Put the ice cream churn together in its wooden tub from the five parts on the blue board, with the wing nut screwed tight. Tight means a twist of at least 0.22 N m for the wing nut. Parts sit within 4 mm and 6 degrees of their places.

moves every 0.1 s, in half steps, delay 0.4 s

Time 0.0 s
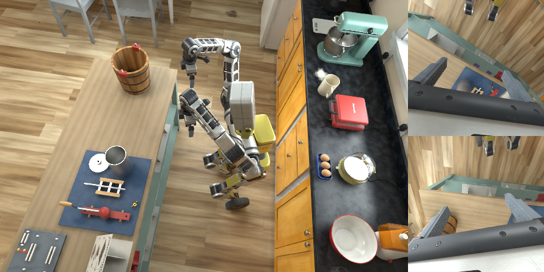C562 R495774477500600500521500402110e549753511 L495772405500600500521500402110e543751363

hold
R500496500 L500496500
R500486500e500486500 L500486500e500486500
R500474500e500472500 L500474500e501472498
R500462500e500462500 L500464500e500462500
R500452500e499458497 L500454500e498460506
R500450500e498456495 L500450500e504456510
R500458500e501458498 L500456500e504458506
R500462500e500460500 L500460500e502460501
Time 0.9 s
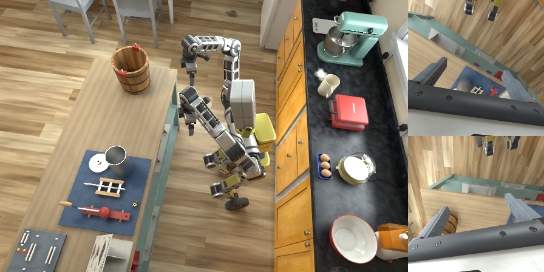C562 R495768477500600500521500402110e548748511 L495766405500600500521500402110e543746363

R500460500e499460502 L500460500e500460500
R500460500e499460502 L500460500e500458500
R500458500e501458498 L500458500e505456504
R500458500e500458500 L500458500e503458503
R500460500e499460502 L500460500e497462497
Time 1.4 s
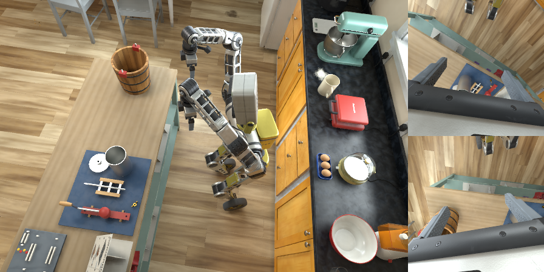C562 R495756477500600500521500402110e548736510 L495753405500600500521500402110e543735365

R500462500e499460502 L500462500e496462494
R500462500e500460500 L500460500e499460497
R500460500e500460500 L500460500e502458501
R500464500e501460503 L500464500e496462494
R500474500e502464505 L500474500e495464487
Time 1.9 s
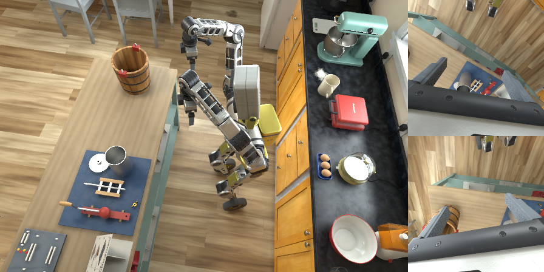C562 R495744477500600500521500402110e548725511 L495742405500600500521500402110e543723364

R500488500e502480505 L500488500e499478491
hold
hold
hold
hold
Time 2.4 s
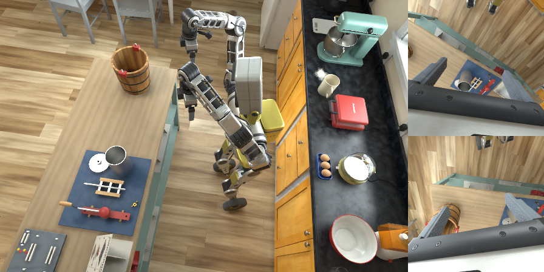C562 R495736477500600500521500402110e549716511 L495734405500600500521500402110e543714363

hold
B501500496
B503500491
B504500485
L498500499 B506500479
B508500473
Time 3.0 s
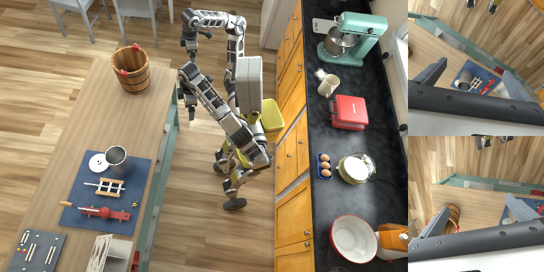C562 R495736477500600500521500402110e549716511 L495734405500600500521500402110e543714363

B509500468
L497500501 B510499463
B512499458
R501500503 B514500453
B515500448
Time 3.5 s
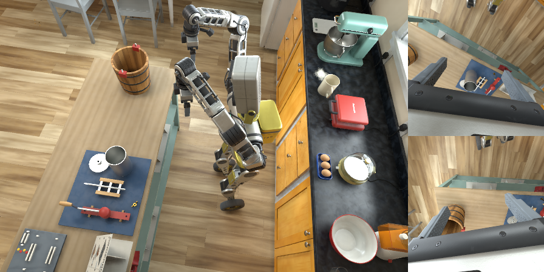C562 R497736484500600500511500401110e553716513 L490734412500600500512500401110e534714366

L500500500 B516499444
B517499440
B518499435
B519499432
L500500500 B520498429
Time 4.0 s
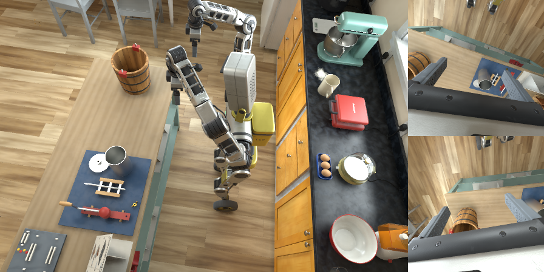C562 R503736497500600500493500400110e564716516 L482734428500600500493500400110e517714375

B521498426
B522498423
R502500501 B522499421
B522499420
B523498418
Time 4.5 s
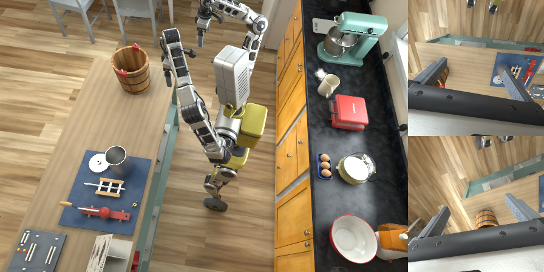C562 R513736512500600500469500405110e575716516 L477734450500600500469500405110e500714388

B524498417
B524498416
B524498416
B523498416
B523498417
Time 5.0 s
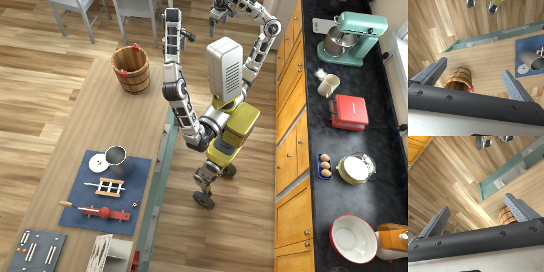C562 R534736529500600500439500421110e595716511 L479734482500600500439500421110e478714419

B523498418
B523499420
B522499421
B522498423
B521498425
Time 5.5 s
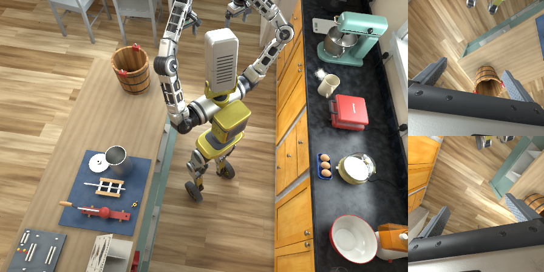C562 R556736536500600500419500442110e607716503 L489734507500600500419500442110e471714444

B520499428
B519499432
B518499436
B517499439
B516499443
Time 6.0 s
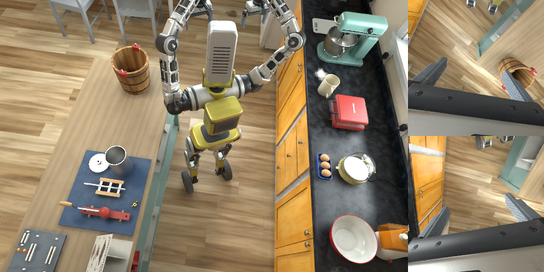C562 R581736537500600500404500471110e620716487 L509734531500600500404500471110e471714480

B515499447
B514500452
B512500457
R497498501 B511500462
B509500467
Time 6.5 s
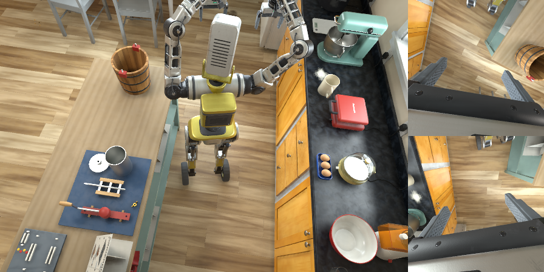C562 R598736533500600500400500494110e624716475 L526734544500600500400500494110e478714503

B508500473
R500500500 L498500499 B506500479
B505500484
B503500490
B501500495
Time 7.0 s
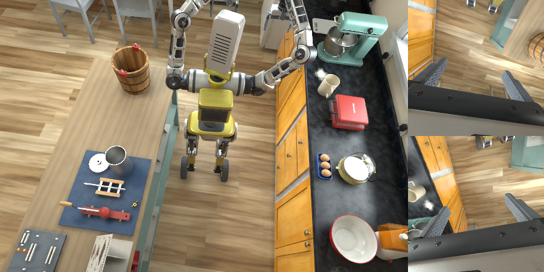C562 R607736529500600500400500508110e625716468 L538734549500600500400500508110e485714515

hold
R498500499
hold
L499500502
hold
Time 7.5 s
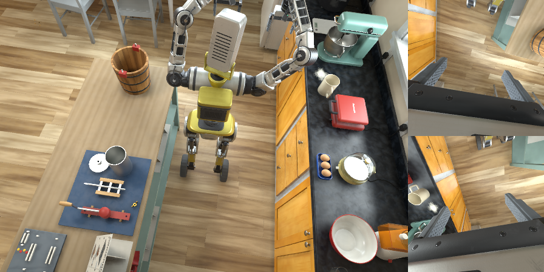C562 R610736527500600500401500511110e626716466 L541734550500600500401500511110e486714518

hold
L486498498500496500460
L467500495503492499460e459498505
L448512494504488500460e430500508
L433528494504486500463e411504511
L422542494504484500500
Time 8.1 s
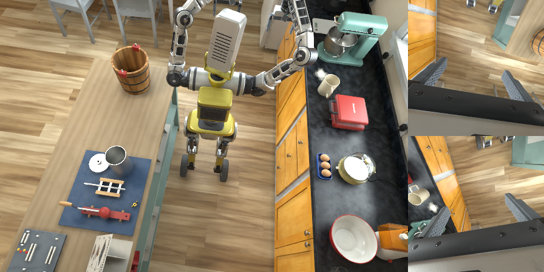C562 R610736527500600500401500511110e625716466 L541734550500600500401500511110e485714518

L414552493506480500500
L412556494506476500500
L411558495506476500500e402530492
L410562497507474503500e406538491
L412564498509472504500e414538482
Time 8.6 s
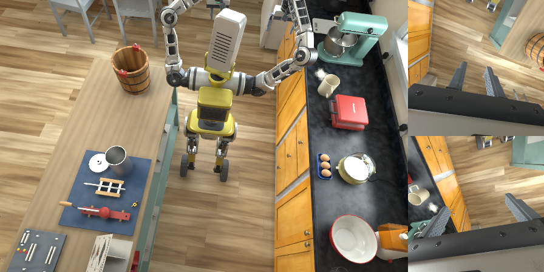C562 R610736527500600500401500511110e625716466 L526740549500600504400500499036e466715519

L412562498509470504500e420538473
L415562497509468504500e423550481
L414564499509468504500e427562489
L413566501508468506500
L413566501508468506500
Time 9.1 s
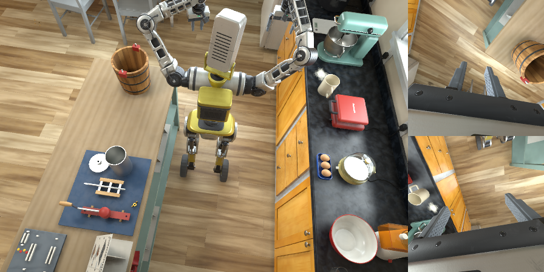C562 R610736527500600500401500511110e626716466 L499759547497599512404500472036e434725513

L414566499508468506500
L416566500506470507500e446582484
L415568501506472507500
L415568501506474507500
L418568500506476507500
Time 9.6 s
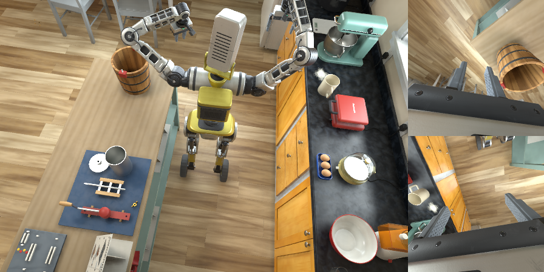C562 R610736527500600500401500511110e626716466 L475777547488597519417501444036e416744508

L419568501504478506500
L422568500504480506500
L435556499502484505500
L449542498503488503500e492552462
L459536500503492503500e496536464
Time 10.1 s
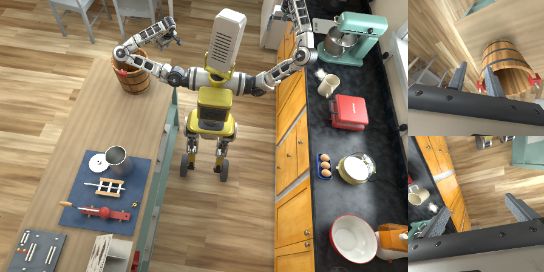C562 R610736527500600500401500511110e625716466 L451796547478595520434500425036e404770500

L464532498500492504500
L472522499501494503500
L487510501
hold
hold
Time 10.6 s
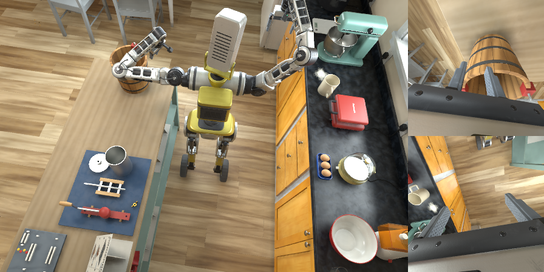C562 R610736527500600500401500511110e626716466 L436810547472594519444500417036e402785490

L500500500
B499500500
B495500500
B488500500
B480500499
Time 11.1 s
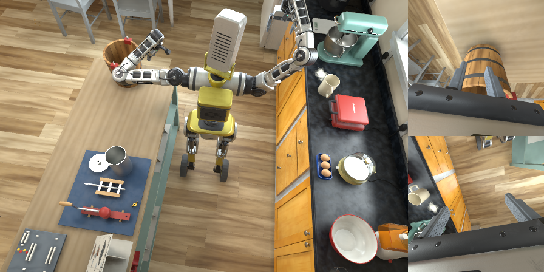C562 R610736527500600500401500511110e625716466 L433812547471594519446500416036e402786488

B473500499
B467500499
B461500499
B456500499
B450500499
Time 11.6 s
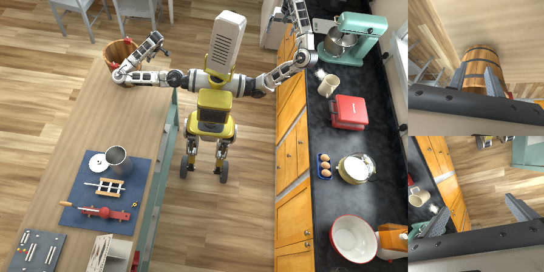C562 R609736523500600500401500511110e625716461 L433812542471594519446500416036e402786483

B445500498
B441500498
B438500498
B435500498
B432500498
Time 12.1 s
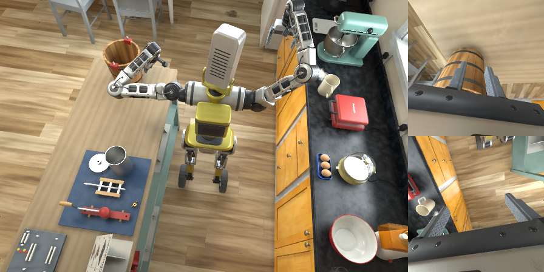C562 R607736500500600500401500512110e622716438 L431812520471594519446500416036e399786461

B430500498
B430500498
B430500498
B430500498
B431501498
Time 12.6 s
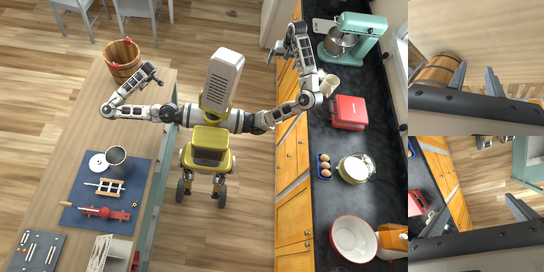C562 R603736464500600500401500512110e618716402 L427812486471594519445500417036e395786427

B433501498
B436500498
B439500499
B443500499
B448500498
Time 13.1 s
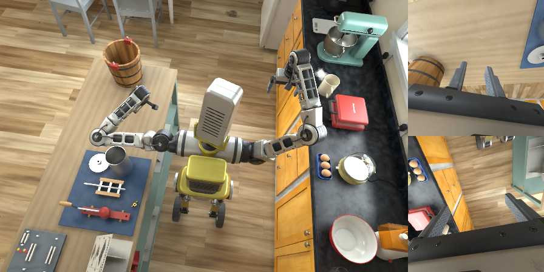C562 R598736421500600500401500513110e612716356 L422812444472594519444500417036e389786383

B453500498
B458500499
B464500499
B470500499
B477500499
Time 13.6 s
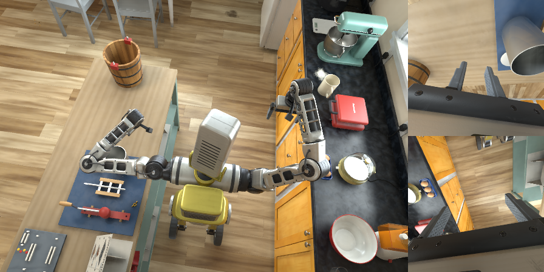C562 R594736388500600500401500514110e608716324 L418812413472594520444500417036e385786353

B484500500
B491500500
hold
hold
L490514504
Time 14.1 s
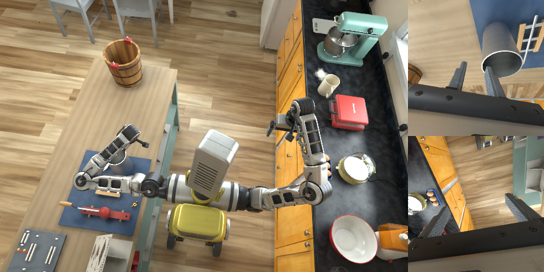C562 R592736372500600500401500514110e606716311 L416812397472594520443500418036e384786340

L480530507
L470548509
L467558512
L470562514
L476558512
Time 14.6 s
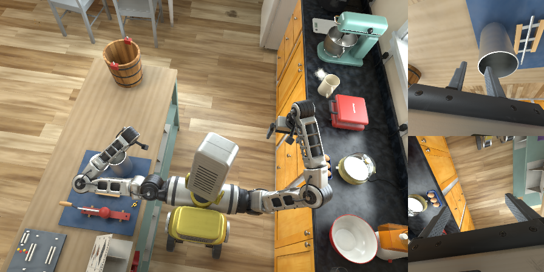C562 R592736370500600500401500514110e606716309 L415814396472594520443500418036e383788335

L484546508
L491532507
L496516505
hold
hold
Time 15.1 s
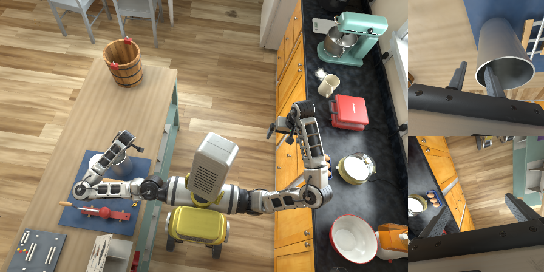C562 R592736370500600500401500514110e606716308 L407828398472594519443500418036e384791329

L500500500500500500464
hold
hold
hold
hold
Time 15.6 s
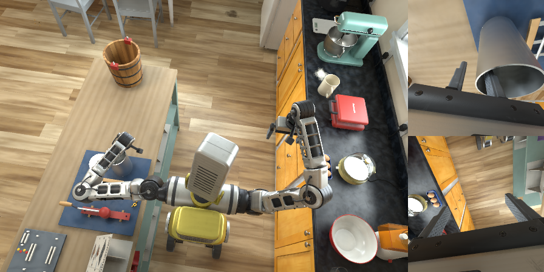C562 R592736370500600500401500514110e606716308 L406833399472594520443500418036e384791328

hold
L500482500
L502462501500502500500
L502442505500506500500
L502426510499510502500
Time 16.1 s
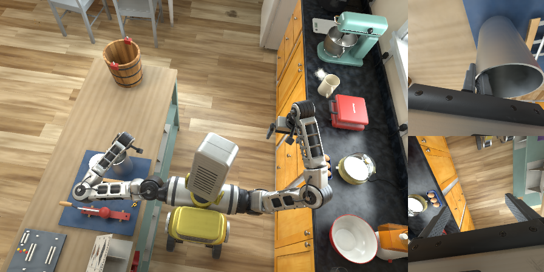C562 R592736370500600500401500514110e606716308 L406833399472594519443500418005e384791328

L500412520499514502500
L500404530499518502500
L500402541501522503500
L496404550502524501500
L491408557500526500500
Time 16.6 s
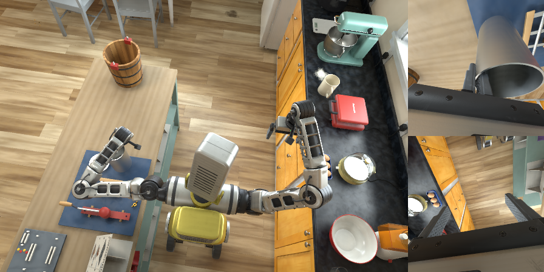C562 R592736370500600500401500514110e606716308 L406816402474594521438500422005e383788333

L489412563499528502500
L485416567501530503500
L478420569502530501500
L472426568502530501500e521446539
L465432568501528503500e524446536
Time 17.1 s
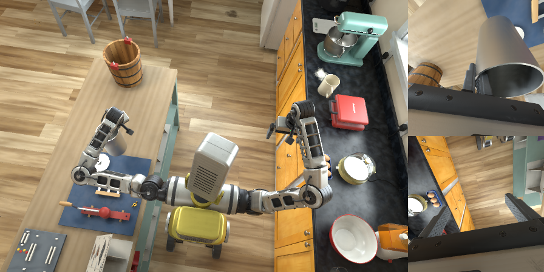C562 R592736370500600500401500514110e606716308 L405791416480594526421500439005e385775348

L461442562501522503500
L462456554501518503500
L466470540501512503500
L473480528501508503500
L483490515
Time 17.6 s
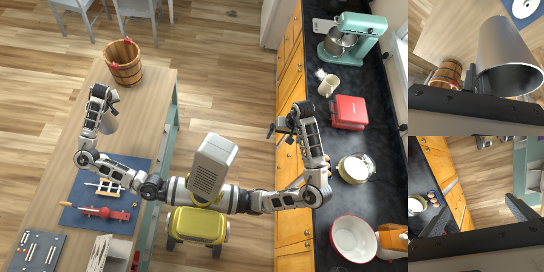C562 R592736370500600500401500514110e606716308 L397773433488594531408501461005e389764357

hold
L498498499499500502500
L501498498
hold
B504500500
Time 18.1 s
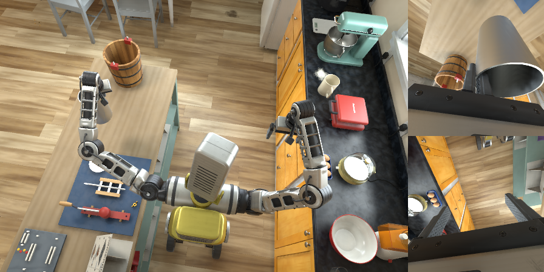C562 R592736370500600500401500514110e606716308 L391767441490594533405501470005e395757364

B511500500
B521500500
B530500501
B537500501
B544500501
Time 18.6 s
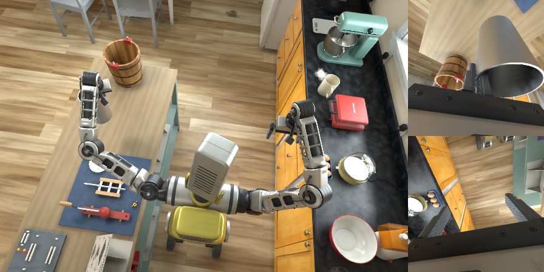C562 R592736372500600500401500514110e606716310 L391767443490594533405500470005e395757366

L500498500 B550500501
B555500501
B560500501
B564500501
B567500502
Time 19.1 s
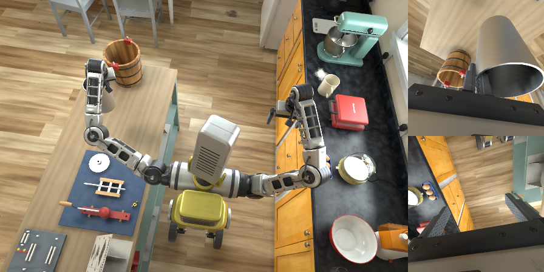C562 R595736394500600500401500514110e609716332 L393767464490594533405500469005e398757388

B568500502
B568500501
B568500501
B566500501
B564500501
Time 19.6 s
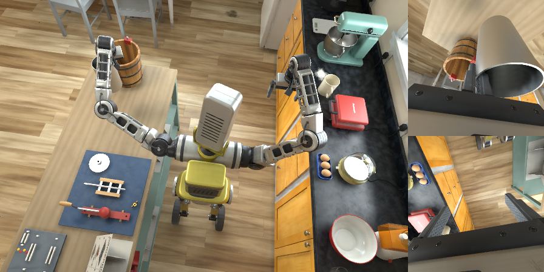C562 R599736426500600500401500513110e613716360 L397767495490594533405500469005e401757415

B560500501
B555501502
B549501501
B543500501
B536499501
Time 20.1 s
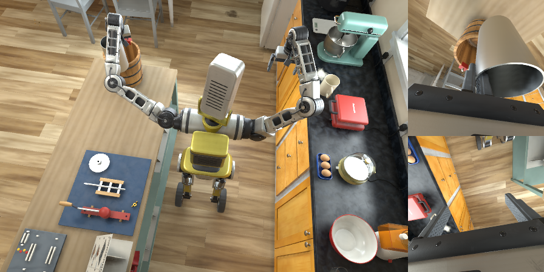C562 R604736466500600500401500513110e619716404 L402767535490594532405500468005e407757458

B528500501
B520500500
B512500500
hold
hold
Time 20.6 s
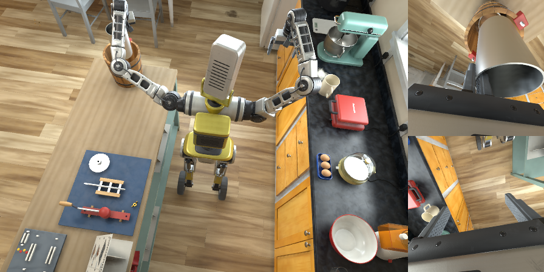C562 R607736489500600500401500513110e621716427 L404767557489594532405500468005e410757480

hold
hold
hold
hold
hold
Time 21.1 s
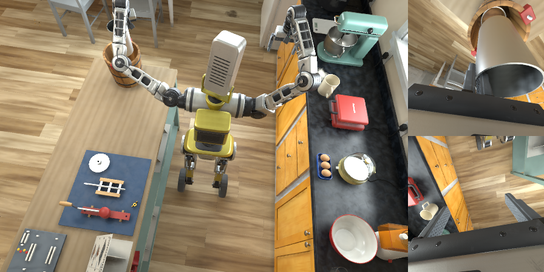C562 R607736491500600500401500513110e622716430 L405767559489594532405500468005e410757482

L495494507499502502500
L488490514499504502500
L482490523499506502500
L480492526501508503500
L486494524501508503500
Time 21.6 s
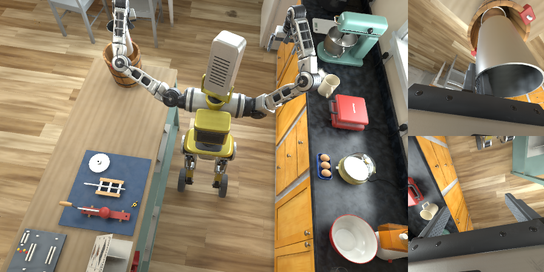C562 R607736492500600500401500513110e622716430 L404767559489594532405500468005e410757482

L490496520499506502500
L495498511
L498498504
hold
hold
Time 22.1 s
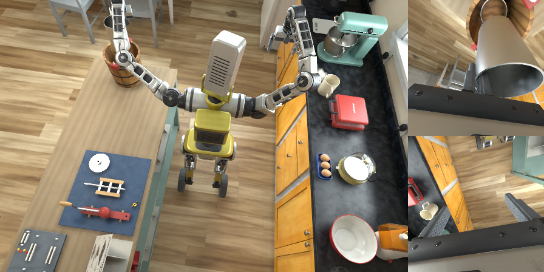C562 R607736492500600500401500513110e622716430 L400766566491594533403500475005e414754487

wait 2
L501514498
L500534496
L496554494
L497568492
L498586490
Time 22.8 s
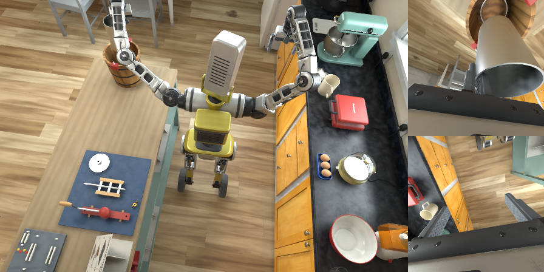C562 R607736492500600500401500513110e622716430 L399766567491594533403500475005e416753489

L498598490
L497602492
L499602493
L500602494499500502500e486528472
L500598496e490520478
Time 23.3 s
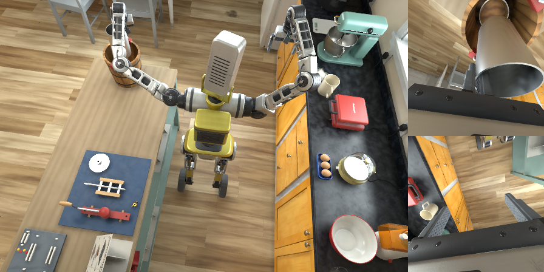C562 R607736492500600500401500513110e622716430 L399783566491594533403500475005e408763483

L499584497
L499572497
L501556498
L501542498
L500530500
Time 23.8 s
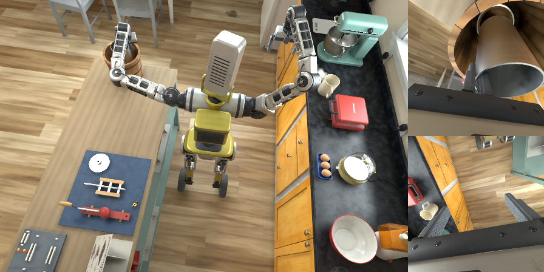C562 R607736492500600500401500513110e622716430 L398812564491594534403500475005e403773475

L498522499
L500510500
hold
L501496498
hold
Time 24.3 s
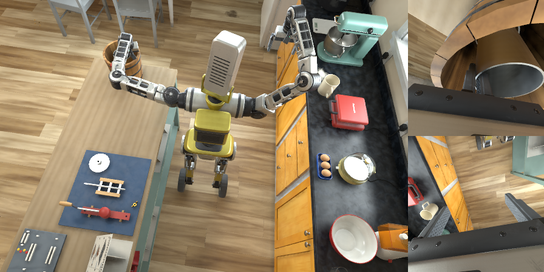C562 R607736492500600500401500513110e622716430 L398828564491594533403499475005e402776474

L500500500500500500531
hold
hold
hold
L498498499
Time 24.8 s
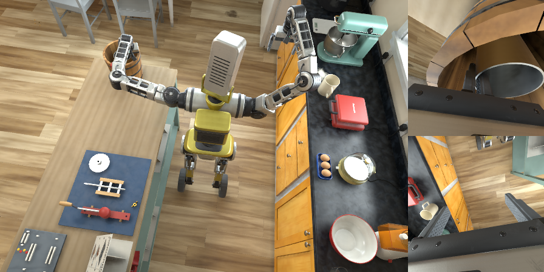C562 R607736492500600500401500513110e622716430 L398829564491594533403500475007e402776474

L498482499
L500462500
L500444500
L501430498500500500496
L501428498500498500500
L500436494500496500500
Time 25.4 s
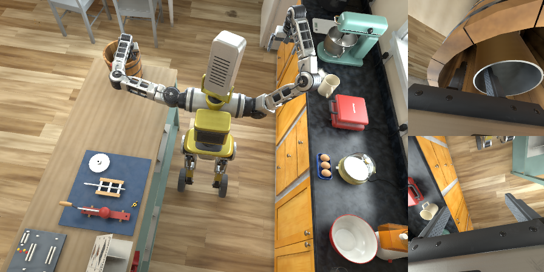C562 R607736492500600500401500513110e622716430 L398827564491594533403499475036e403776474

L499452471498490499500
L499466445496482498500
L499480419496474498500
L498490402496470498500
L495502396494466498500
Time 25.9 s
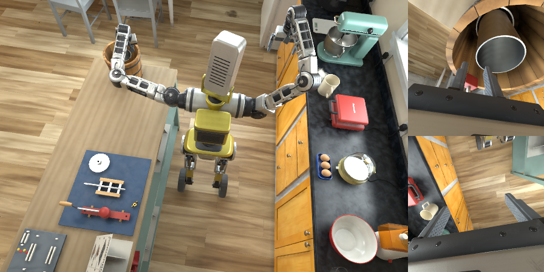C562 R607736492500600500401500513110e622716430 L398810563491594533404500474032e403774475

L494510400494464498500e494542437
L493516406495462496500e498546443
L492522414495462496500
L490528420493462495500
L486534425493462495500e504522443
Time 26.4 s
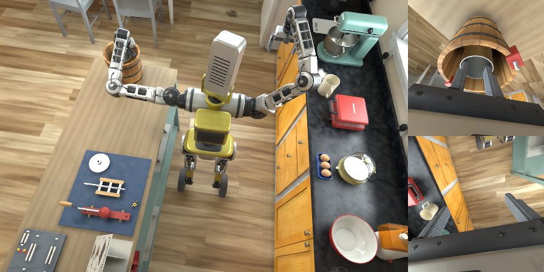C562 R607736492500600500401500513110e622716430 L398805541484595527413500451032e399780460

L483540432496462494500e506512438
L479548437496464494500e508498438
L476558444498464495500e510488439
L472568447498462495500e513490438
L472576447498464495500
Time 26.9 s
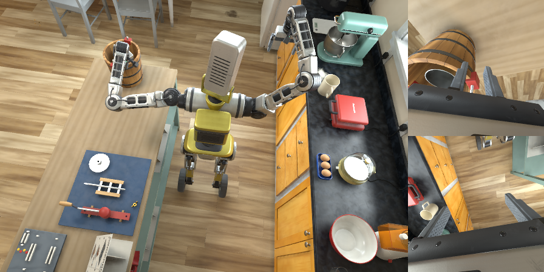C562 R607736492500600500401500513110e622716430 L395812516480597516439500421032e400791441

L474582444498468495500
L480574444499472497500
L485562448499478497500
L489546459499486497500e517516470
L493532471501490498500e514514478
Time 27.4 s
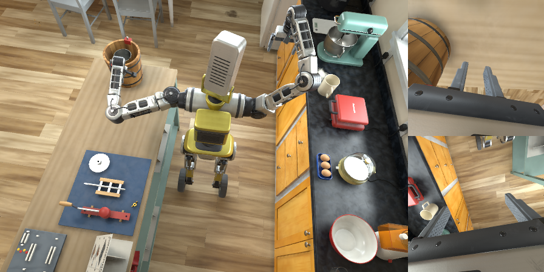C562 R607736492500600500401500513110e622716430 L388828502481598507467500406032e403789427

L497518486500494500500
hold
hold
hold
hold
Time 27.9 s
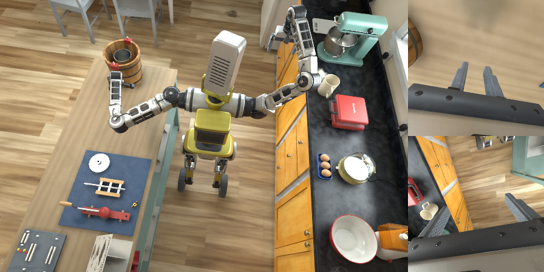C562 R607736492500600500401500513110e622716430 L384844489482598503486500401032e408792416

B496500500
B488500500
B480500500
B472500500
B465500500
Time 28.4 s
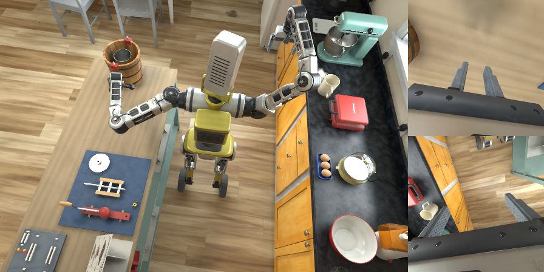C562 R607736491500600500401500513110e622716430 L384844488482598502486500401032e408792416

B458500500
B452500500
B446500500
B441500500
B438500500
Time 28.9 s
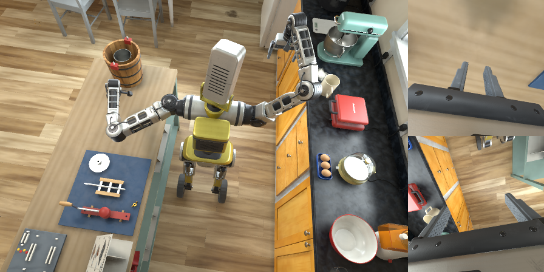C562 R605736478500600500401500513110e620716418 L382844474482598502486500401032e406792404

B435500499
B432500499
L501500498 B431500500
B431500500
B432500500
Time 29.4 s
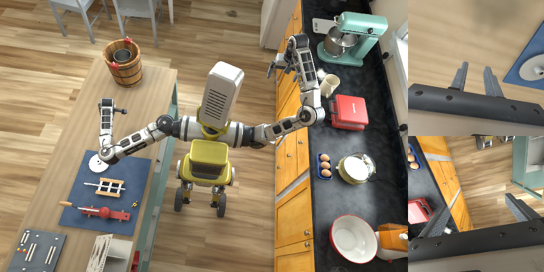C562 R601736442500600500401500513110e616716380 L378844439482598502486500401032e402792367

B433500500
B435500500
B439500500
B444500500
B449500500
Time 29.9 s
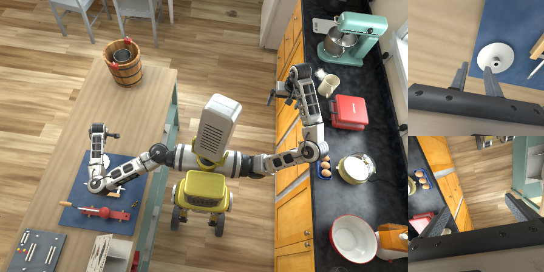C562 R596736407500600500401500513110e612716350 L374844405482598503486500401032e398792336

B454500500
B461500500
B468500500
B475500500
B483500500
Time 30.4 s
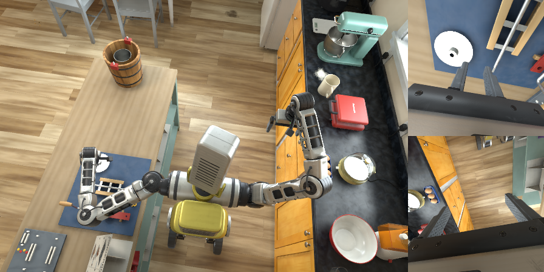C562 R592736376500600500401500513110e607716317 L370844373482598503486500401032e394792303

B492500500
hold
hold
hold
hold
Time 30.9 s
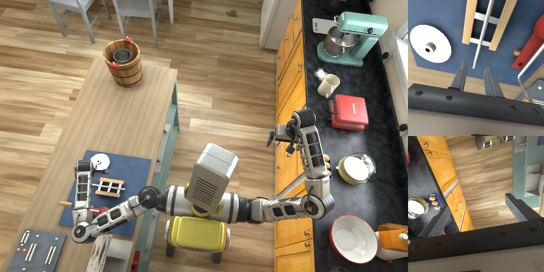C562 R590736361500600500401500513110e605716300 L368844358482598503486500401032e391792286

hold
hold
hold
L491512501
L480524502
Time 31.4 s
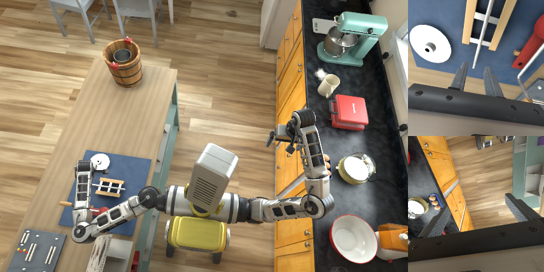C562 R590736362500600500401500513110e605716300 L368844359482598502486500401032e391792287

L471538503
L464548502
L464556502
L468562504e495512517
L480560502e496514514
L488552502e498510510
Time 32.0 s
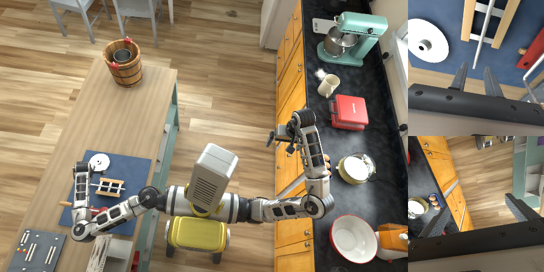C562 R590736362500600500401500513110e605716300 L362852359482598502486500401032e390792289

L496540500e499508508
L500528500500502500500
L500516500
hold
hold
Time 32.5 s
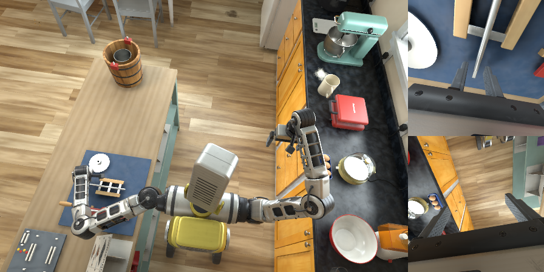C562 R590736362500600500401500513110e605716300 L357867360482598502486500401032e389795293

L500498500500500500477
hold
hold
hold
hold
hold
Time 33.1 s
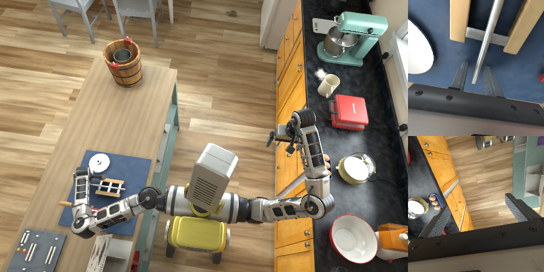C562 R590736362500600500401500513110e605716300 L357869360482598502485500401017e389795293

L503482499
L503464499
L507446499
L512436498e505492483
L518434499e505498487
L523434497
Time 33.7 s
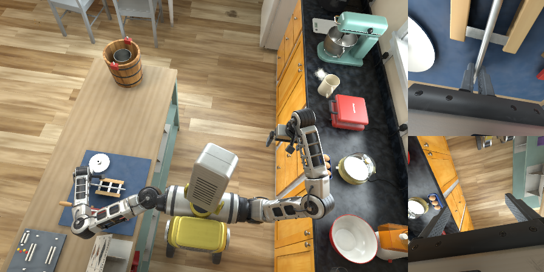C562 R590736362500600500401500513110e605716300 L357865360482598503485500401010e389794292

L528436494
L533436494
L539440495
L544446494e505500489
L548450494e505504489
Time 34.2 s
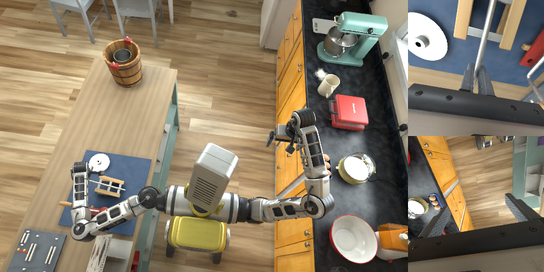C562 R590736362500600500401500513110e605716300 L362847359482598503485500401010e391792288

L552452494e502488490
L556458491e502468486
L560464490e502458486
L558470491e501470492
L552474494e500480496
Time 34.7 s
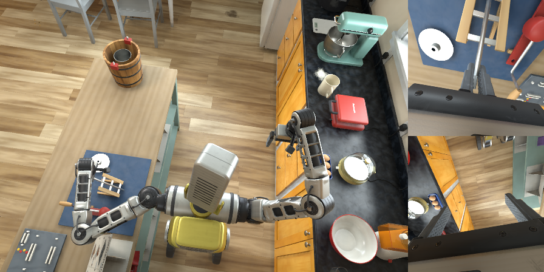C562 R590736362500600500401500513110e605716300 L373834357482598503485500401010e392791285

L536478496e500478496
L520476498500500500495e499478497
L506462507500500500495e497466507
L498446516501500503495e492452518
L488432534500502504500e486442533
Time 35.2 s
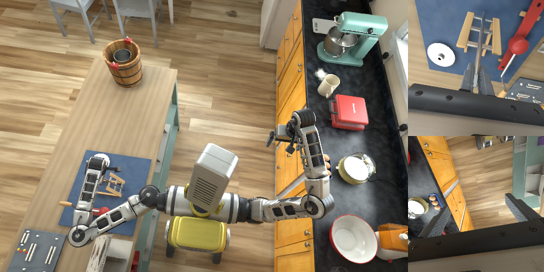C562 R590736362500600500401500513110e605716300 L389824355482598502485500401010e392782283

L478426552501504507500e484438550
L473422565501504507500e485432561
L472420568502504510500e489438563
L471420570504504510500e495442563
L469418569504504512500e503440562
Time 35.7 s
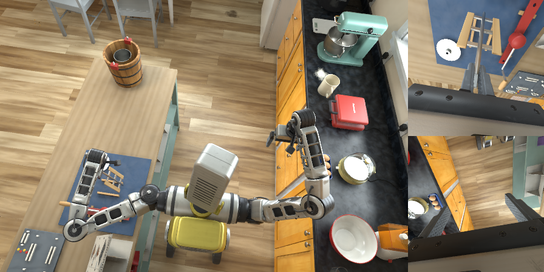C562 R590736362500600500401500513110e605716300 L387809362478598503484500401009e389768290

L469418569504504512500e511434561
L470418572504504512500e518434562
L470418572504506512500e527430559
L468418571504506512500e531436561
L468418571504504510500e533446566
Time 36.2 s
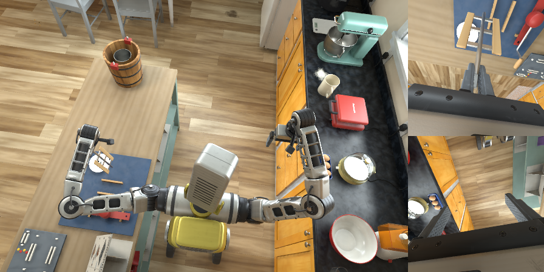C562 R590736362500600500401500513110e605716300 L379787381469595506481499402009e389751308

L471422570504504510500
L473430565502504510500
L476440557503502508500
L483458547502502505500
L485474535502502505500
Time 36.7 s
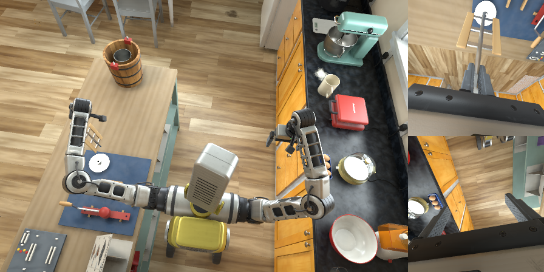C562 R590736362500600500401500513110e605716300 L370765401461592509477500403009e397735327

L492486520
hold
hold
hold
hold
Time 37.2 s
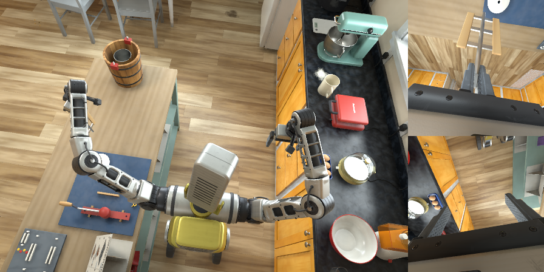C562 R590736362500600500401500513110e605716300 L366756412457590511475500403009e404731339

hold
B504500500
B511500500
B518500500
B525500500
B532500499
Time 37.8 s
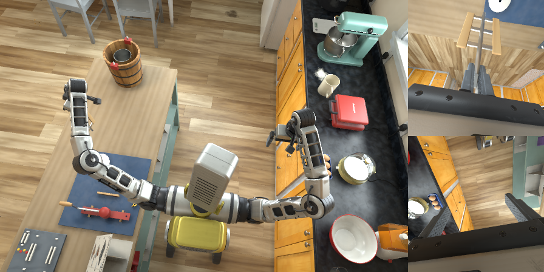C562 R590736362500600500401500513110e605716301 L366755413457589511475500403009e404730341

B538500499
B544500500
B550500500
B555500499
B559500499
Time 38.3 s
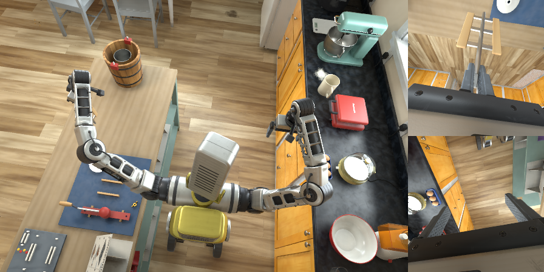C562 R592736374500600500401500513110e607716311 L368755426457589511475500403009e406730351

B562500499
B565500499
B568500499
B570500499
B570500499
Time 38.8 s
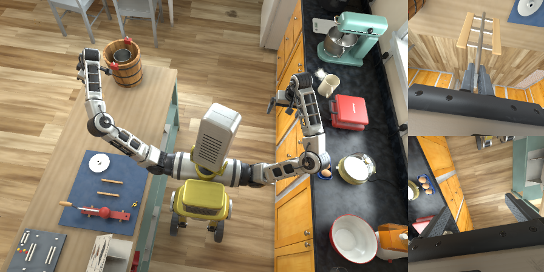C562 R597736408500600500401500513110e611716346 L372755459457590511475500403009e410730387

B570500499
B569500500
B568500500
B566500499
B563500499
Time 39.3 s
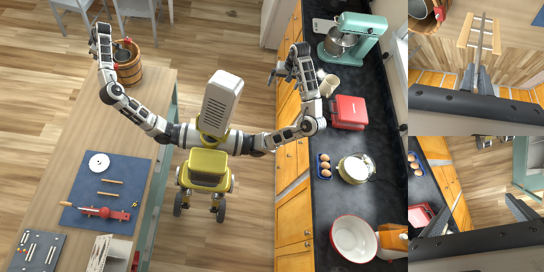C562 R601736442500600500401500513110e615716376 L377756495457590512474500403009e414730417

B559500499
B555500499
B550500499
B545500500
B539500500
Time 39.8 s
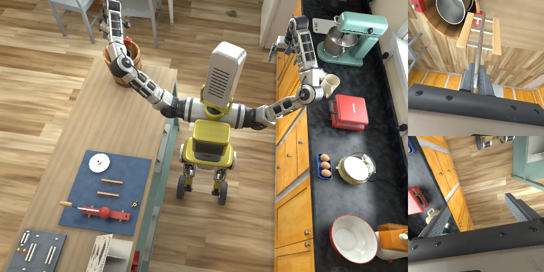C562 R607736481500600500401500514110e621716419 L383756535457590512474500403009e421730461

B532500500
B526500499
B519500499
B511500500
B504500500
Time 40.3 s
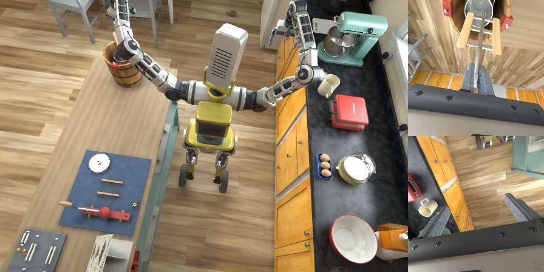C562 R610736505500600500401500514110e625716443 L386756558457590512474500403009e424730485

hold
hold
hold
hold
L493514495501500503500
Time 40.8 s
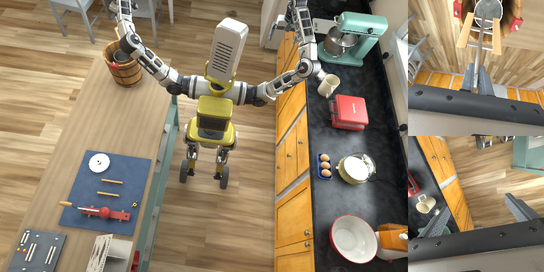C562 R611736510500600500401500514110e625716448 L387756564457589512474500403009e425730491

L488532488501502507500
L483550484502504510500
L482564486502504510500
L487582490502502505500
L494594493
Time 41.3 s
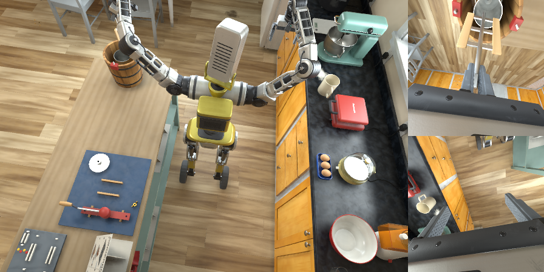C562 R611736510500600500401500514110e625716448 L386759563454588513473500404009e422732488

L499596497500500500500
L501592498e480532492
L503590499e484528496
L503588499
L501586498
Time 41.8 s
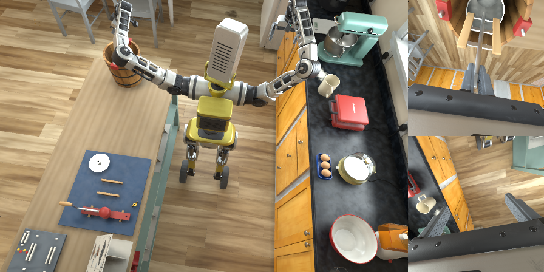C562 R611736510500600500401500514110e625716448 L383782560450585515471501404009e413743480

L500582500
L500570500
L501556498
L503542499
L503530499
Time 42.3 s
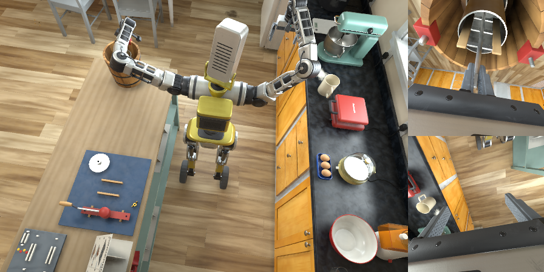C562 R611736510500600500401500514110e625716448 L383805560450585515471500404009e409750480

L505518498501500503500
L510506498501502507500
L514500497503500508500
L517498496502500510500
L517498496502500510500e506486502
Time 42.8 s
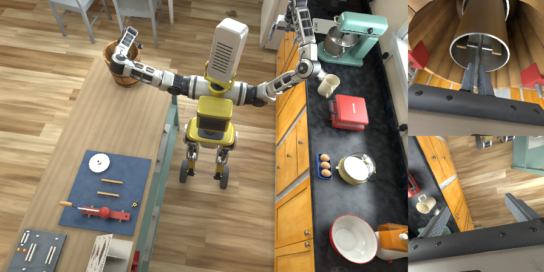C562 R611736510500600500401500514110e625716448 L383818560450585515471500404009e407756481

L515498495503500508500
L510498498502500505500
hold
hold
L500500500500500500523
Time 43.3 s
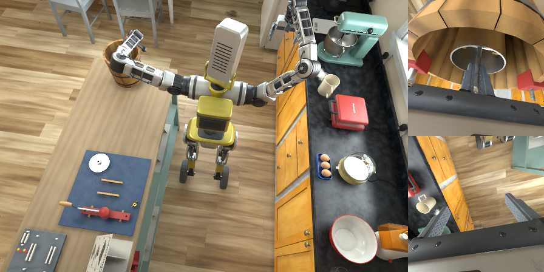C562 R611736510500600500401500514110e625716448 L388818559443580517471500404009e408753481

L500500500
hold
hold
L500500500
L508488497
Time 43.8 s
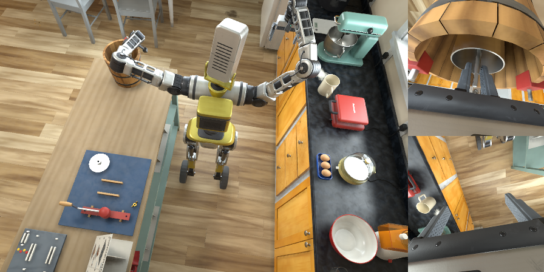C562 R611736510500600500401500514110e625716448 L388818559442579518471500404031e408753482

L515474495
L525460493
L530450491
L532444492
L530448491
L525458491
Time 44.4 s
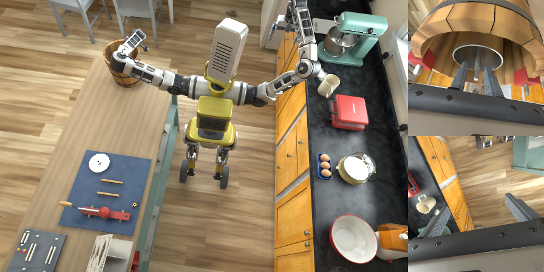C562 R611736510500600500401500514110e625716448 L390814558442579518471500404032e409751481

L518468494
L510484498
L503496499e506490500
Le504492502
hold
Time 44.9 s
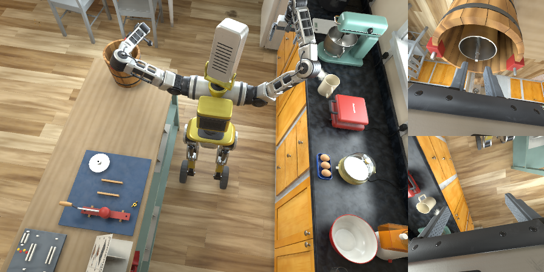C562 R611736510500600500401500514110e625716448 L398800556442579518471500404032e411745478

hold
L500486494500494500516
L500474480498488499500
L498482458499482497500
L495502435501478498500
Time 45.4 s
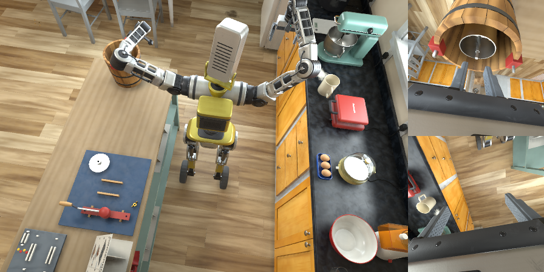C562 R611736510500600500401500514110e625716448 L399800556442579518471500404032e412744478

L491522418499472497500
L486538408499468497500
L483548404499464497500
L480550403500462496500
L477552404500460496500
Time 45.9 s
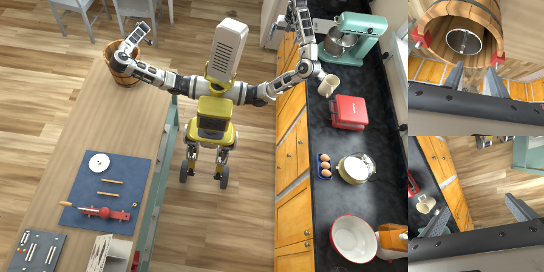C562 R611736510500600500401500514110e625716448 L398798542441580506489500401048e413741470

L477552404500456496500
L477550404500454496500
L477550404502452496500
L475548403502450496500
L473546404502450494500
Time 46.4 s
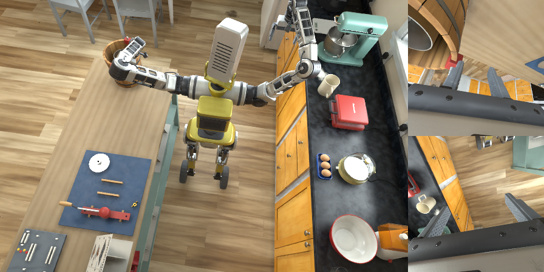C562 R611736510500600500401500514110e625716448 L392812515446583485526500404048e415739457

L472546406502448494500
L472544406503448497500
L473540404503448497500
L473538404503448497500
L473536404505450498500
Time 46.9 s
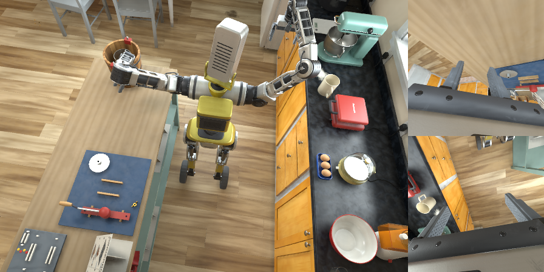C562 R611736510500600500401500514110e625716448 L385826488462585464568500427048e418738450

L470534405504452500500
L470530405503452499500
L470530405503454499500
L470528405504458500500
L469524403504462500500e498532469
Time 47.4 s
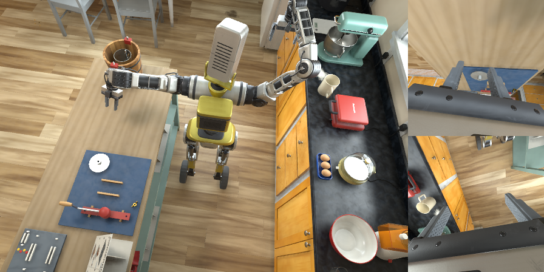C562 R611736510500600500401500514110e625716448 L377837461484587454595500468048e419741444

L469520403504464502500e498536469
L469518403504466502500e496538472
L468514404502470501500e496542474
L471512408502472501500
L474510416502476501500
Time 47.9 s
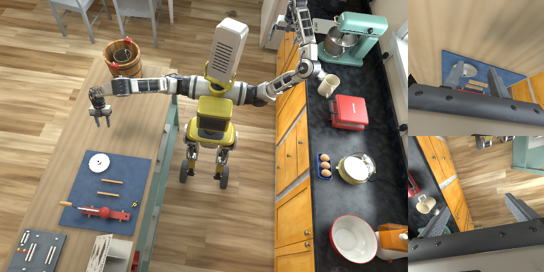C562 R611736510500600500401500514110e625716448 L370844437502589455600500505048e418747439

L479506426502480501500
L483504443499484502500
L486502460499490502500
L493500480500494500500
L499500493500498500500
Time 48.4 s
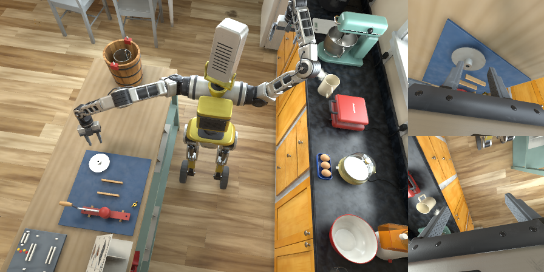C562 R611736510500600500401500514110e625716448 L362847410515591460594499533048e416761431

hold
hold
L505510489
L510524476
L515538465
L515550459
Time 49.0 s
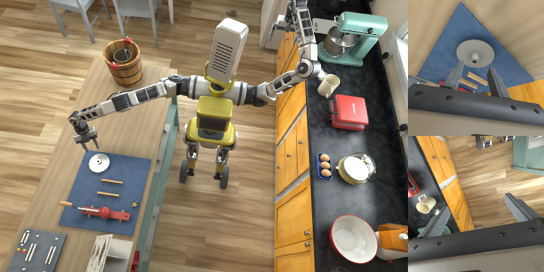C562 R611736510500600500401500514110e625716448 L360848404516591461592500538048e415766430

L514554460
L512552470
L508542480
L506530485
L503514493
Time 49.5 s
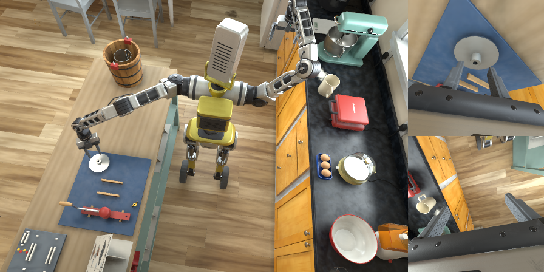C562 R611736510500600500401500514110e625716448 L363857396516591461592500538048e417774427

L501504498
hold
L500500500500500500460
L500500500500500500460
L500500500500500500460
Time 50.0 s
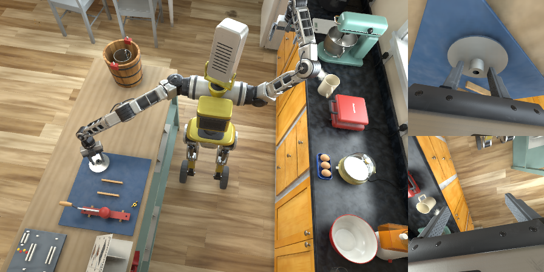C562 R611736510500600500401500514110e625716448 L365866392516591461592500538048e417779426

L500500500500500500490
L500500500500500500490
L500500500500500500490
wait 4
L499484502
L500468504500502500500
L501464518500506500500
L501468539500510500500
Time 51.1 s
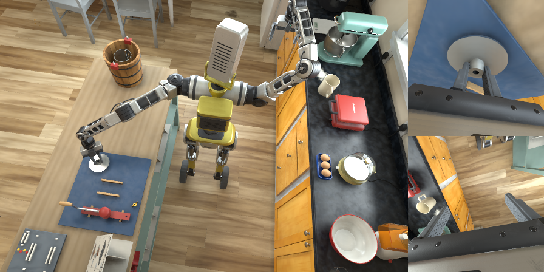C562 R611736510500600500401500514110e625716448 L365866392516591461593500538027e417779426

L501468561500514500500
L502464579500516500500
L504462590500518500500
L505460597500520500500
L504458599501524498500
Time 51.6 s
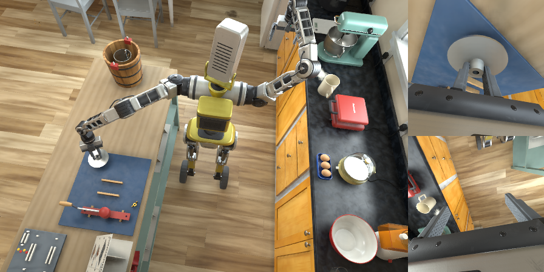C562 R611736510500600500401500514110e625716448 L365858398513591460595500532027e418771425

L506458600501526498500
L507456598500526500500
L508454596500526500500
L508454596501528498500
L508452596500532500500
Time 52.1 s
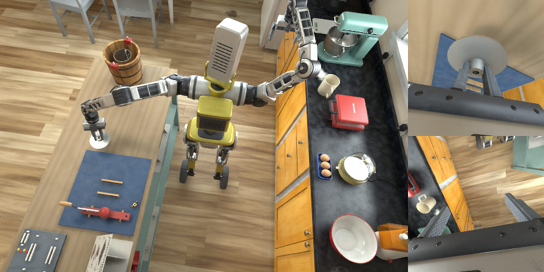C562 R611736510500600500401500514110e625716448 L366847424505591458599500513027e418755431

L508450594500534500500
L509448593500532500500e505482515
L512446592500534500500
L512446592501536498500
L514444592501536498500
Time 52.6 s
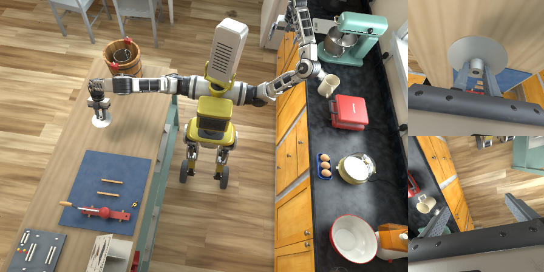C562 R611736510500600500401500514110e625716448 L368834451493590458599500484027e420744439

L516444591500536500500
L517442589500536500500
L520442588500536500500
L521442589500534500500
L523444590500534500500
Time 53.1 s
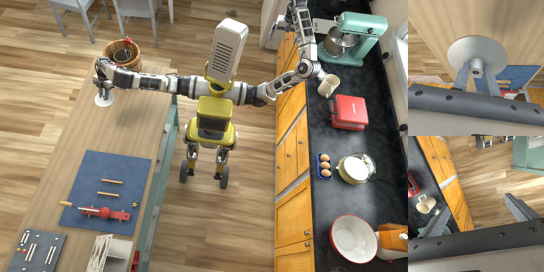C562 R611736510500600500401500514110e625716448 L372817479478590463586500449027e421738445

L525446591500532500500
L527448591500530500500
L529454592502530501500
L532462596503528499500
L532474600500526500500
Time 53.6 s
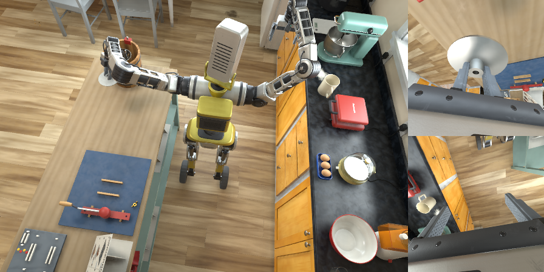C562 R611736510500600500401500514110e625716448 L378802505467590472565500424027e419736454

L532488604500524500500
L531504604500524500500
L526514600502522501500e500508578
L521520589502518501500
L519522575502514501500
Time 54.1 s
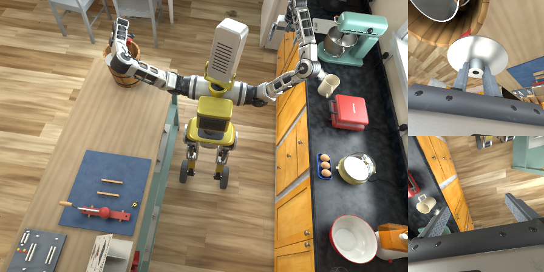C562 R611736510500600500401500514110e625716448 L387793532462590481543499410027e416737471

L513522557502512501500
L508516542503508499500
L503508523
L501502507500502500500
hold
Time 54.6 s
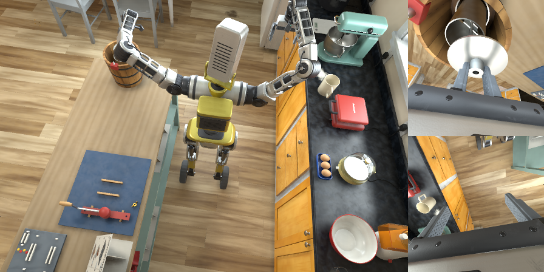C562 R611736510500600500401500514110e625716448 L392798553459590487529499404027e417739487

hold
hold
hold
hold
L499496497
hold
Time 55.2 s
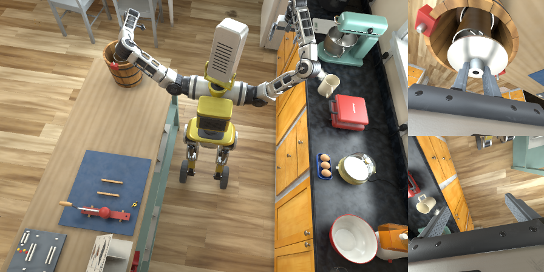C562 R611736510500600500401500514110e625716448 L393799557459591489526500403027e418740492

hold
hold
L499510502499500502500
L499520502
L500524500501500503500
L500522500
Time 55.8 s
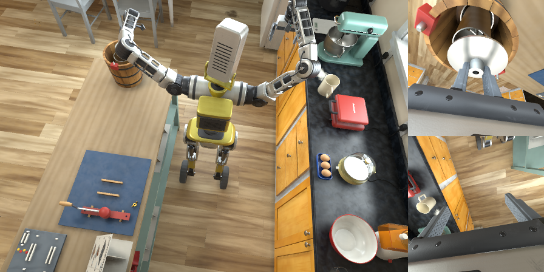C562 R611736510500600500401500514110e625716448 L393799557459591489526500403027e417740491

L500520500
L500516500
L500508500
hold
hold
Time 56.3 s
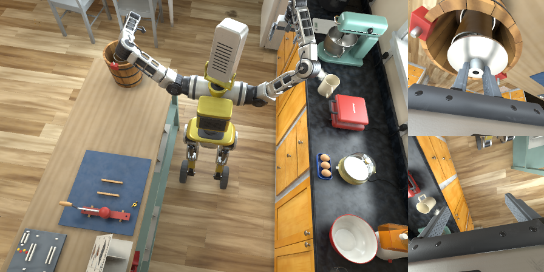C562 R611736510500600500401500514110e625716448 L392805557458590489526500403027e417742492

L493508501
L483516504
L476520505
L474518506
L476522505
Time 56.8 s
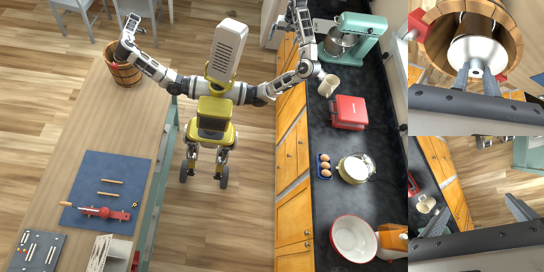C562 R611736510500600500401500514110e625716448 L392807557458590489526500403027e416742493

L481524505
L490524502
L497524501
L500520500
L500516500
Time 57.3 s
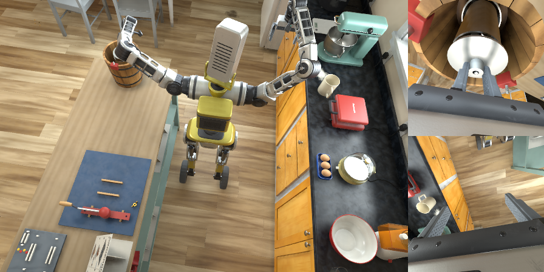C562 R611736510500600500401500514110e625716448 L386813558458590489526500403027e415746494

hold
hold
hold
L500500500
hold
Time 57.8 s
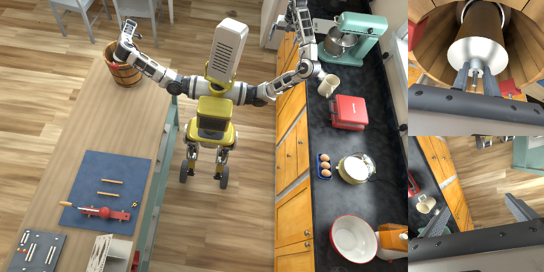C562 R611736510500600500401500514110e625716448 L385818559458590489526500403027e414748496

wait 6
L500500500500500500521
hold
hold
hold
L500496500
L501482498
L501464498
L501444498498500499500
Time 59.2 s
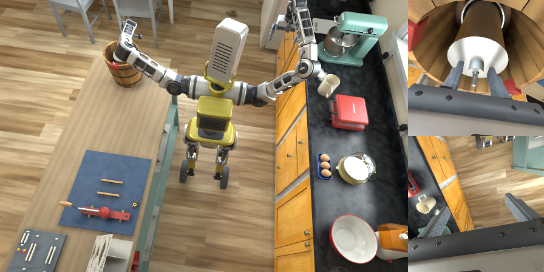C562 R611736510500600500401500514110e625716448 L385818559458590489526500403048e414748496

L503430499498500499514
L510426498502502496500
L522432494502506494500
L540452486500506494500
L559474479500506494500
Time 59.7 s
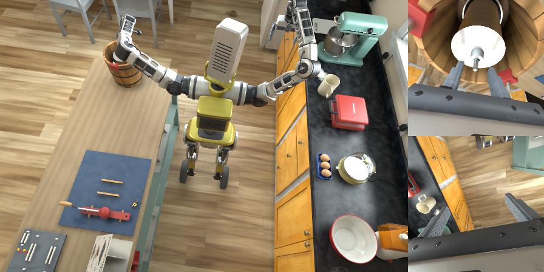C562 R611736510500600500401500514110e625716448 L385808559458590489526500403048e415746494

L575498471501508492500e496490462
L587520463501510487500e490498457
L590538455502512486500
L585554451502512486500
L578564448501514483500
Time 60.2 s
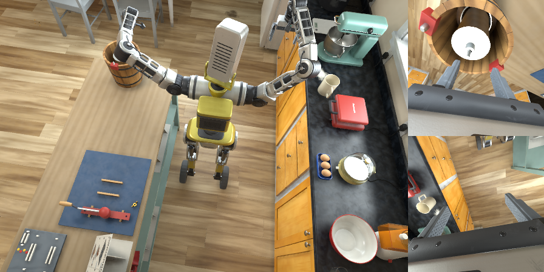C562 R611736510500600500401500514110e625716448 L396795555462592493520500402062e416740488

L569570444501516481500
L555576441501516481500e490518452
L541582437499516482500e498504452
L521582433499514482500e504496448
L499580430499514482500
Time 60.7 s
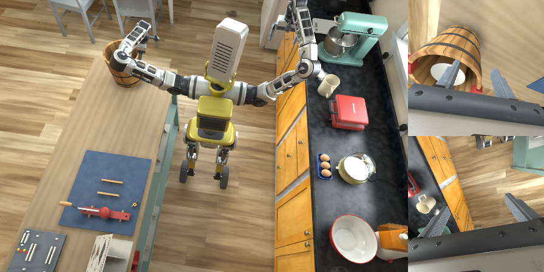C562 R611736510500600500401500514110e625716448 L421810540476597499506500400062e410746473

L478574428498512484500
L464568431497512486500
L456556438498510490500
L457542447499506493500
L470530457499504493500
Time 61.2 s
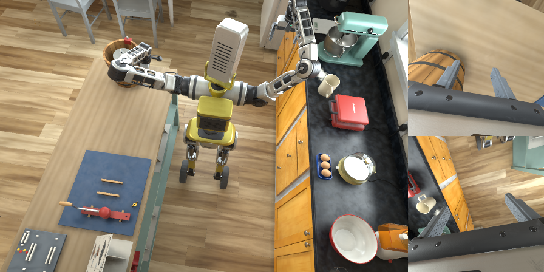C562 R611736510500600500401500514110e625716448 L425830524491600501493500400062e411745462

L484520470500504496500
L494510482
hold
hold
hold
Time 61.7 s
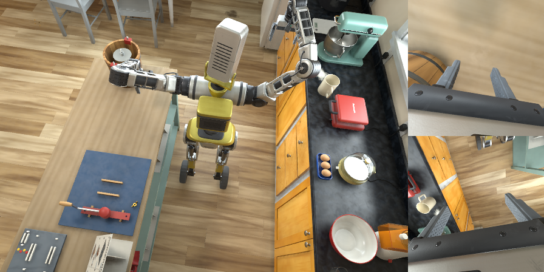C562 R611736510500600500401500514110e625716448 L415843509500600500486500401062e414744452

hold
L500502500
L501502503
hold
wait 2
B498500500
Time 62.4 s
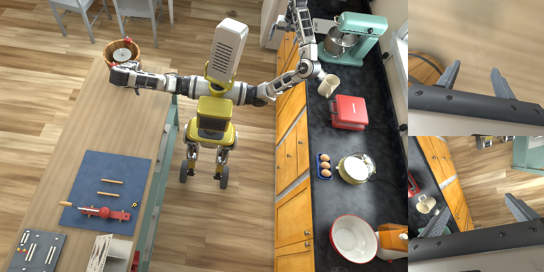C562 R611736510500600500401500514110e625716448 L415844508500600500485500401062e414743452

B494500500
B488500500
B482500500
B476500500
B470500500
B464500500
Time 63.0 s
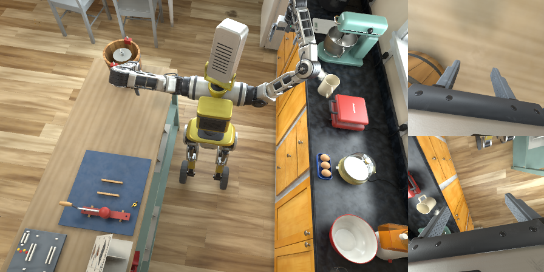C562 R611736508500600500401500514110e625716445 L415844506500600500486500401062e414743449

B459500501
B455500501
B450500500
B446500500
B442500500
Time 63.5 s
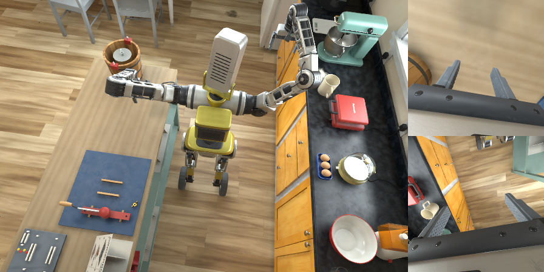C562 R609736492500600500401500514110e623716433 L413844490500600500486500401062e412743436

B439500501
B436500501
B433500500
B431500500
B430500501
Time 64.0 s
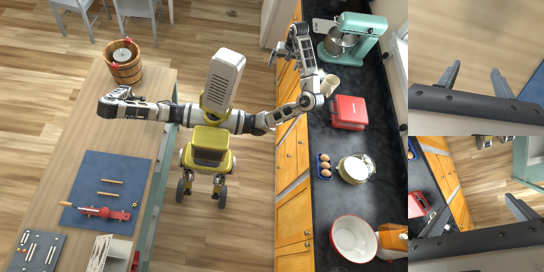C562 R604736460500600500401500514110e618716398 L408844457500600500486500401062e407743401

B429500501
B428500500
B428500500
B429500500
B430500501
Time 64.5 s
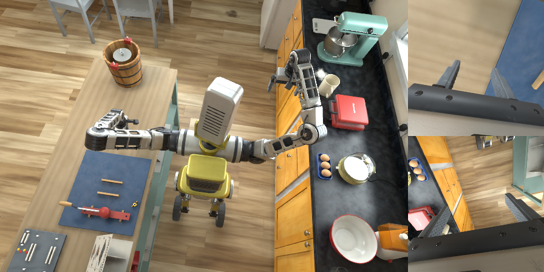C562 R599736426500600500401500514110e614716368 L403844423500600500486500401062e403743371

B431500501
B433500500
B436500500
B439500501
B442500501
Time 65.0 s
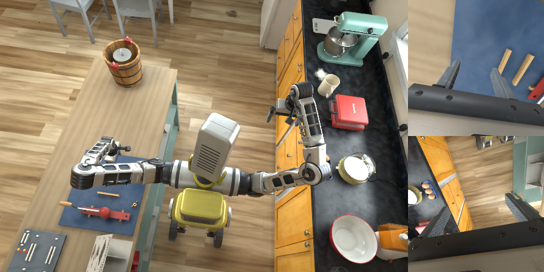C562 R594736386500600500401500513110e609716328 L397844383500600500486500401062e398743331

B445500500
B450500500
B455500500
B460500500
B464500500
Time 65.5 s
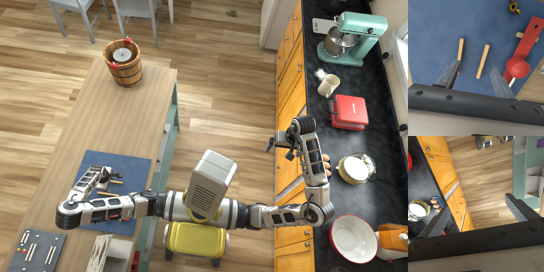C562 R588736349500600500401500513110e603716288 L392844346500600500486500401062e392743290

B470500500
B476500500
B482500501
B487500501
B493500500
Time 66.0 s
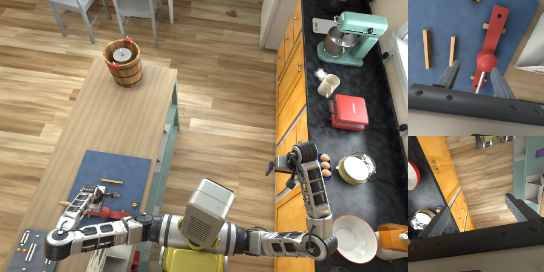C562 R586736329500600500401500513110e601716270 L390844326500600500486500401062e390743272

hold
hold
hold
hold
hold
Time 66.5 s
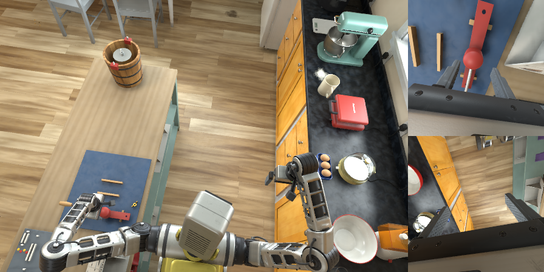C562 R585736322500600500401500513110e599716260 L389844318500600500486500401062e388743262

L490512502
L481524505
L474538506
L468548508
L466558508
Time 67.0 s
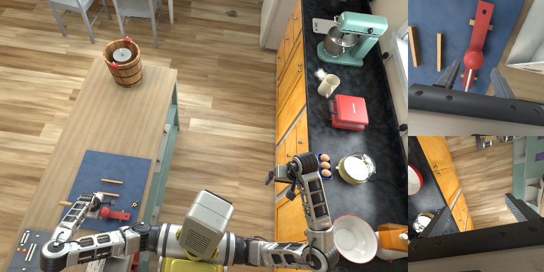C562 R585736322500600500401500513110e599716261 L388844319500600500486500401062e388743262

L471562507
L481560505500502500500
L491552501
L496540498
L498528499
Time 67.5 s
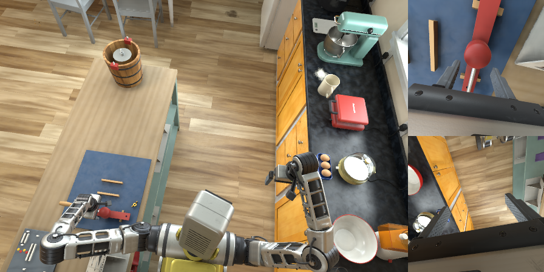C562 R585736322500600500401500513110e599716261 L380857321500600500486500401062e384750269

L499514502
hold
hold
L501498498500500500460
L500500500500500500460
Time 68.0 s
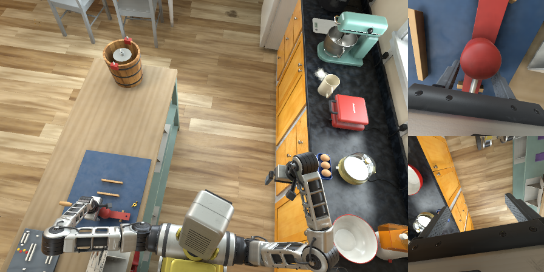C562 R585736322500600500401500513110e599716261 L378868321500600500486500401062e380757276

L500500500500500500460
L500500500500500500490
L500500500500500500490
L500500500500500500490
hold
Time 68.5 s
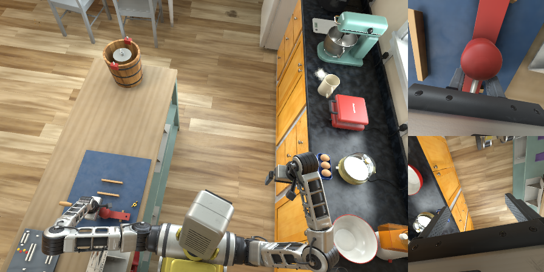C562 R585736322500600500401500513110e599716261 L378868321500600500486500401036e380757276

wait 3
L500484500
L499464502500504500500
L494438504500516500500
L491416507500528500500
L482404512502538501500
L478400517502548501500e517484455
L473398523500556500500e510496465
L471400527500560500500e507496483
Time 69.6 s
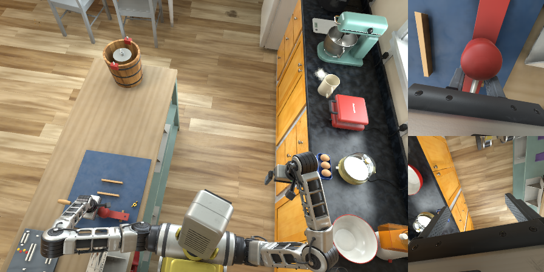C562 R584736322500600500401500513110e599716261 L378862321500600500480500402036e381754273

L472406530502564501500e503500493
L474412532502566501500
L474416537502564501500
L474418541502564501500
L476418548500564500500
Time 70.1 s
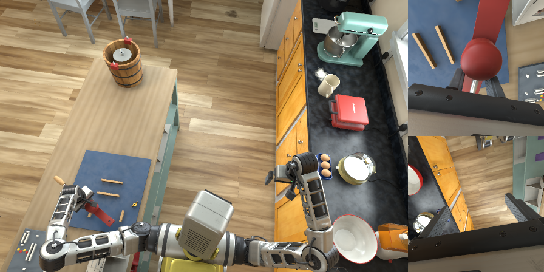C562 R585736322500600500401500513110e599716261 L372835326501600500437500423036e385749263

L475420555499562502500
L479432556501554503500
L483446556502542501500
L486464548502532501500
L491478537502522501500
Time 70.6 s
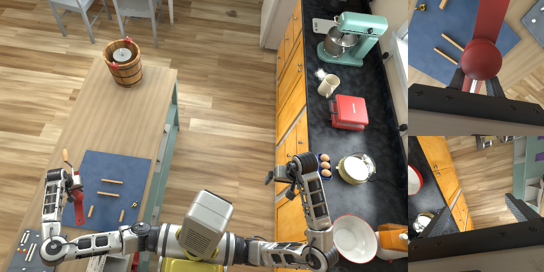C562 R585736322500600500401500513110e599716261 L364813337501600500403501476036e383753268

L498488521502510501500
hold
hold
L501492498
hold
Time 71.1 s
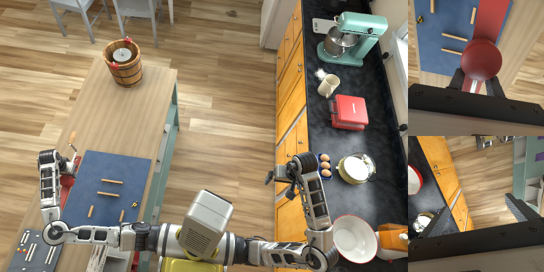C562 R584736323500600500401500513110e599716261 L359801352500600500401500515036e379760284

B503500500
B508500500
B514500500
B519500500
B524500500
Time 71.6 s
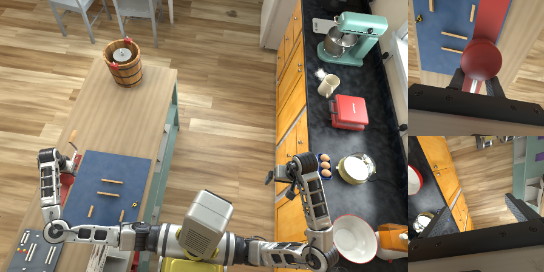C562 R585736322500600500401500513110e599716261 L359801352500600500401500515036e379760283

B529500500
B534500501
B539500501
B543500500
B547500500
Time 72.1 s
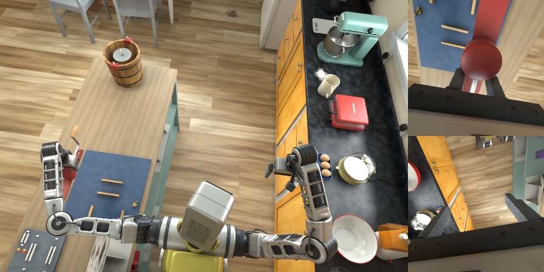C562 R586736331500600500401500513110e600716269 L360801360500600500401500515036e380760292

B551500501
B555500501
B559500500
B562500500
B564500501
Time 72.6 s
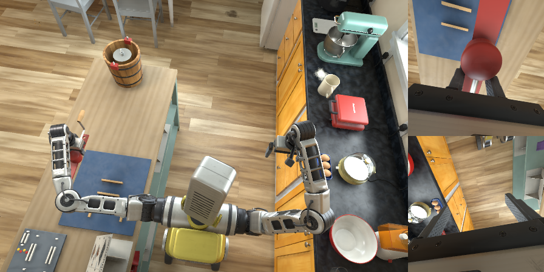C562 R589736356500600500401500513110e604716297 L364801385500600500401500514036e384760319

B567500501
B569500501
B570500501
B571500500
B572500500
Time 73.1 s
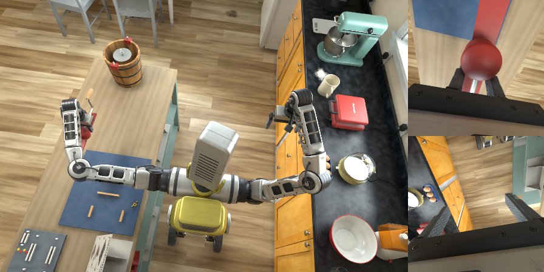C562 R593736390500600500401500513110e609716332 L368801418500600500401500514036e388760354

B573500501
B573500501
B572500501
B571500501
B570500501
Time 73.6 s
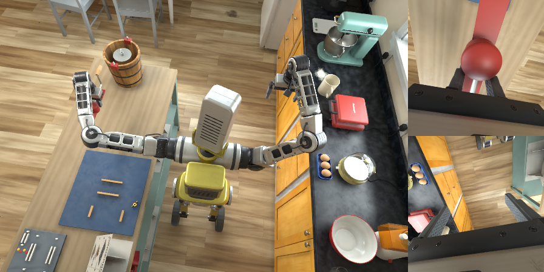C562 R597736425500600500401500513110e613716363 L372801453500600500401500514036e392760385

B569500500
B566500500
B564500501
B561500501
B558500500
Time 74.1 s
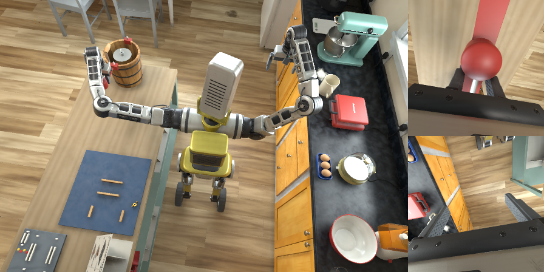C562 R602736465500600500401500512110e618716404 L377801492500600500401500514036e397760424

B555500500
B551500501
B546500501
B542500500
B538500500
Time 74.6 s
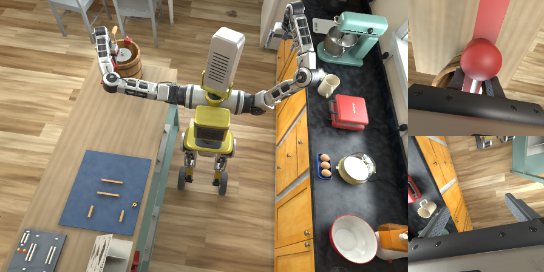C562 R607736503500600500401500512110e623716444 L381801530500600500401500513036e402760465

B533500500
B528500500
B523500500
B518500501
B513500501
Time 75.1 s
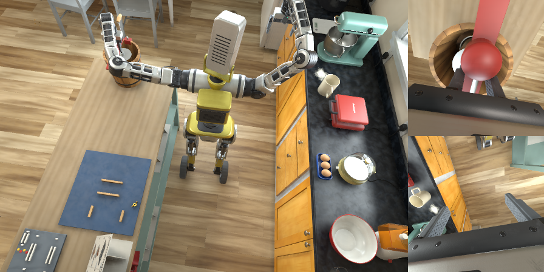C562 R609736525500600500401500512110e625716464 L384801552500600500401500513036e404760484

B507500500
hold
hold
hold
hold
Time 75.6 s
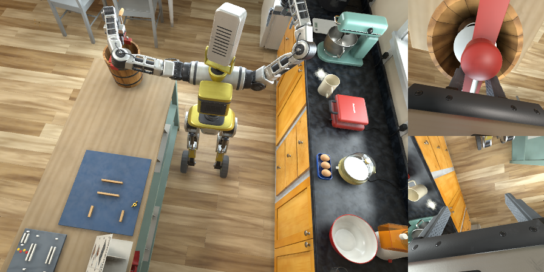C562 R611736537500600500401500512110e626716476 L385801563500600500401500513036e405760495

hold
hold
hold
L506498516500506500500
L511504531500512500500
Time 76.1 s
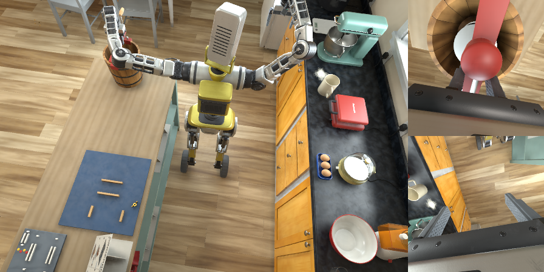C562 R611736538500600500401500512110e626716476 L385801564500600500401500513036e406760496

L513512531500514500500
L512514524500512500500
L508506512
L504498502500502500500
hold
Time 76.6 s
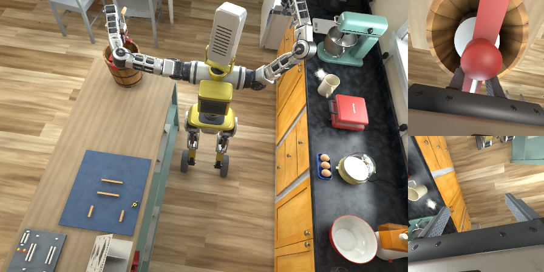C562 R611736538500600500401500512110e626716476 L387803569500600500402500520036e405764501

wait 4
L503492497
hold
hold
hold
L500494496
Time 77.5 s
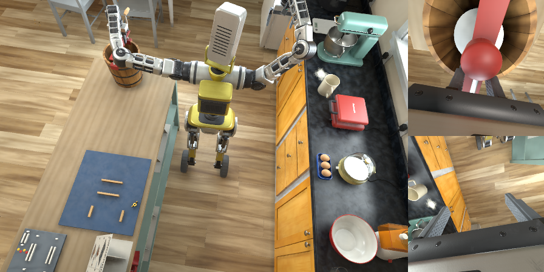C562 R611736538500600500401500512110e626716476 L388805571500600500403500523036e405765502

L501494492
L501496487
L501498487
L501498487
L501498487
L501498487
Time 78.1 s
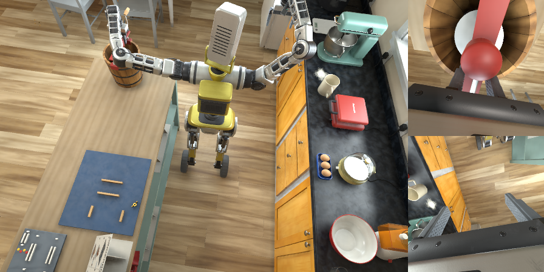C562 R611736538500600500401500512110e626716476 L388805569500600500403500523036e405764501

L501502492
L502504496
L501506498
L501504498
L501504498
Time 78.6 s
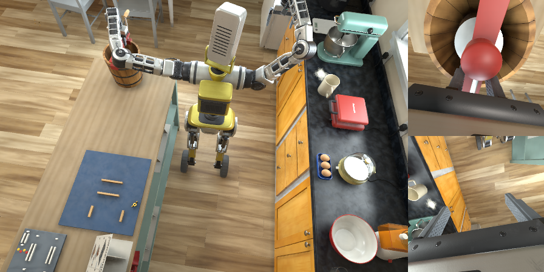C562 R611736537500600500401500512110e626716476 L388806567500600500403500523036e405762497

L503504499
L503504499
L501504498
L501506498499500502500
L501506498
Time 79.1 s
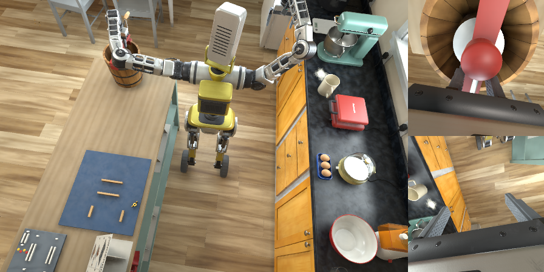C562 R611736538500600500401500512110e626716476 L387809566500600500403500523036e405762497

L501506498
L501506498
L501504498
L501502498
hold
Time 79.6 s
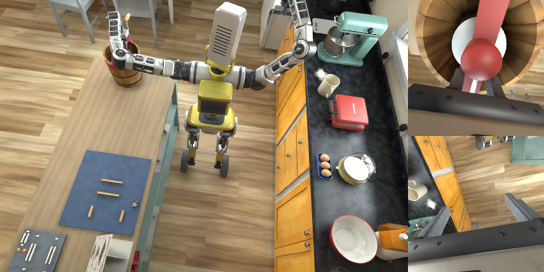C562 R611736538500600500401500512110e626716476 L388812566500600500403500524036e405762497

hold
L500494500
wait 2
L501494498
L501494498500500500526
L501500498500500500500
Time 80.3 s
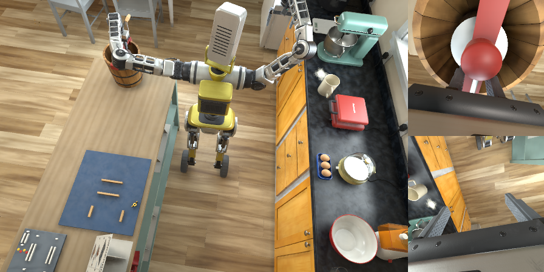C562 R611736538500600500401500512110e626716476 L388814566500600500403500524036e405762497

hold
hold
hold
L500492500
L500476500
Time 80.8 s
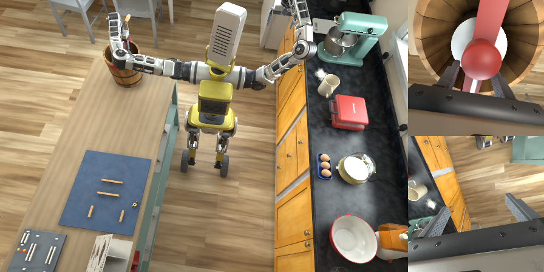C562 R611736537500600500401500512110e626716476 L388813566500600500403500524062e405762496

L501458498
L501442498500500500474
L505438498e503486508
L510446498500502500500e508472501
L528458490500506500500e508468490
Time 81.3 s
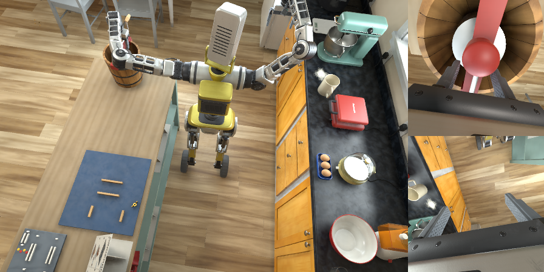C562 R611736537500600500401500512110e626716476 L388808566500600500403500524062e405762497

L554476484500508500500
L576494478500510500500
L591508473500514500500
L597522471500516500500
L595536470500518500500
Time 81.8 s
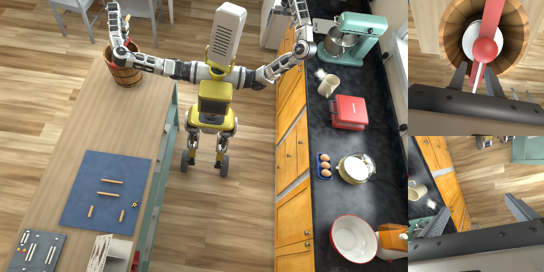C562 R611736537500600500401500512110e626716476 L392796565500600500404500527036e406757496

L590550470499520497500
L584562474499522497500
L578572478501522498500
L571578480500522500500
L562586480498522499500
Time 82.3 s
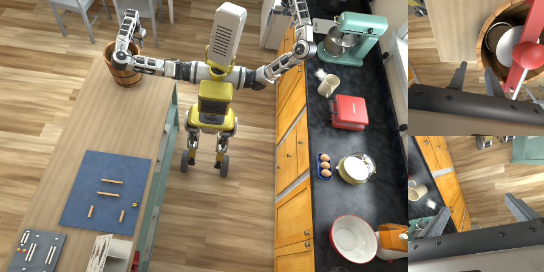C562 R611736537500600500401500512110e626716476 L417801557499600500409499540036e408755487

L553592483499520497500
L545594486501518498500
L540596488500516500500
L533590488500512500500
L525580491501510498500
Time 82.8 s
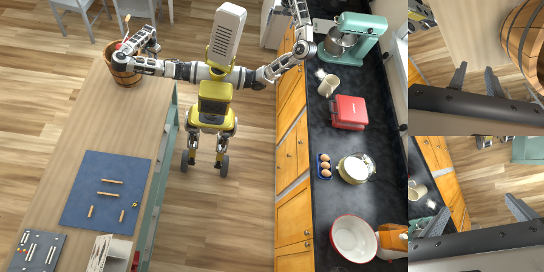C562 R611736537500600500401500512110e626716476 L437823551499600500419499559036e407757486

L520564493501508498500
L515546495500506500500
L510528498
hold
hold
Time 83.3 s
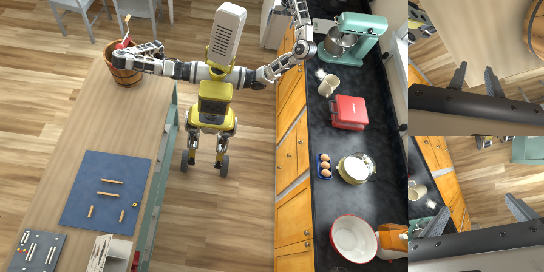C562 R611736537500600500401500512110e626716476 L447849548500600500427500569036e404765497

hold
hold
hold
L497500503
hold
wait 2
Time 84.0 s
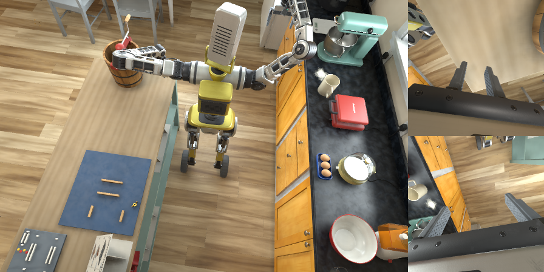C562 R611736537500600500401500512110e626716476 L448853548500600500428500570036e404767499

B499500500
B495500500
B489500500
B483500500
B478500500
B473500500
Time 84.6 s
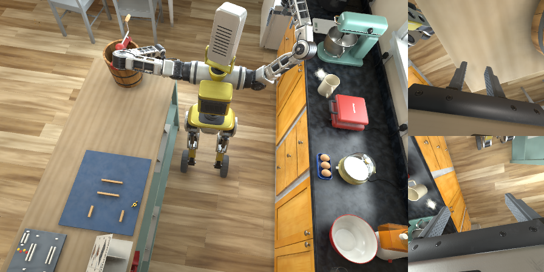C562 R611736537500600500401500512110e626716476 L448853548500600500428500570036e404767499

B468500499
B464500499
B459500500
B455500500
B451500500
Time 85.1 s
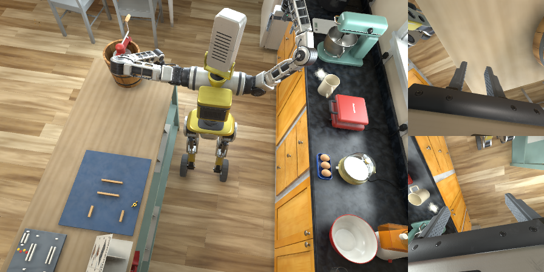C562 R609736524500600500401500512110e625716462 L446853535500600500428500570036e402768486

B447500500
B443500499
B440500499
B437500500
B434500500
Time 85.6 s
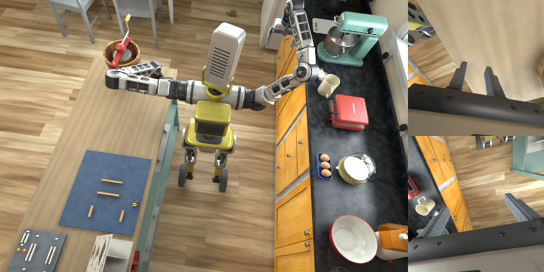C562 R606736498500600500401500512110e622716436 L443853509500600500428500570036e399768460

B432500499
B431500499
B430500499
B428500500
B427500500
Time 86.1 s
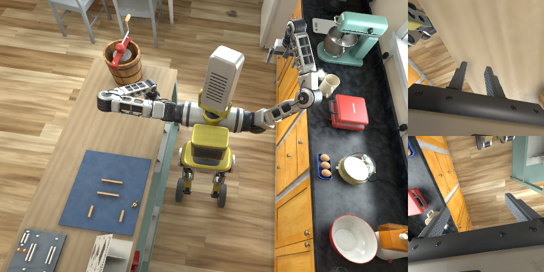C562 R603736466500600500401500512110e618716409 L439853478500600500429500570036e396768433

B427500499
B427500499
B428500500
B429500500
B430500499
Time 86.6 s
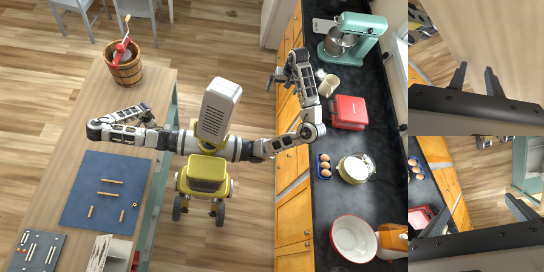C562 R598736426500600500401500512110e614716369 L435853438500600500429500570036e391767394

B432500499
B434500499
B437500500
B439500500
B442500500
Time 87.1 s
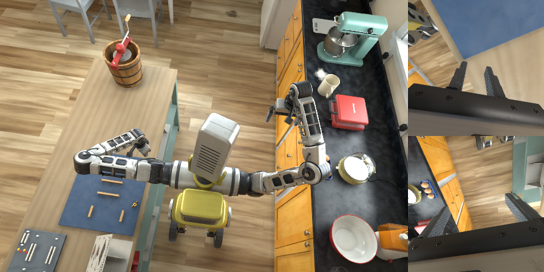C562 R593736383500600500401500513110e608716322 L429853395500600500429500570036e385767347

B446500499
B450500499
B454500500
B458500500
B463500500
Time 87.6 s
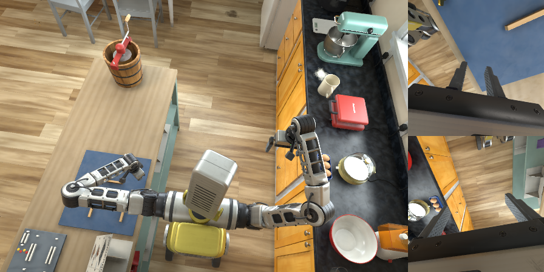C562 R589736353500600500401500513110e604716294 L426853365500600500429500570036e382767320

B467500499
B472500500
B477500500
B483500500
B488500500
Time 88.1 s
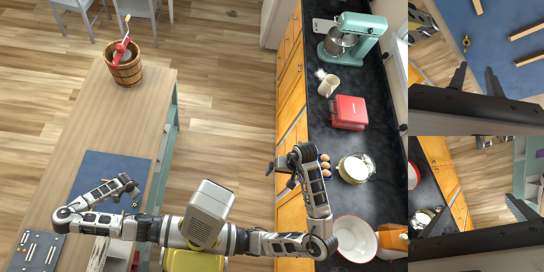C562 R586736328500600500401500513110e601716266 L423853340500600500429500571036e378767292

B493500500
hold
hold
hold
hold
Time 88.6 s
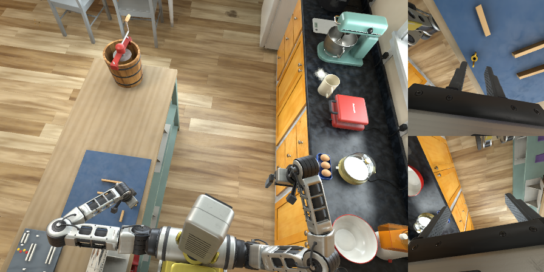C562 R585736319500600500401500513110e599716258 L421853332500600500429500571036e377767284

hold
L504512502500498500500
L507528505500496500500
L507542505500494500500
L506550502
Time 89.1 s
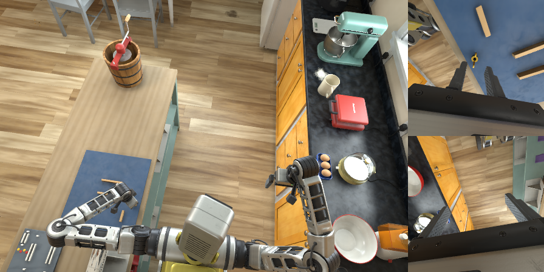C562 R585736319500600500401500513110e599716257 L421853332500600500429500571036e377767283

L504552502500498500500
L502548501
L500538500
L500526500
L500514500
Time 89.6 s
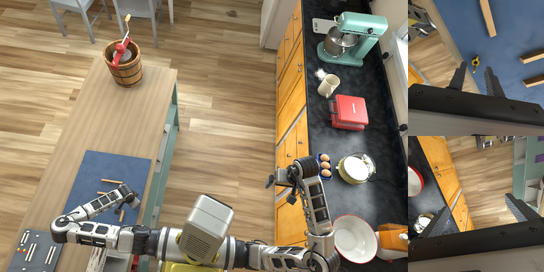C562 R585736319500600500401500513110e599716257 L423863332500600500427500568036e377774287

hold
hold
L501498498500498500464
hold
L500500500
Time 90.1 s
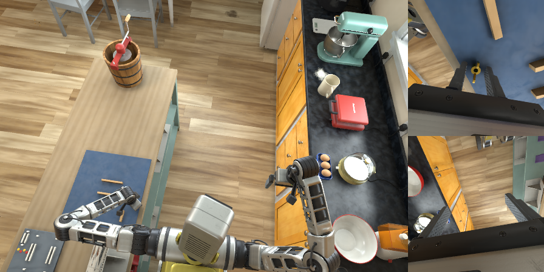C562 R585736319500600500401500513110e599716257 L423871333500600500427500568036e377780290

hold
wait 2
L500484500
L499466502
L495448502
L488436504501498498500
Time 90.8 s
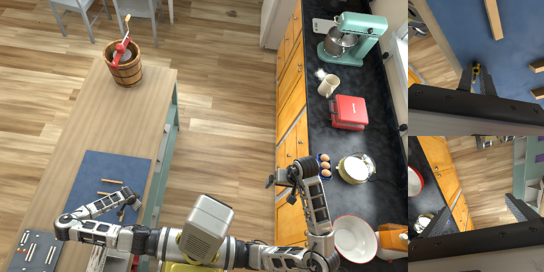C562 R585736319500600500401500513110e599716257 L423870332500600500426500567016e377779290

L468430508
L451428514500496500500
L436432519499494502500
L426438521500494500500
L422440522500496500500e508470464
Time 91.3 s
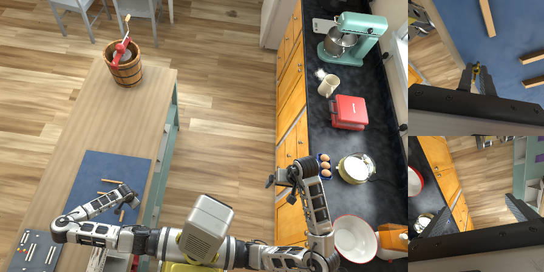C562 R585736319500600500401500513110e599716257 L421858333500600500426500567016e377768284

L420440521500494500500e507482473
L420442521500494500500
L422442522499494502500
L424440522499494502500
L422440522500494500500
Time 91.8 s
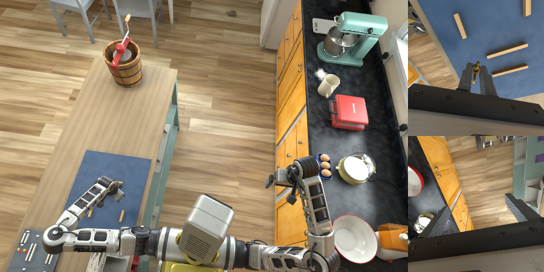C562 R585736319500600500401500513110e599716257 L402839338500600500423500563016e380758274

L422438522500494500500
L426438521499494502500
L428440522499494502500
L429440520
L437446517499496502500
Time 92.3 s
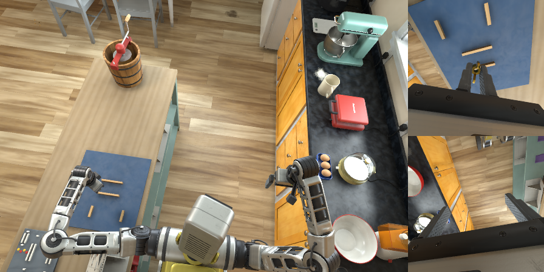C562 R585736319500600500401500513110e599716257 L380823344501600500419501559016e380757273

L446458514
L458472513
L468484510500498500500
L482494506
hold
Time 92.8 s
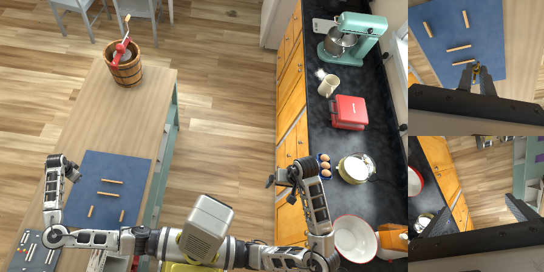C562 R585736319500600500401500513110e599716257 L362808349500600500417501555016e379761280

hold
L500500500
hold
B504500500
B509500500
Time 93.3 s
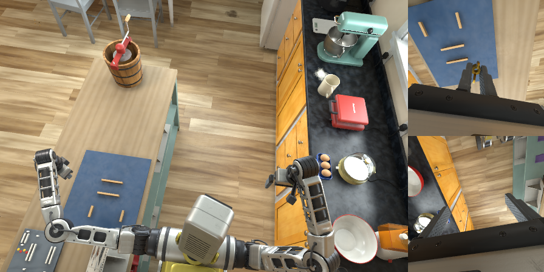C562 R585736319500600500401500513110e599716257 L355803351500600499416501554016e378764285

B515500500
B521500500
B528500500
B533500500
B539500500
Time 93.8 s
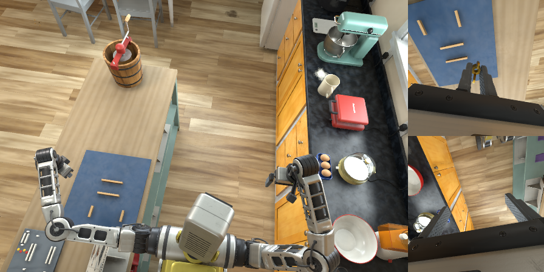C562 R585736322500600500401500513110e600716261 L356803355500600500416500554016e379764288

B544500500
B548500500
B552500500
B557500500
B561500500
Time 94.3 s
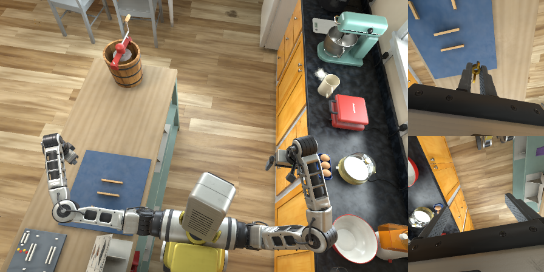C562 R587736339500600500401500513110e602716275 L358803371500600500416500554016e380764303

B564500499
B566500499
B568500500
B570500500
B571500500
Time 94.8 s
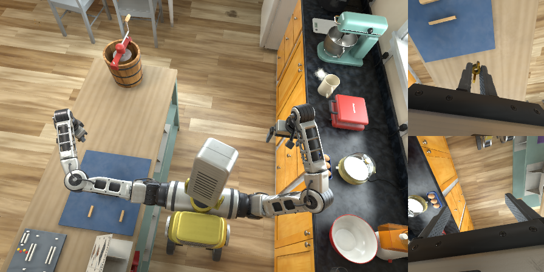C562 R592736374500600500401500513110e607716312 L362803406500600499416500554016e385764340

B571500500
B571500500
B571500500
B570500500
B569500500
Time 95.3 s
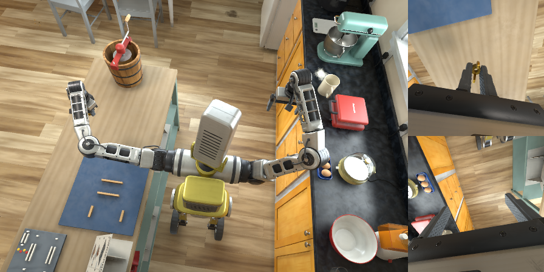C562 R596736408500600500401500513110e611716343 L367803441500600499416500554016e389764371

B566500500
B563500500
B560500500
B557500500
B553500500
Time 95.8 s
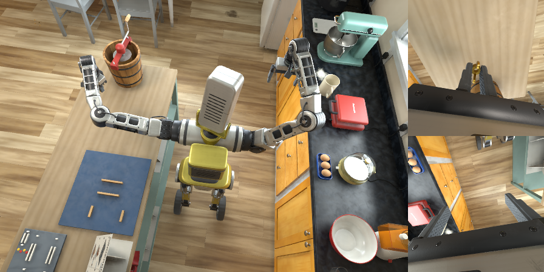C562 R602736447500600500401500513110e616716382 L372803480500600499416500554016e394764409

B548500499
B543500499
B538500500
B532500500
B526500500
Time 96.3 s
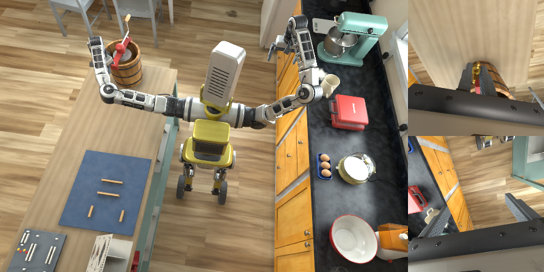C562 R606736481500600500401500513110e621716419 L377804514500600499416500554016e399764447

B521500500
B515500500
B509500500
hold
hold
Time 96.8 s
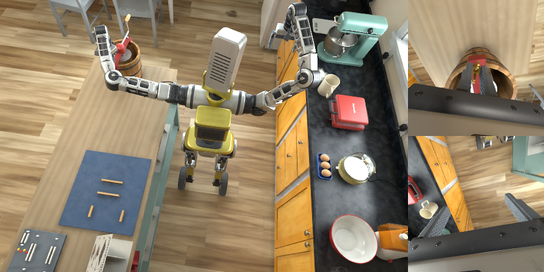C562 R608736497500600500401500513110e623716434 L379804530500600499416500554016e401764462

L499506493
L498514490
L499518493
L499518497
L500518500
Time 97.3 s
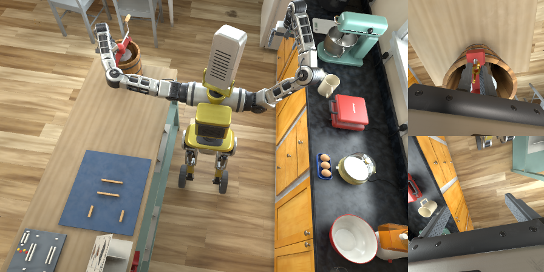C562 R609736500500600500401500513110e623716438 L379804532500600499416500554016e402764466

L500516500499508502500
L501512498499546502500
L499504497500588500500
L499502497498606499500
L499502497498610499500
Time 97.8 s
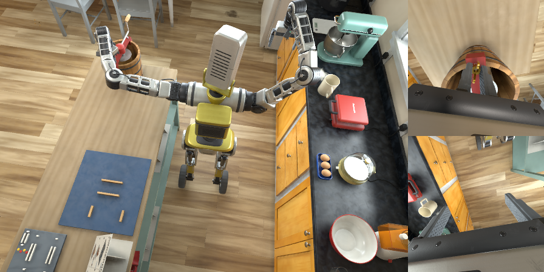C562 R609736500500600500401500513110e623716438 L379809532500600500417500556016e402763464

L499502497498610499500
L500502496498602499500
L500502496500564500500
L500502496497524501500
hold
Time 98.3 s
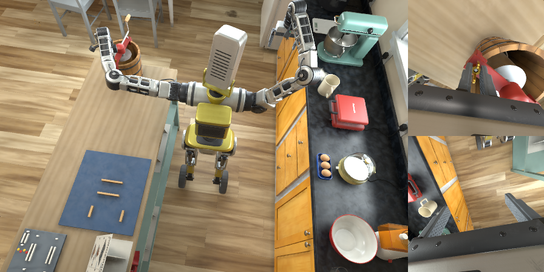C562 R609736500500600500401500513110e623716438 L379809532500600500497500600016e402765464

hold
L500500500500500500500
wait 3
L501500498500500500530
hold
hold
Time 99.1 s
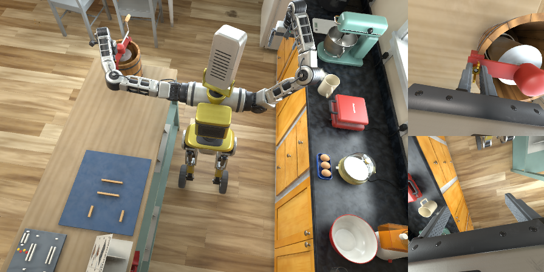C562 R609736500500600500401500513110e623716438 L379809532500600500527500596016e401766464

hold
L500498500
L514492482500492500500
L530484460500486500500
L529486451500484500500
L517494453498484499500
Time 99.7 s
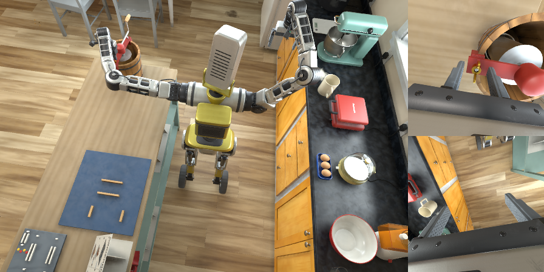C562 R609736500500600500401500513110e623716438 L379809532500600500527500596046e402765464

L496500464499484497500
L475500477501484498500
L457500493500484500500
L449500509497484501500
L455500525499484502500
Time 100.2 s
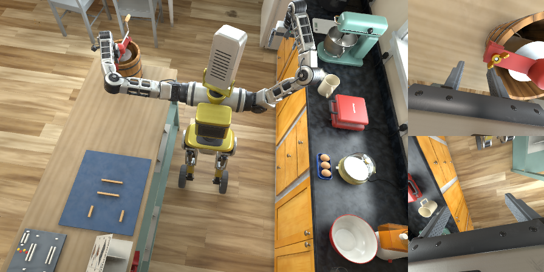C562 R609736500500600500401500513110e623716438 L384807522500600500514500599046e404758453

L468502534500482500500
L493502538500482500500
L516502535500484500500
L538502524502484501500
L556500512502484501500
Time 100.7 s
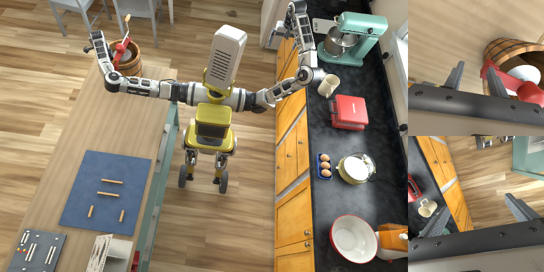C562 R609736500500600500401500513110e623716438 L373806524500600500497500600045e402761459

L561498495500484500500
L555498482500486500500
L535500469500486500500
L514500462499484497500
L488500467499484497500
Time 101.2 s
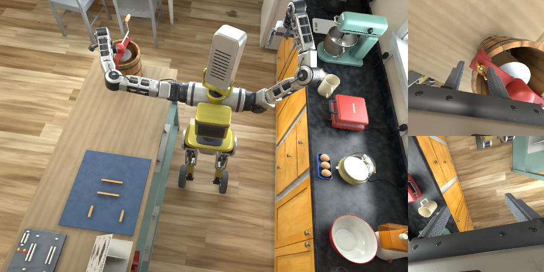C562 R608736500500600500401500513110e623716438 L383807529500600500481500598046e402761460

L465500475500484500500
L450500490500484500500
L446500504500484500500
L458500517499484502500
L474500530499484502500
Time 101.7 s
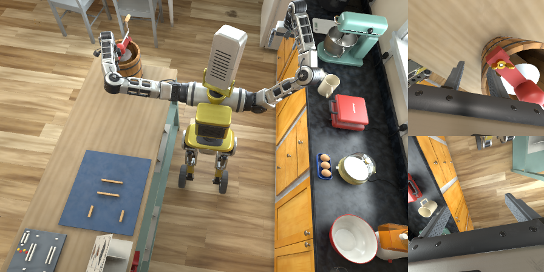C562 R609736500500600500401500513110e623716438 L386807521500600500468500595046e404757452

L500500537499482502500
L523502538500482500500e498510525
L546502530500484500500e501500513
L559502520500486500500
L558500507500486500500
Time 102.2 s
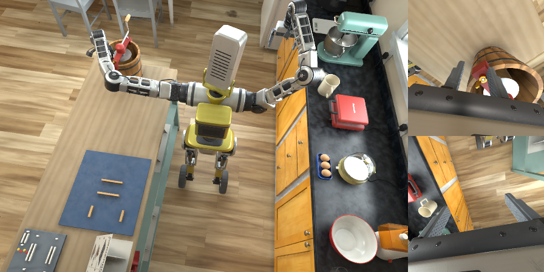C562 R609736500500600500401500513110e623716438 L376806526500600500452500588046e403760460

L546498489500484500500
L527500472501484498500
L505500463501484498500
L479498463501484498500
L458498470500484500500
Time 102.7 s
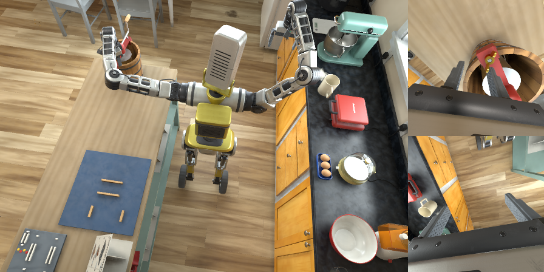C562 R609736500500600500401500513110e623716438 L389807530499600500439500579046e403759459

L450500484500484500500
L451500497500484500500
L464500518499484502500
L481500535499484502500
L508502544500484500500
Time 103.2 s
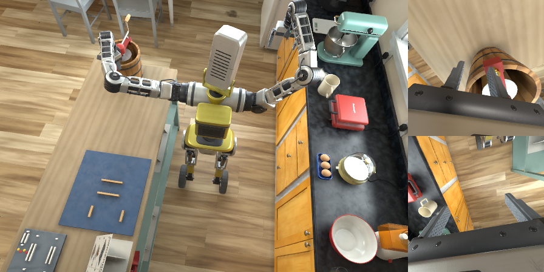C562 R609736500500600500401500513110e623716438 L384807522500600500429500570045e405755453

L528502546500484500500
L545502538500484500500
L553500529500484500500
L548500509500484500500
L538500488500484500500
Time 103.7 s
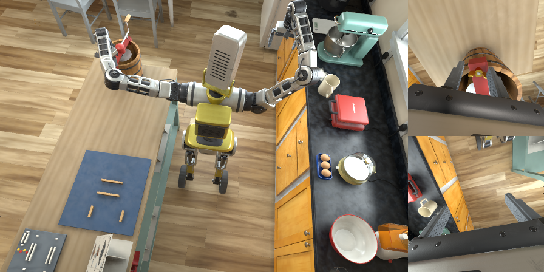C562 R608736500500600500401500513110e623716438 L381807530500600500418500557046e403760462

L518498468500486500500
L496498457501486498500
L477500456501484498500
L462500460500482500500
L456500480500482500500
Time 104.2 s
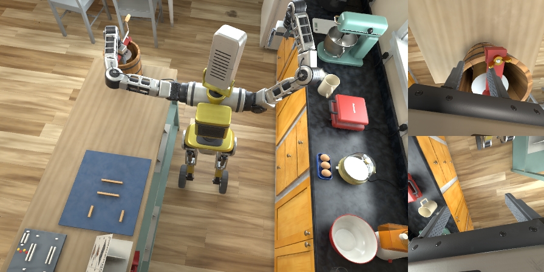C562 R609736500500600500401500513110e623716438 L391807531499600500410500544046e403758460

L458500502498484499500
L470500524497484501500e495510533
L487500542499484502500e494514545
L510500550500484500500
L525500549502484501500
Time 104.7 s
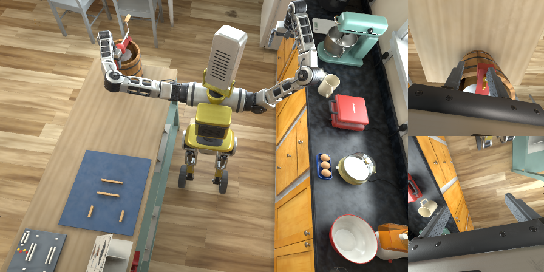C562 R609736500500600500401500513110e623716438 L384807523501600501405500531045e404755454

L507500525502490501500
L477500493
L473500482
L487500490
hold
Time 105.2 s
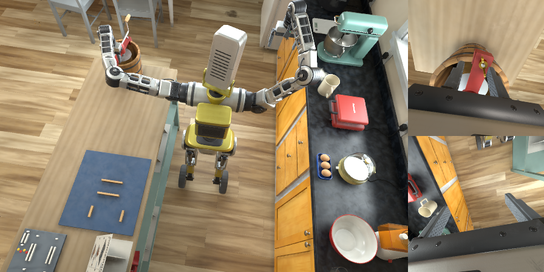C562 R609736500500600500401500513110e623716438 L383807534500600500401500515046e403760465

hold
L502512501500500500504
L500524500500500500460
L500518500500500500460
L499506502500500500460
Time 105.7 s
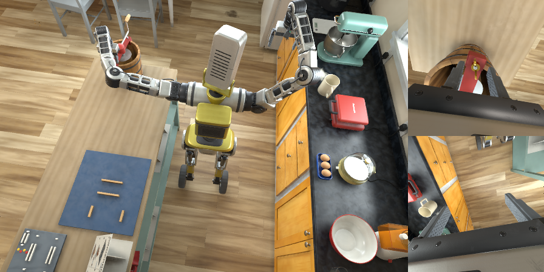C562 R609736500500600500401500513110e623716438 L379807531500600500401500515046e403760464

L499500502500500500483
L499500502500506500500
L499500502500536500500
L499500502500570500500
L499500502500586500500
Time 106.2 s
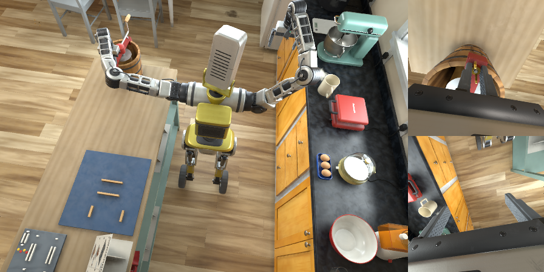C562 R609736500500600500401500513110e623716438 L379810531500600500401500515017e403760464

L500500500500586500500
L502500501500576500500
L502500501500566500500
L502500501500562500500
L502500501500562500500
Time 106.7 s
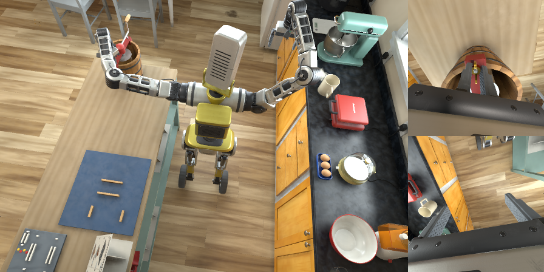C562 R609736500500600500401500513110e623716438 L379810531500600500422500562017e402762464

L502500501500562500500
L502500501500562500500
L500500500500562500500
L498500499500562500500
L498500499500564500500
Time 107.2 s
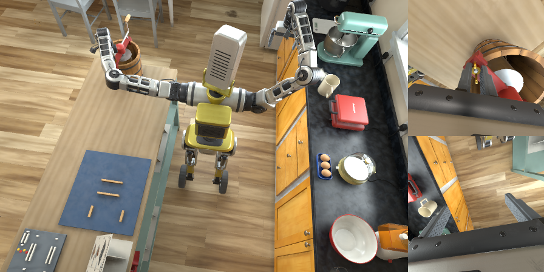C562 R609736500500600500401500513110e623716438 L379810532500600500473500596017e402764464

L498500499500562500500
L498500499500548500500
L498500499500532500500
L500500500500492500500
hold
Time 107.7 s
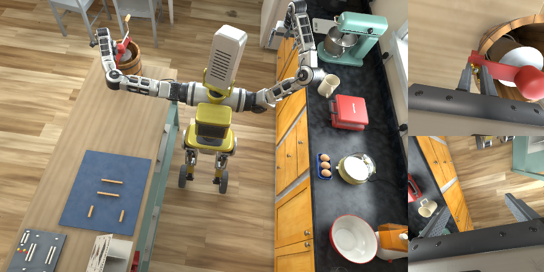C562 R609736500500600500401500513110e623716438 L379810532500600499534500594017e402765464

hold
hold
hold
L500500500500498500531
hold
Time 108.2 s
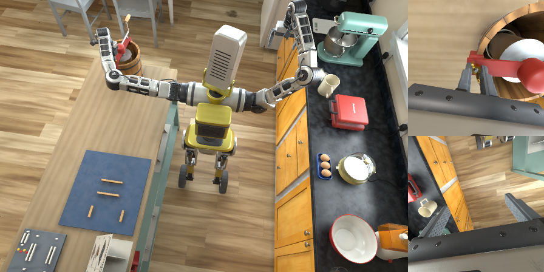C562 R609736500500600500401500513110e623716438 L379810532500600500538500593016e402765464

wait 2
L500496500
L501484498
L505470498
L516456498
L528450496e504476500
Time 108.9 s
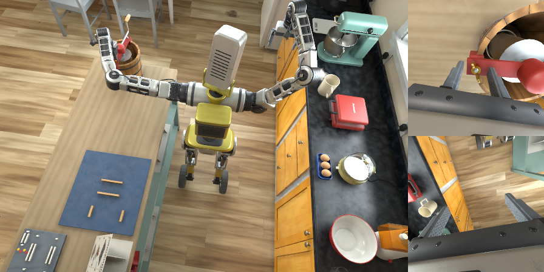C562 R609736500500600500401500513110e623716438 L379810532500600500537500593047e402765464

L542448494e510456487
L551452493e515446480
L551464493e516448483
L545476495e515458485
L535484495
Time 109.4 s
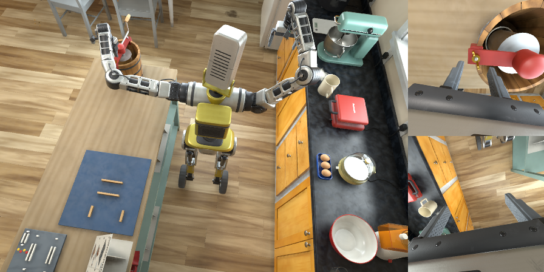C562 R609736500500600500401500513110e623716438 L383801531500600500537500593047e402763464

L523492497
L512496498
hold
hold
hold
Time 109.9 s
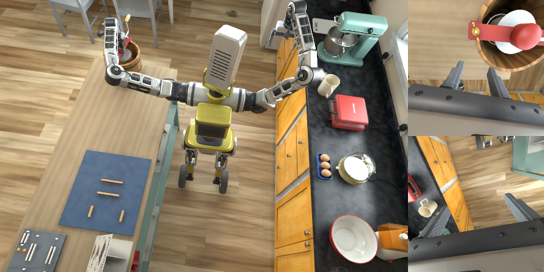C562 R609736500500600500401500513110e623716438 L395792530500600500537501593047e406751460

hold
hold
hold
hold
hold
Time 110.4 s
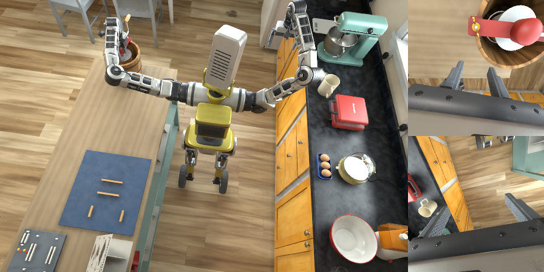C562 R609736500500600500401500513110e623716438 L397791529500600499537500593047e406751459

hold
hold
hold
hold
hold
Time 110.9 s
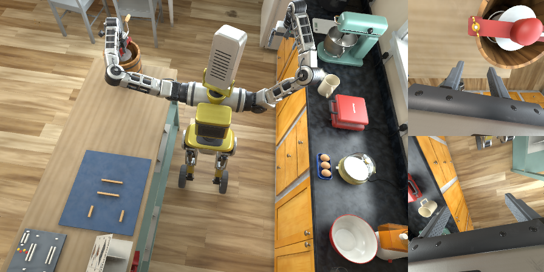C562 R609736500500600500401500513110e623716438 L397791529500600500537500593047e406751459

done
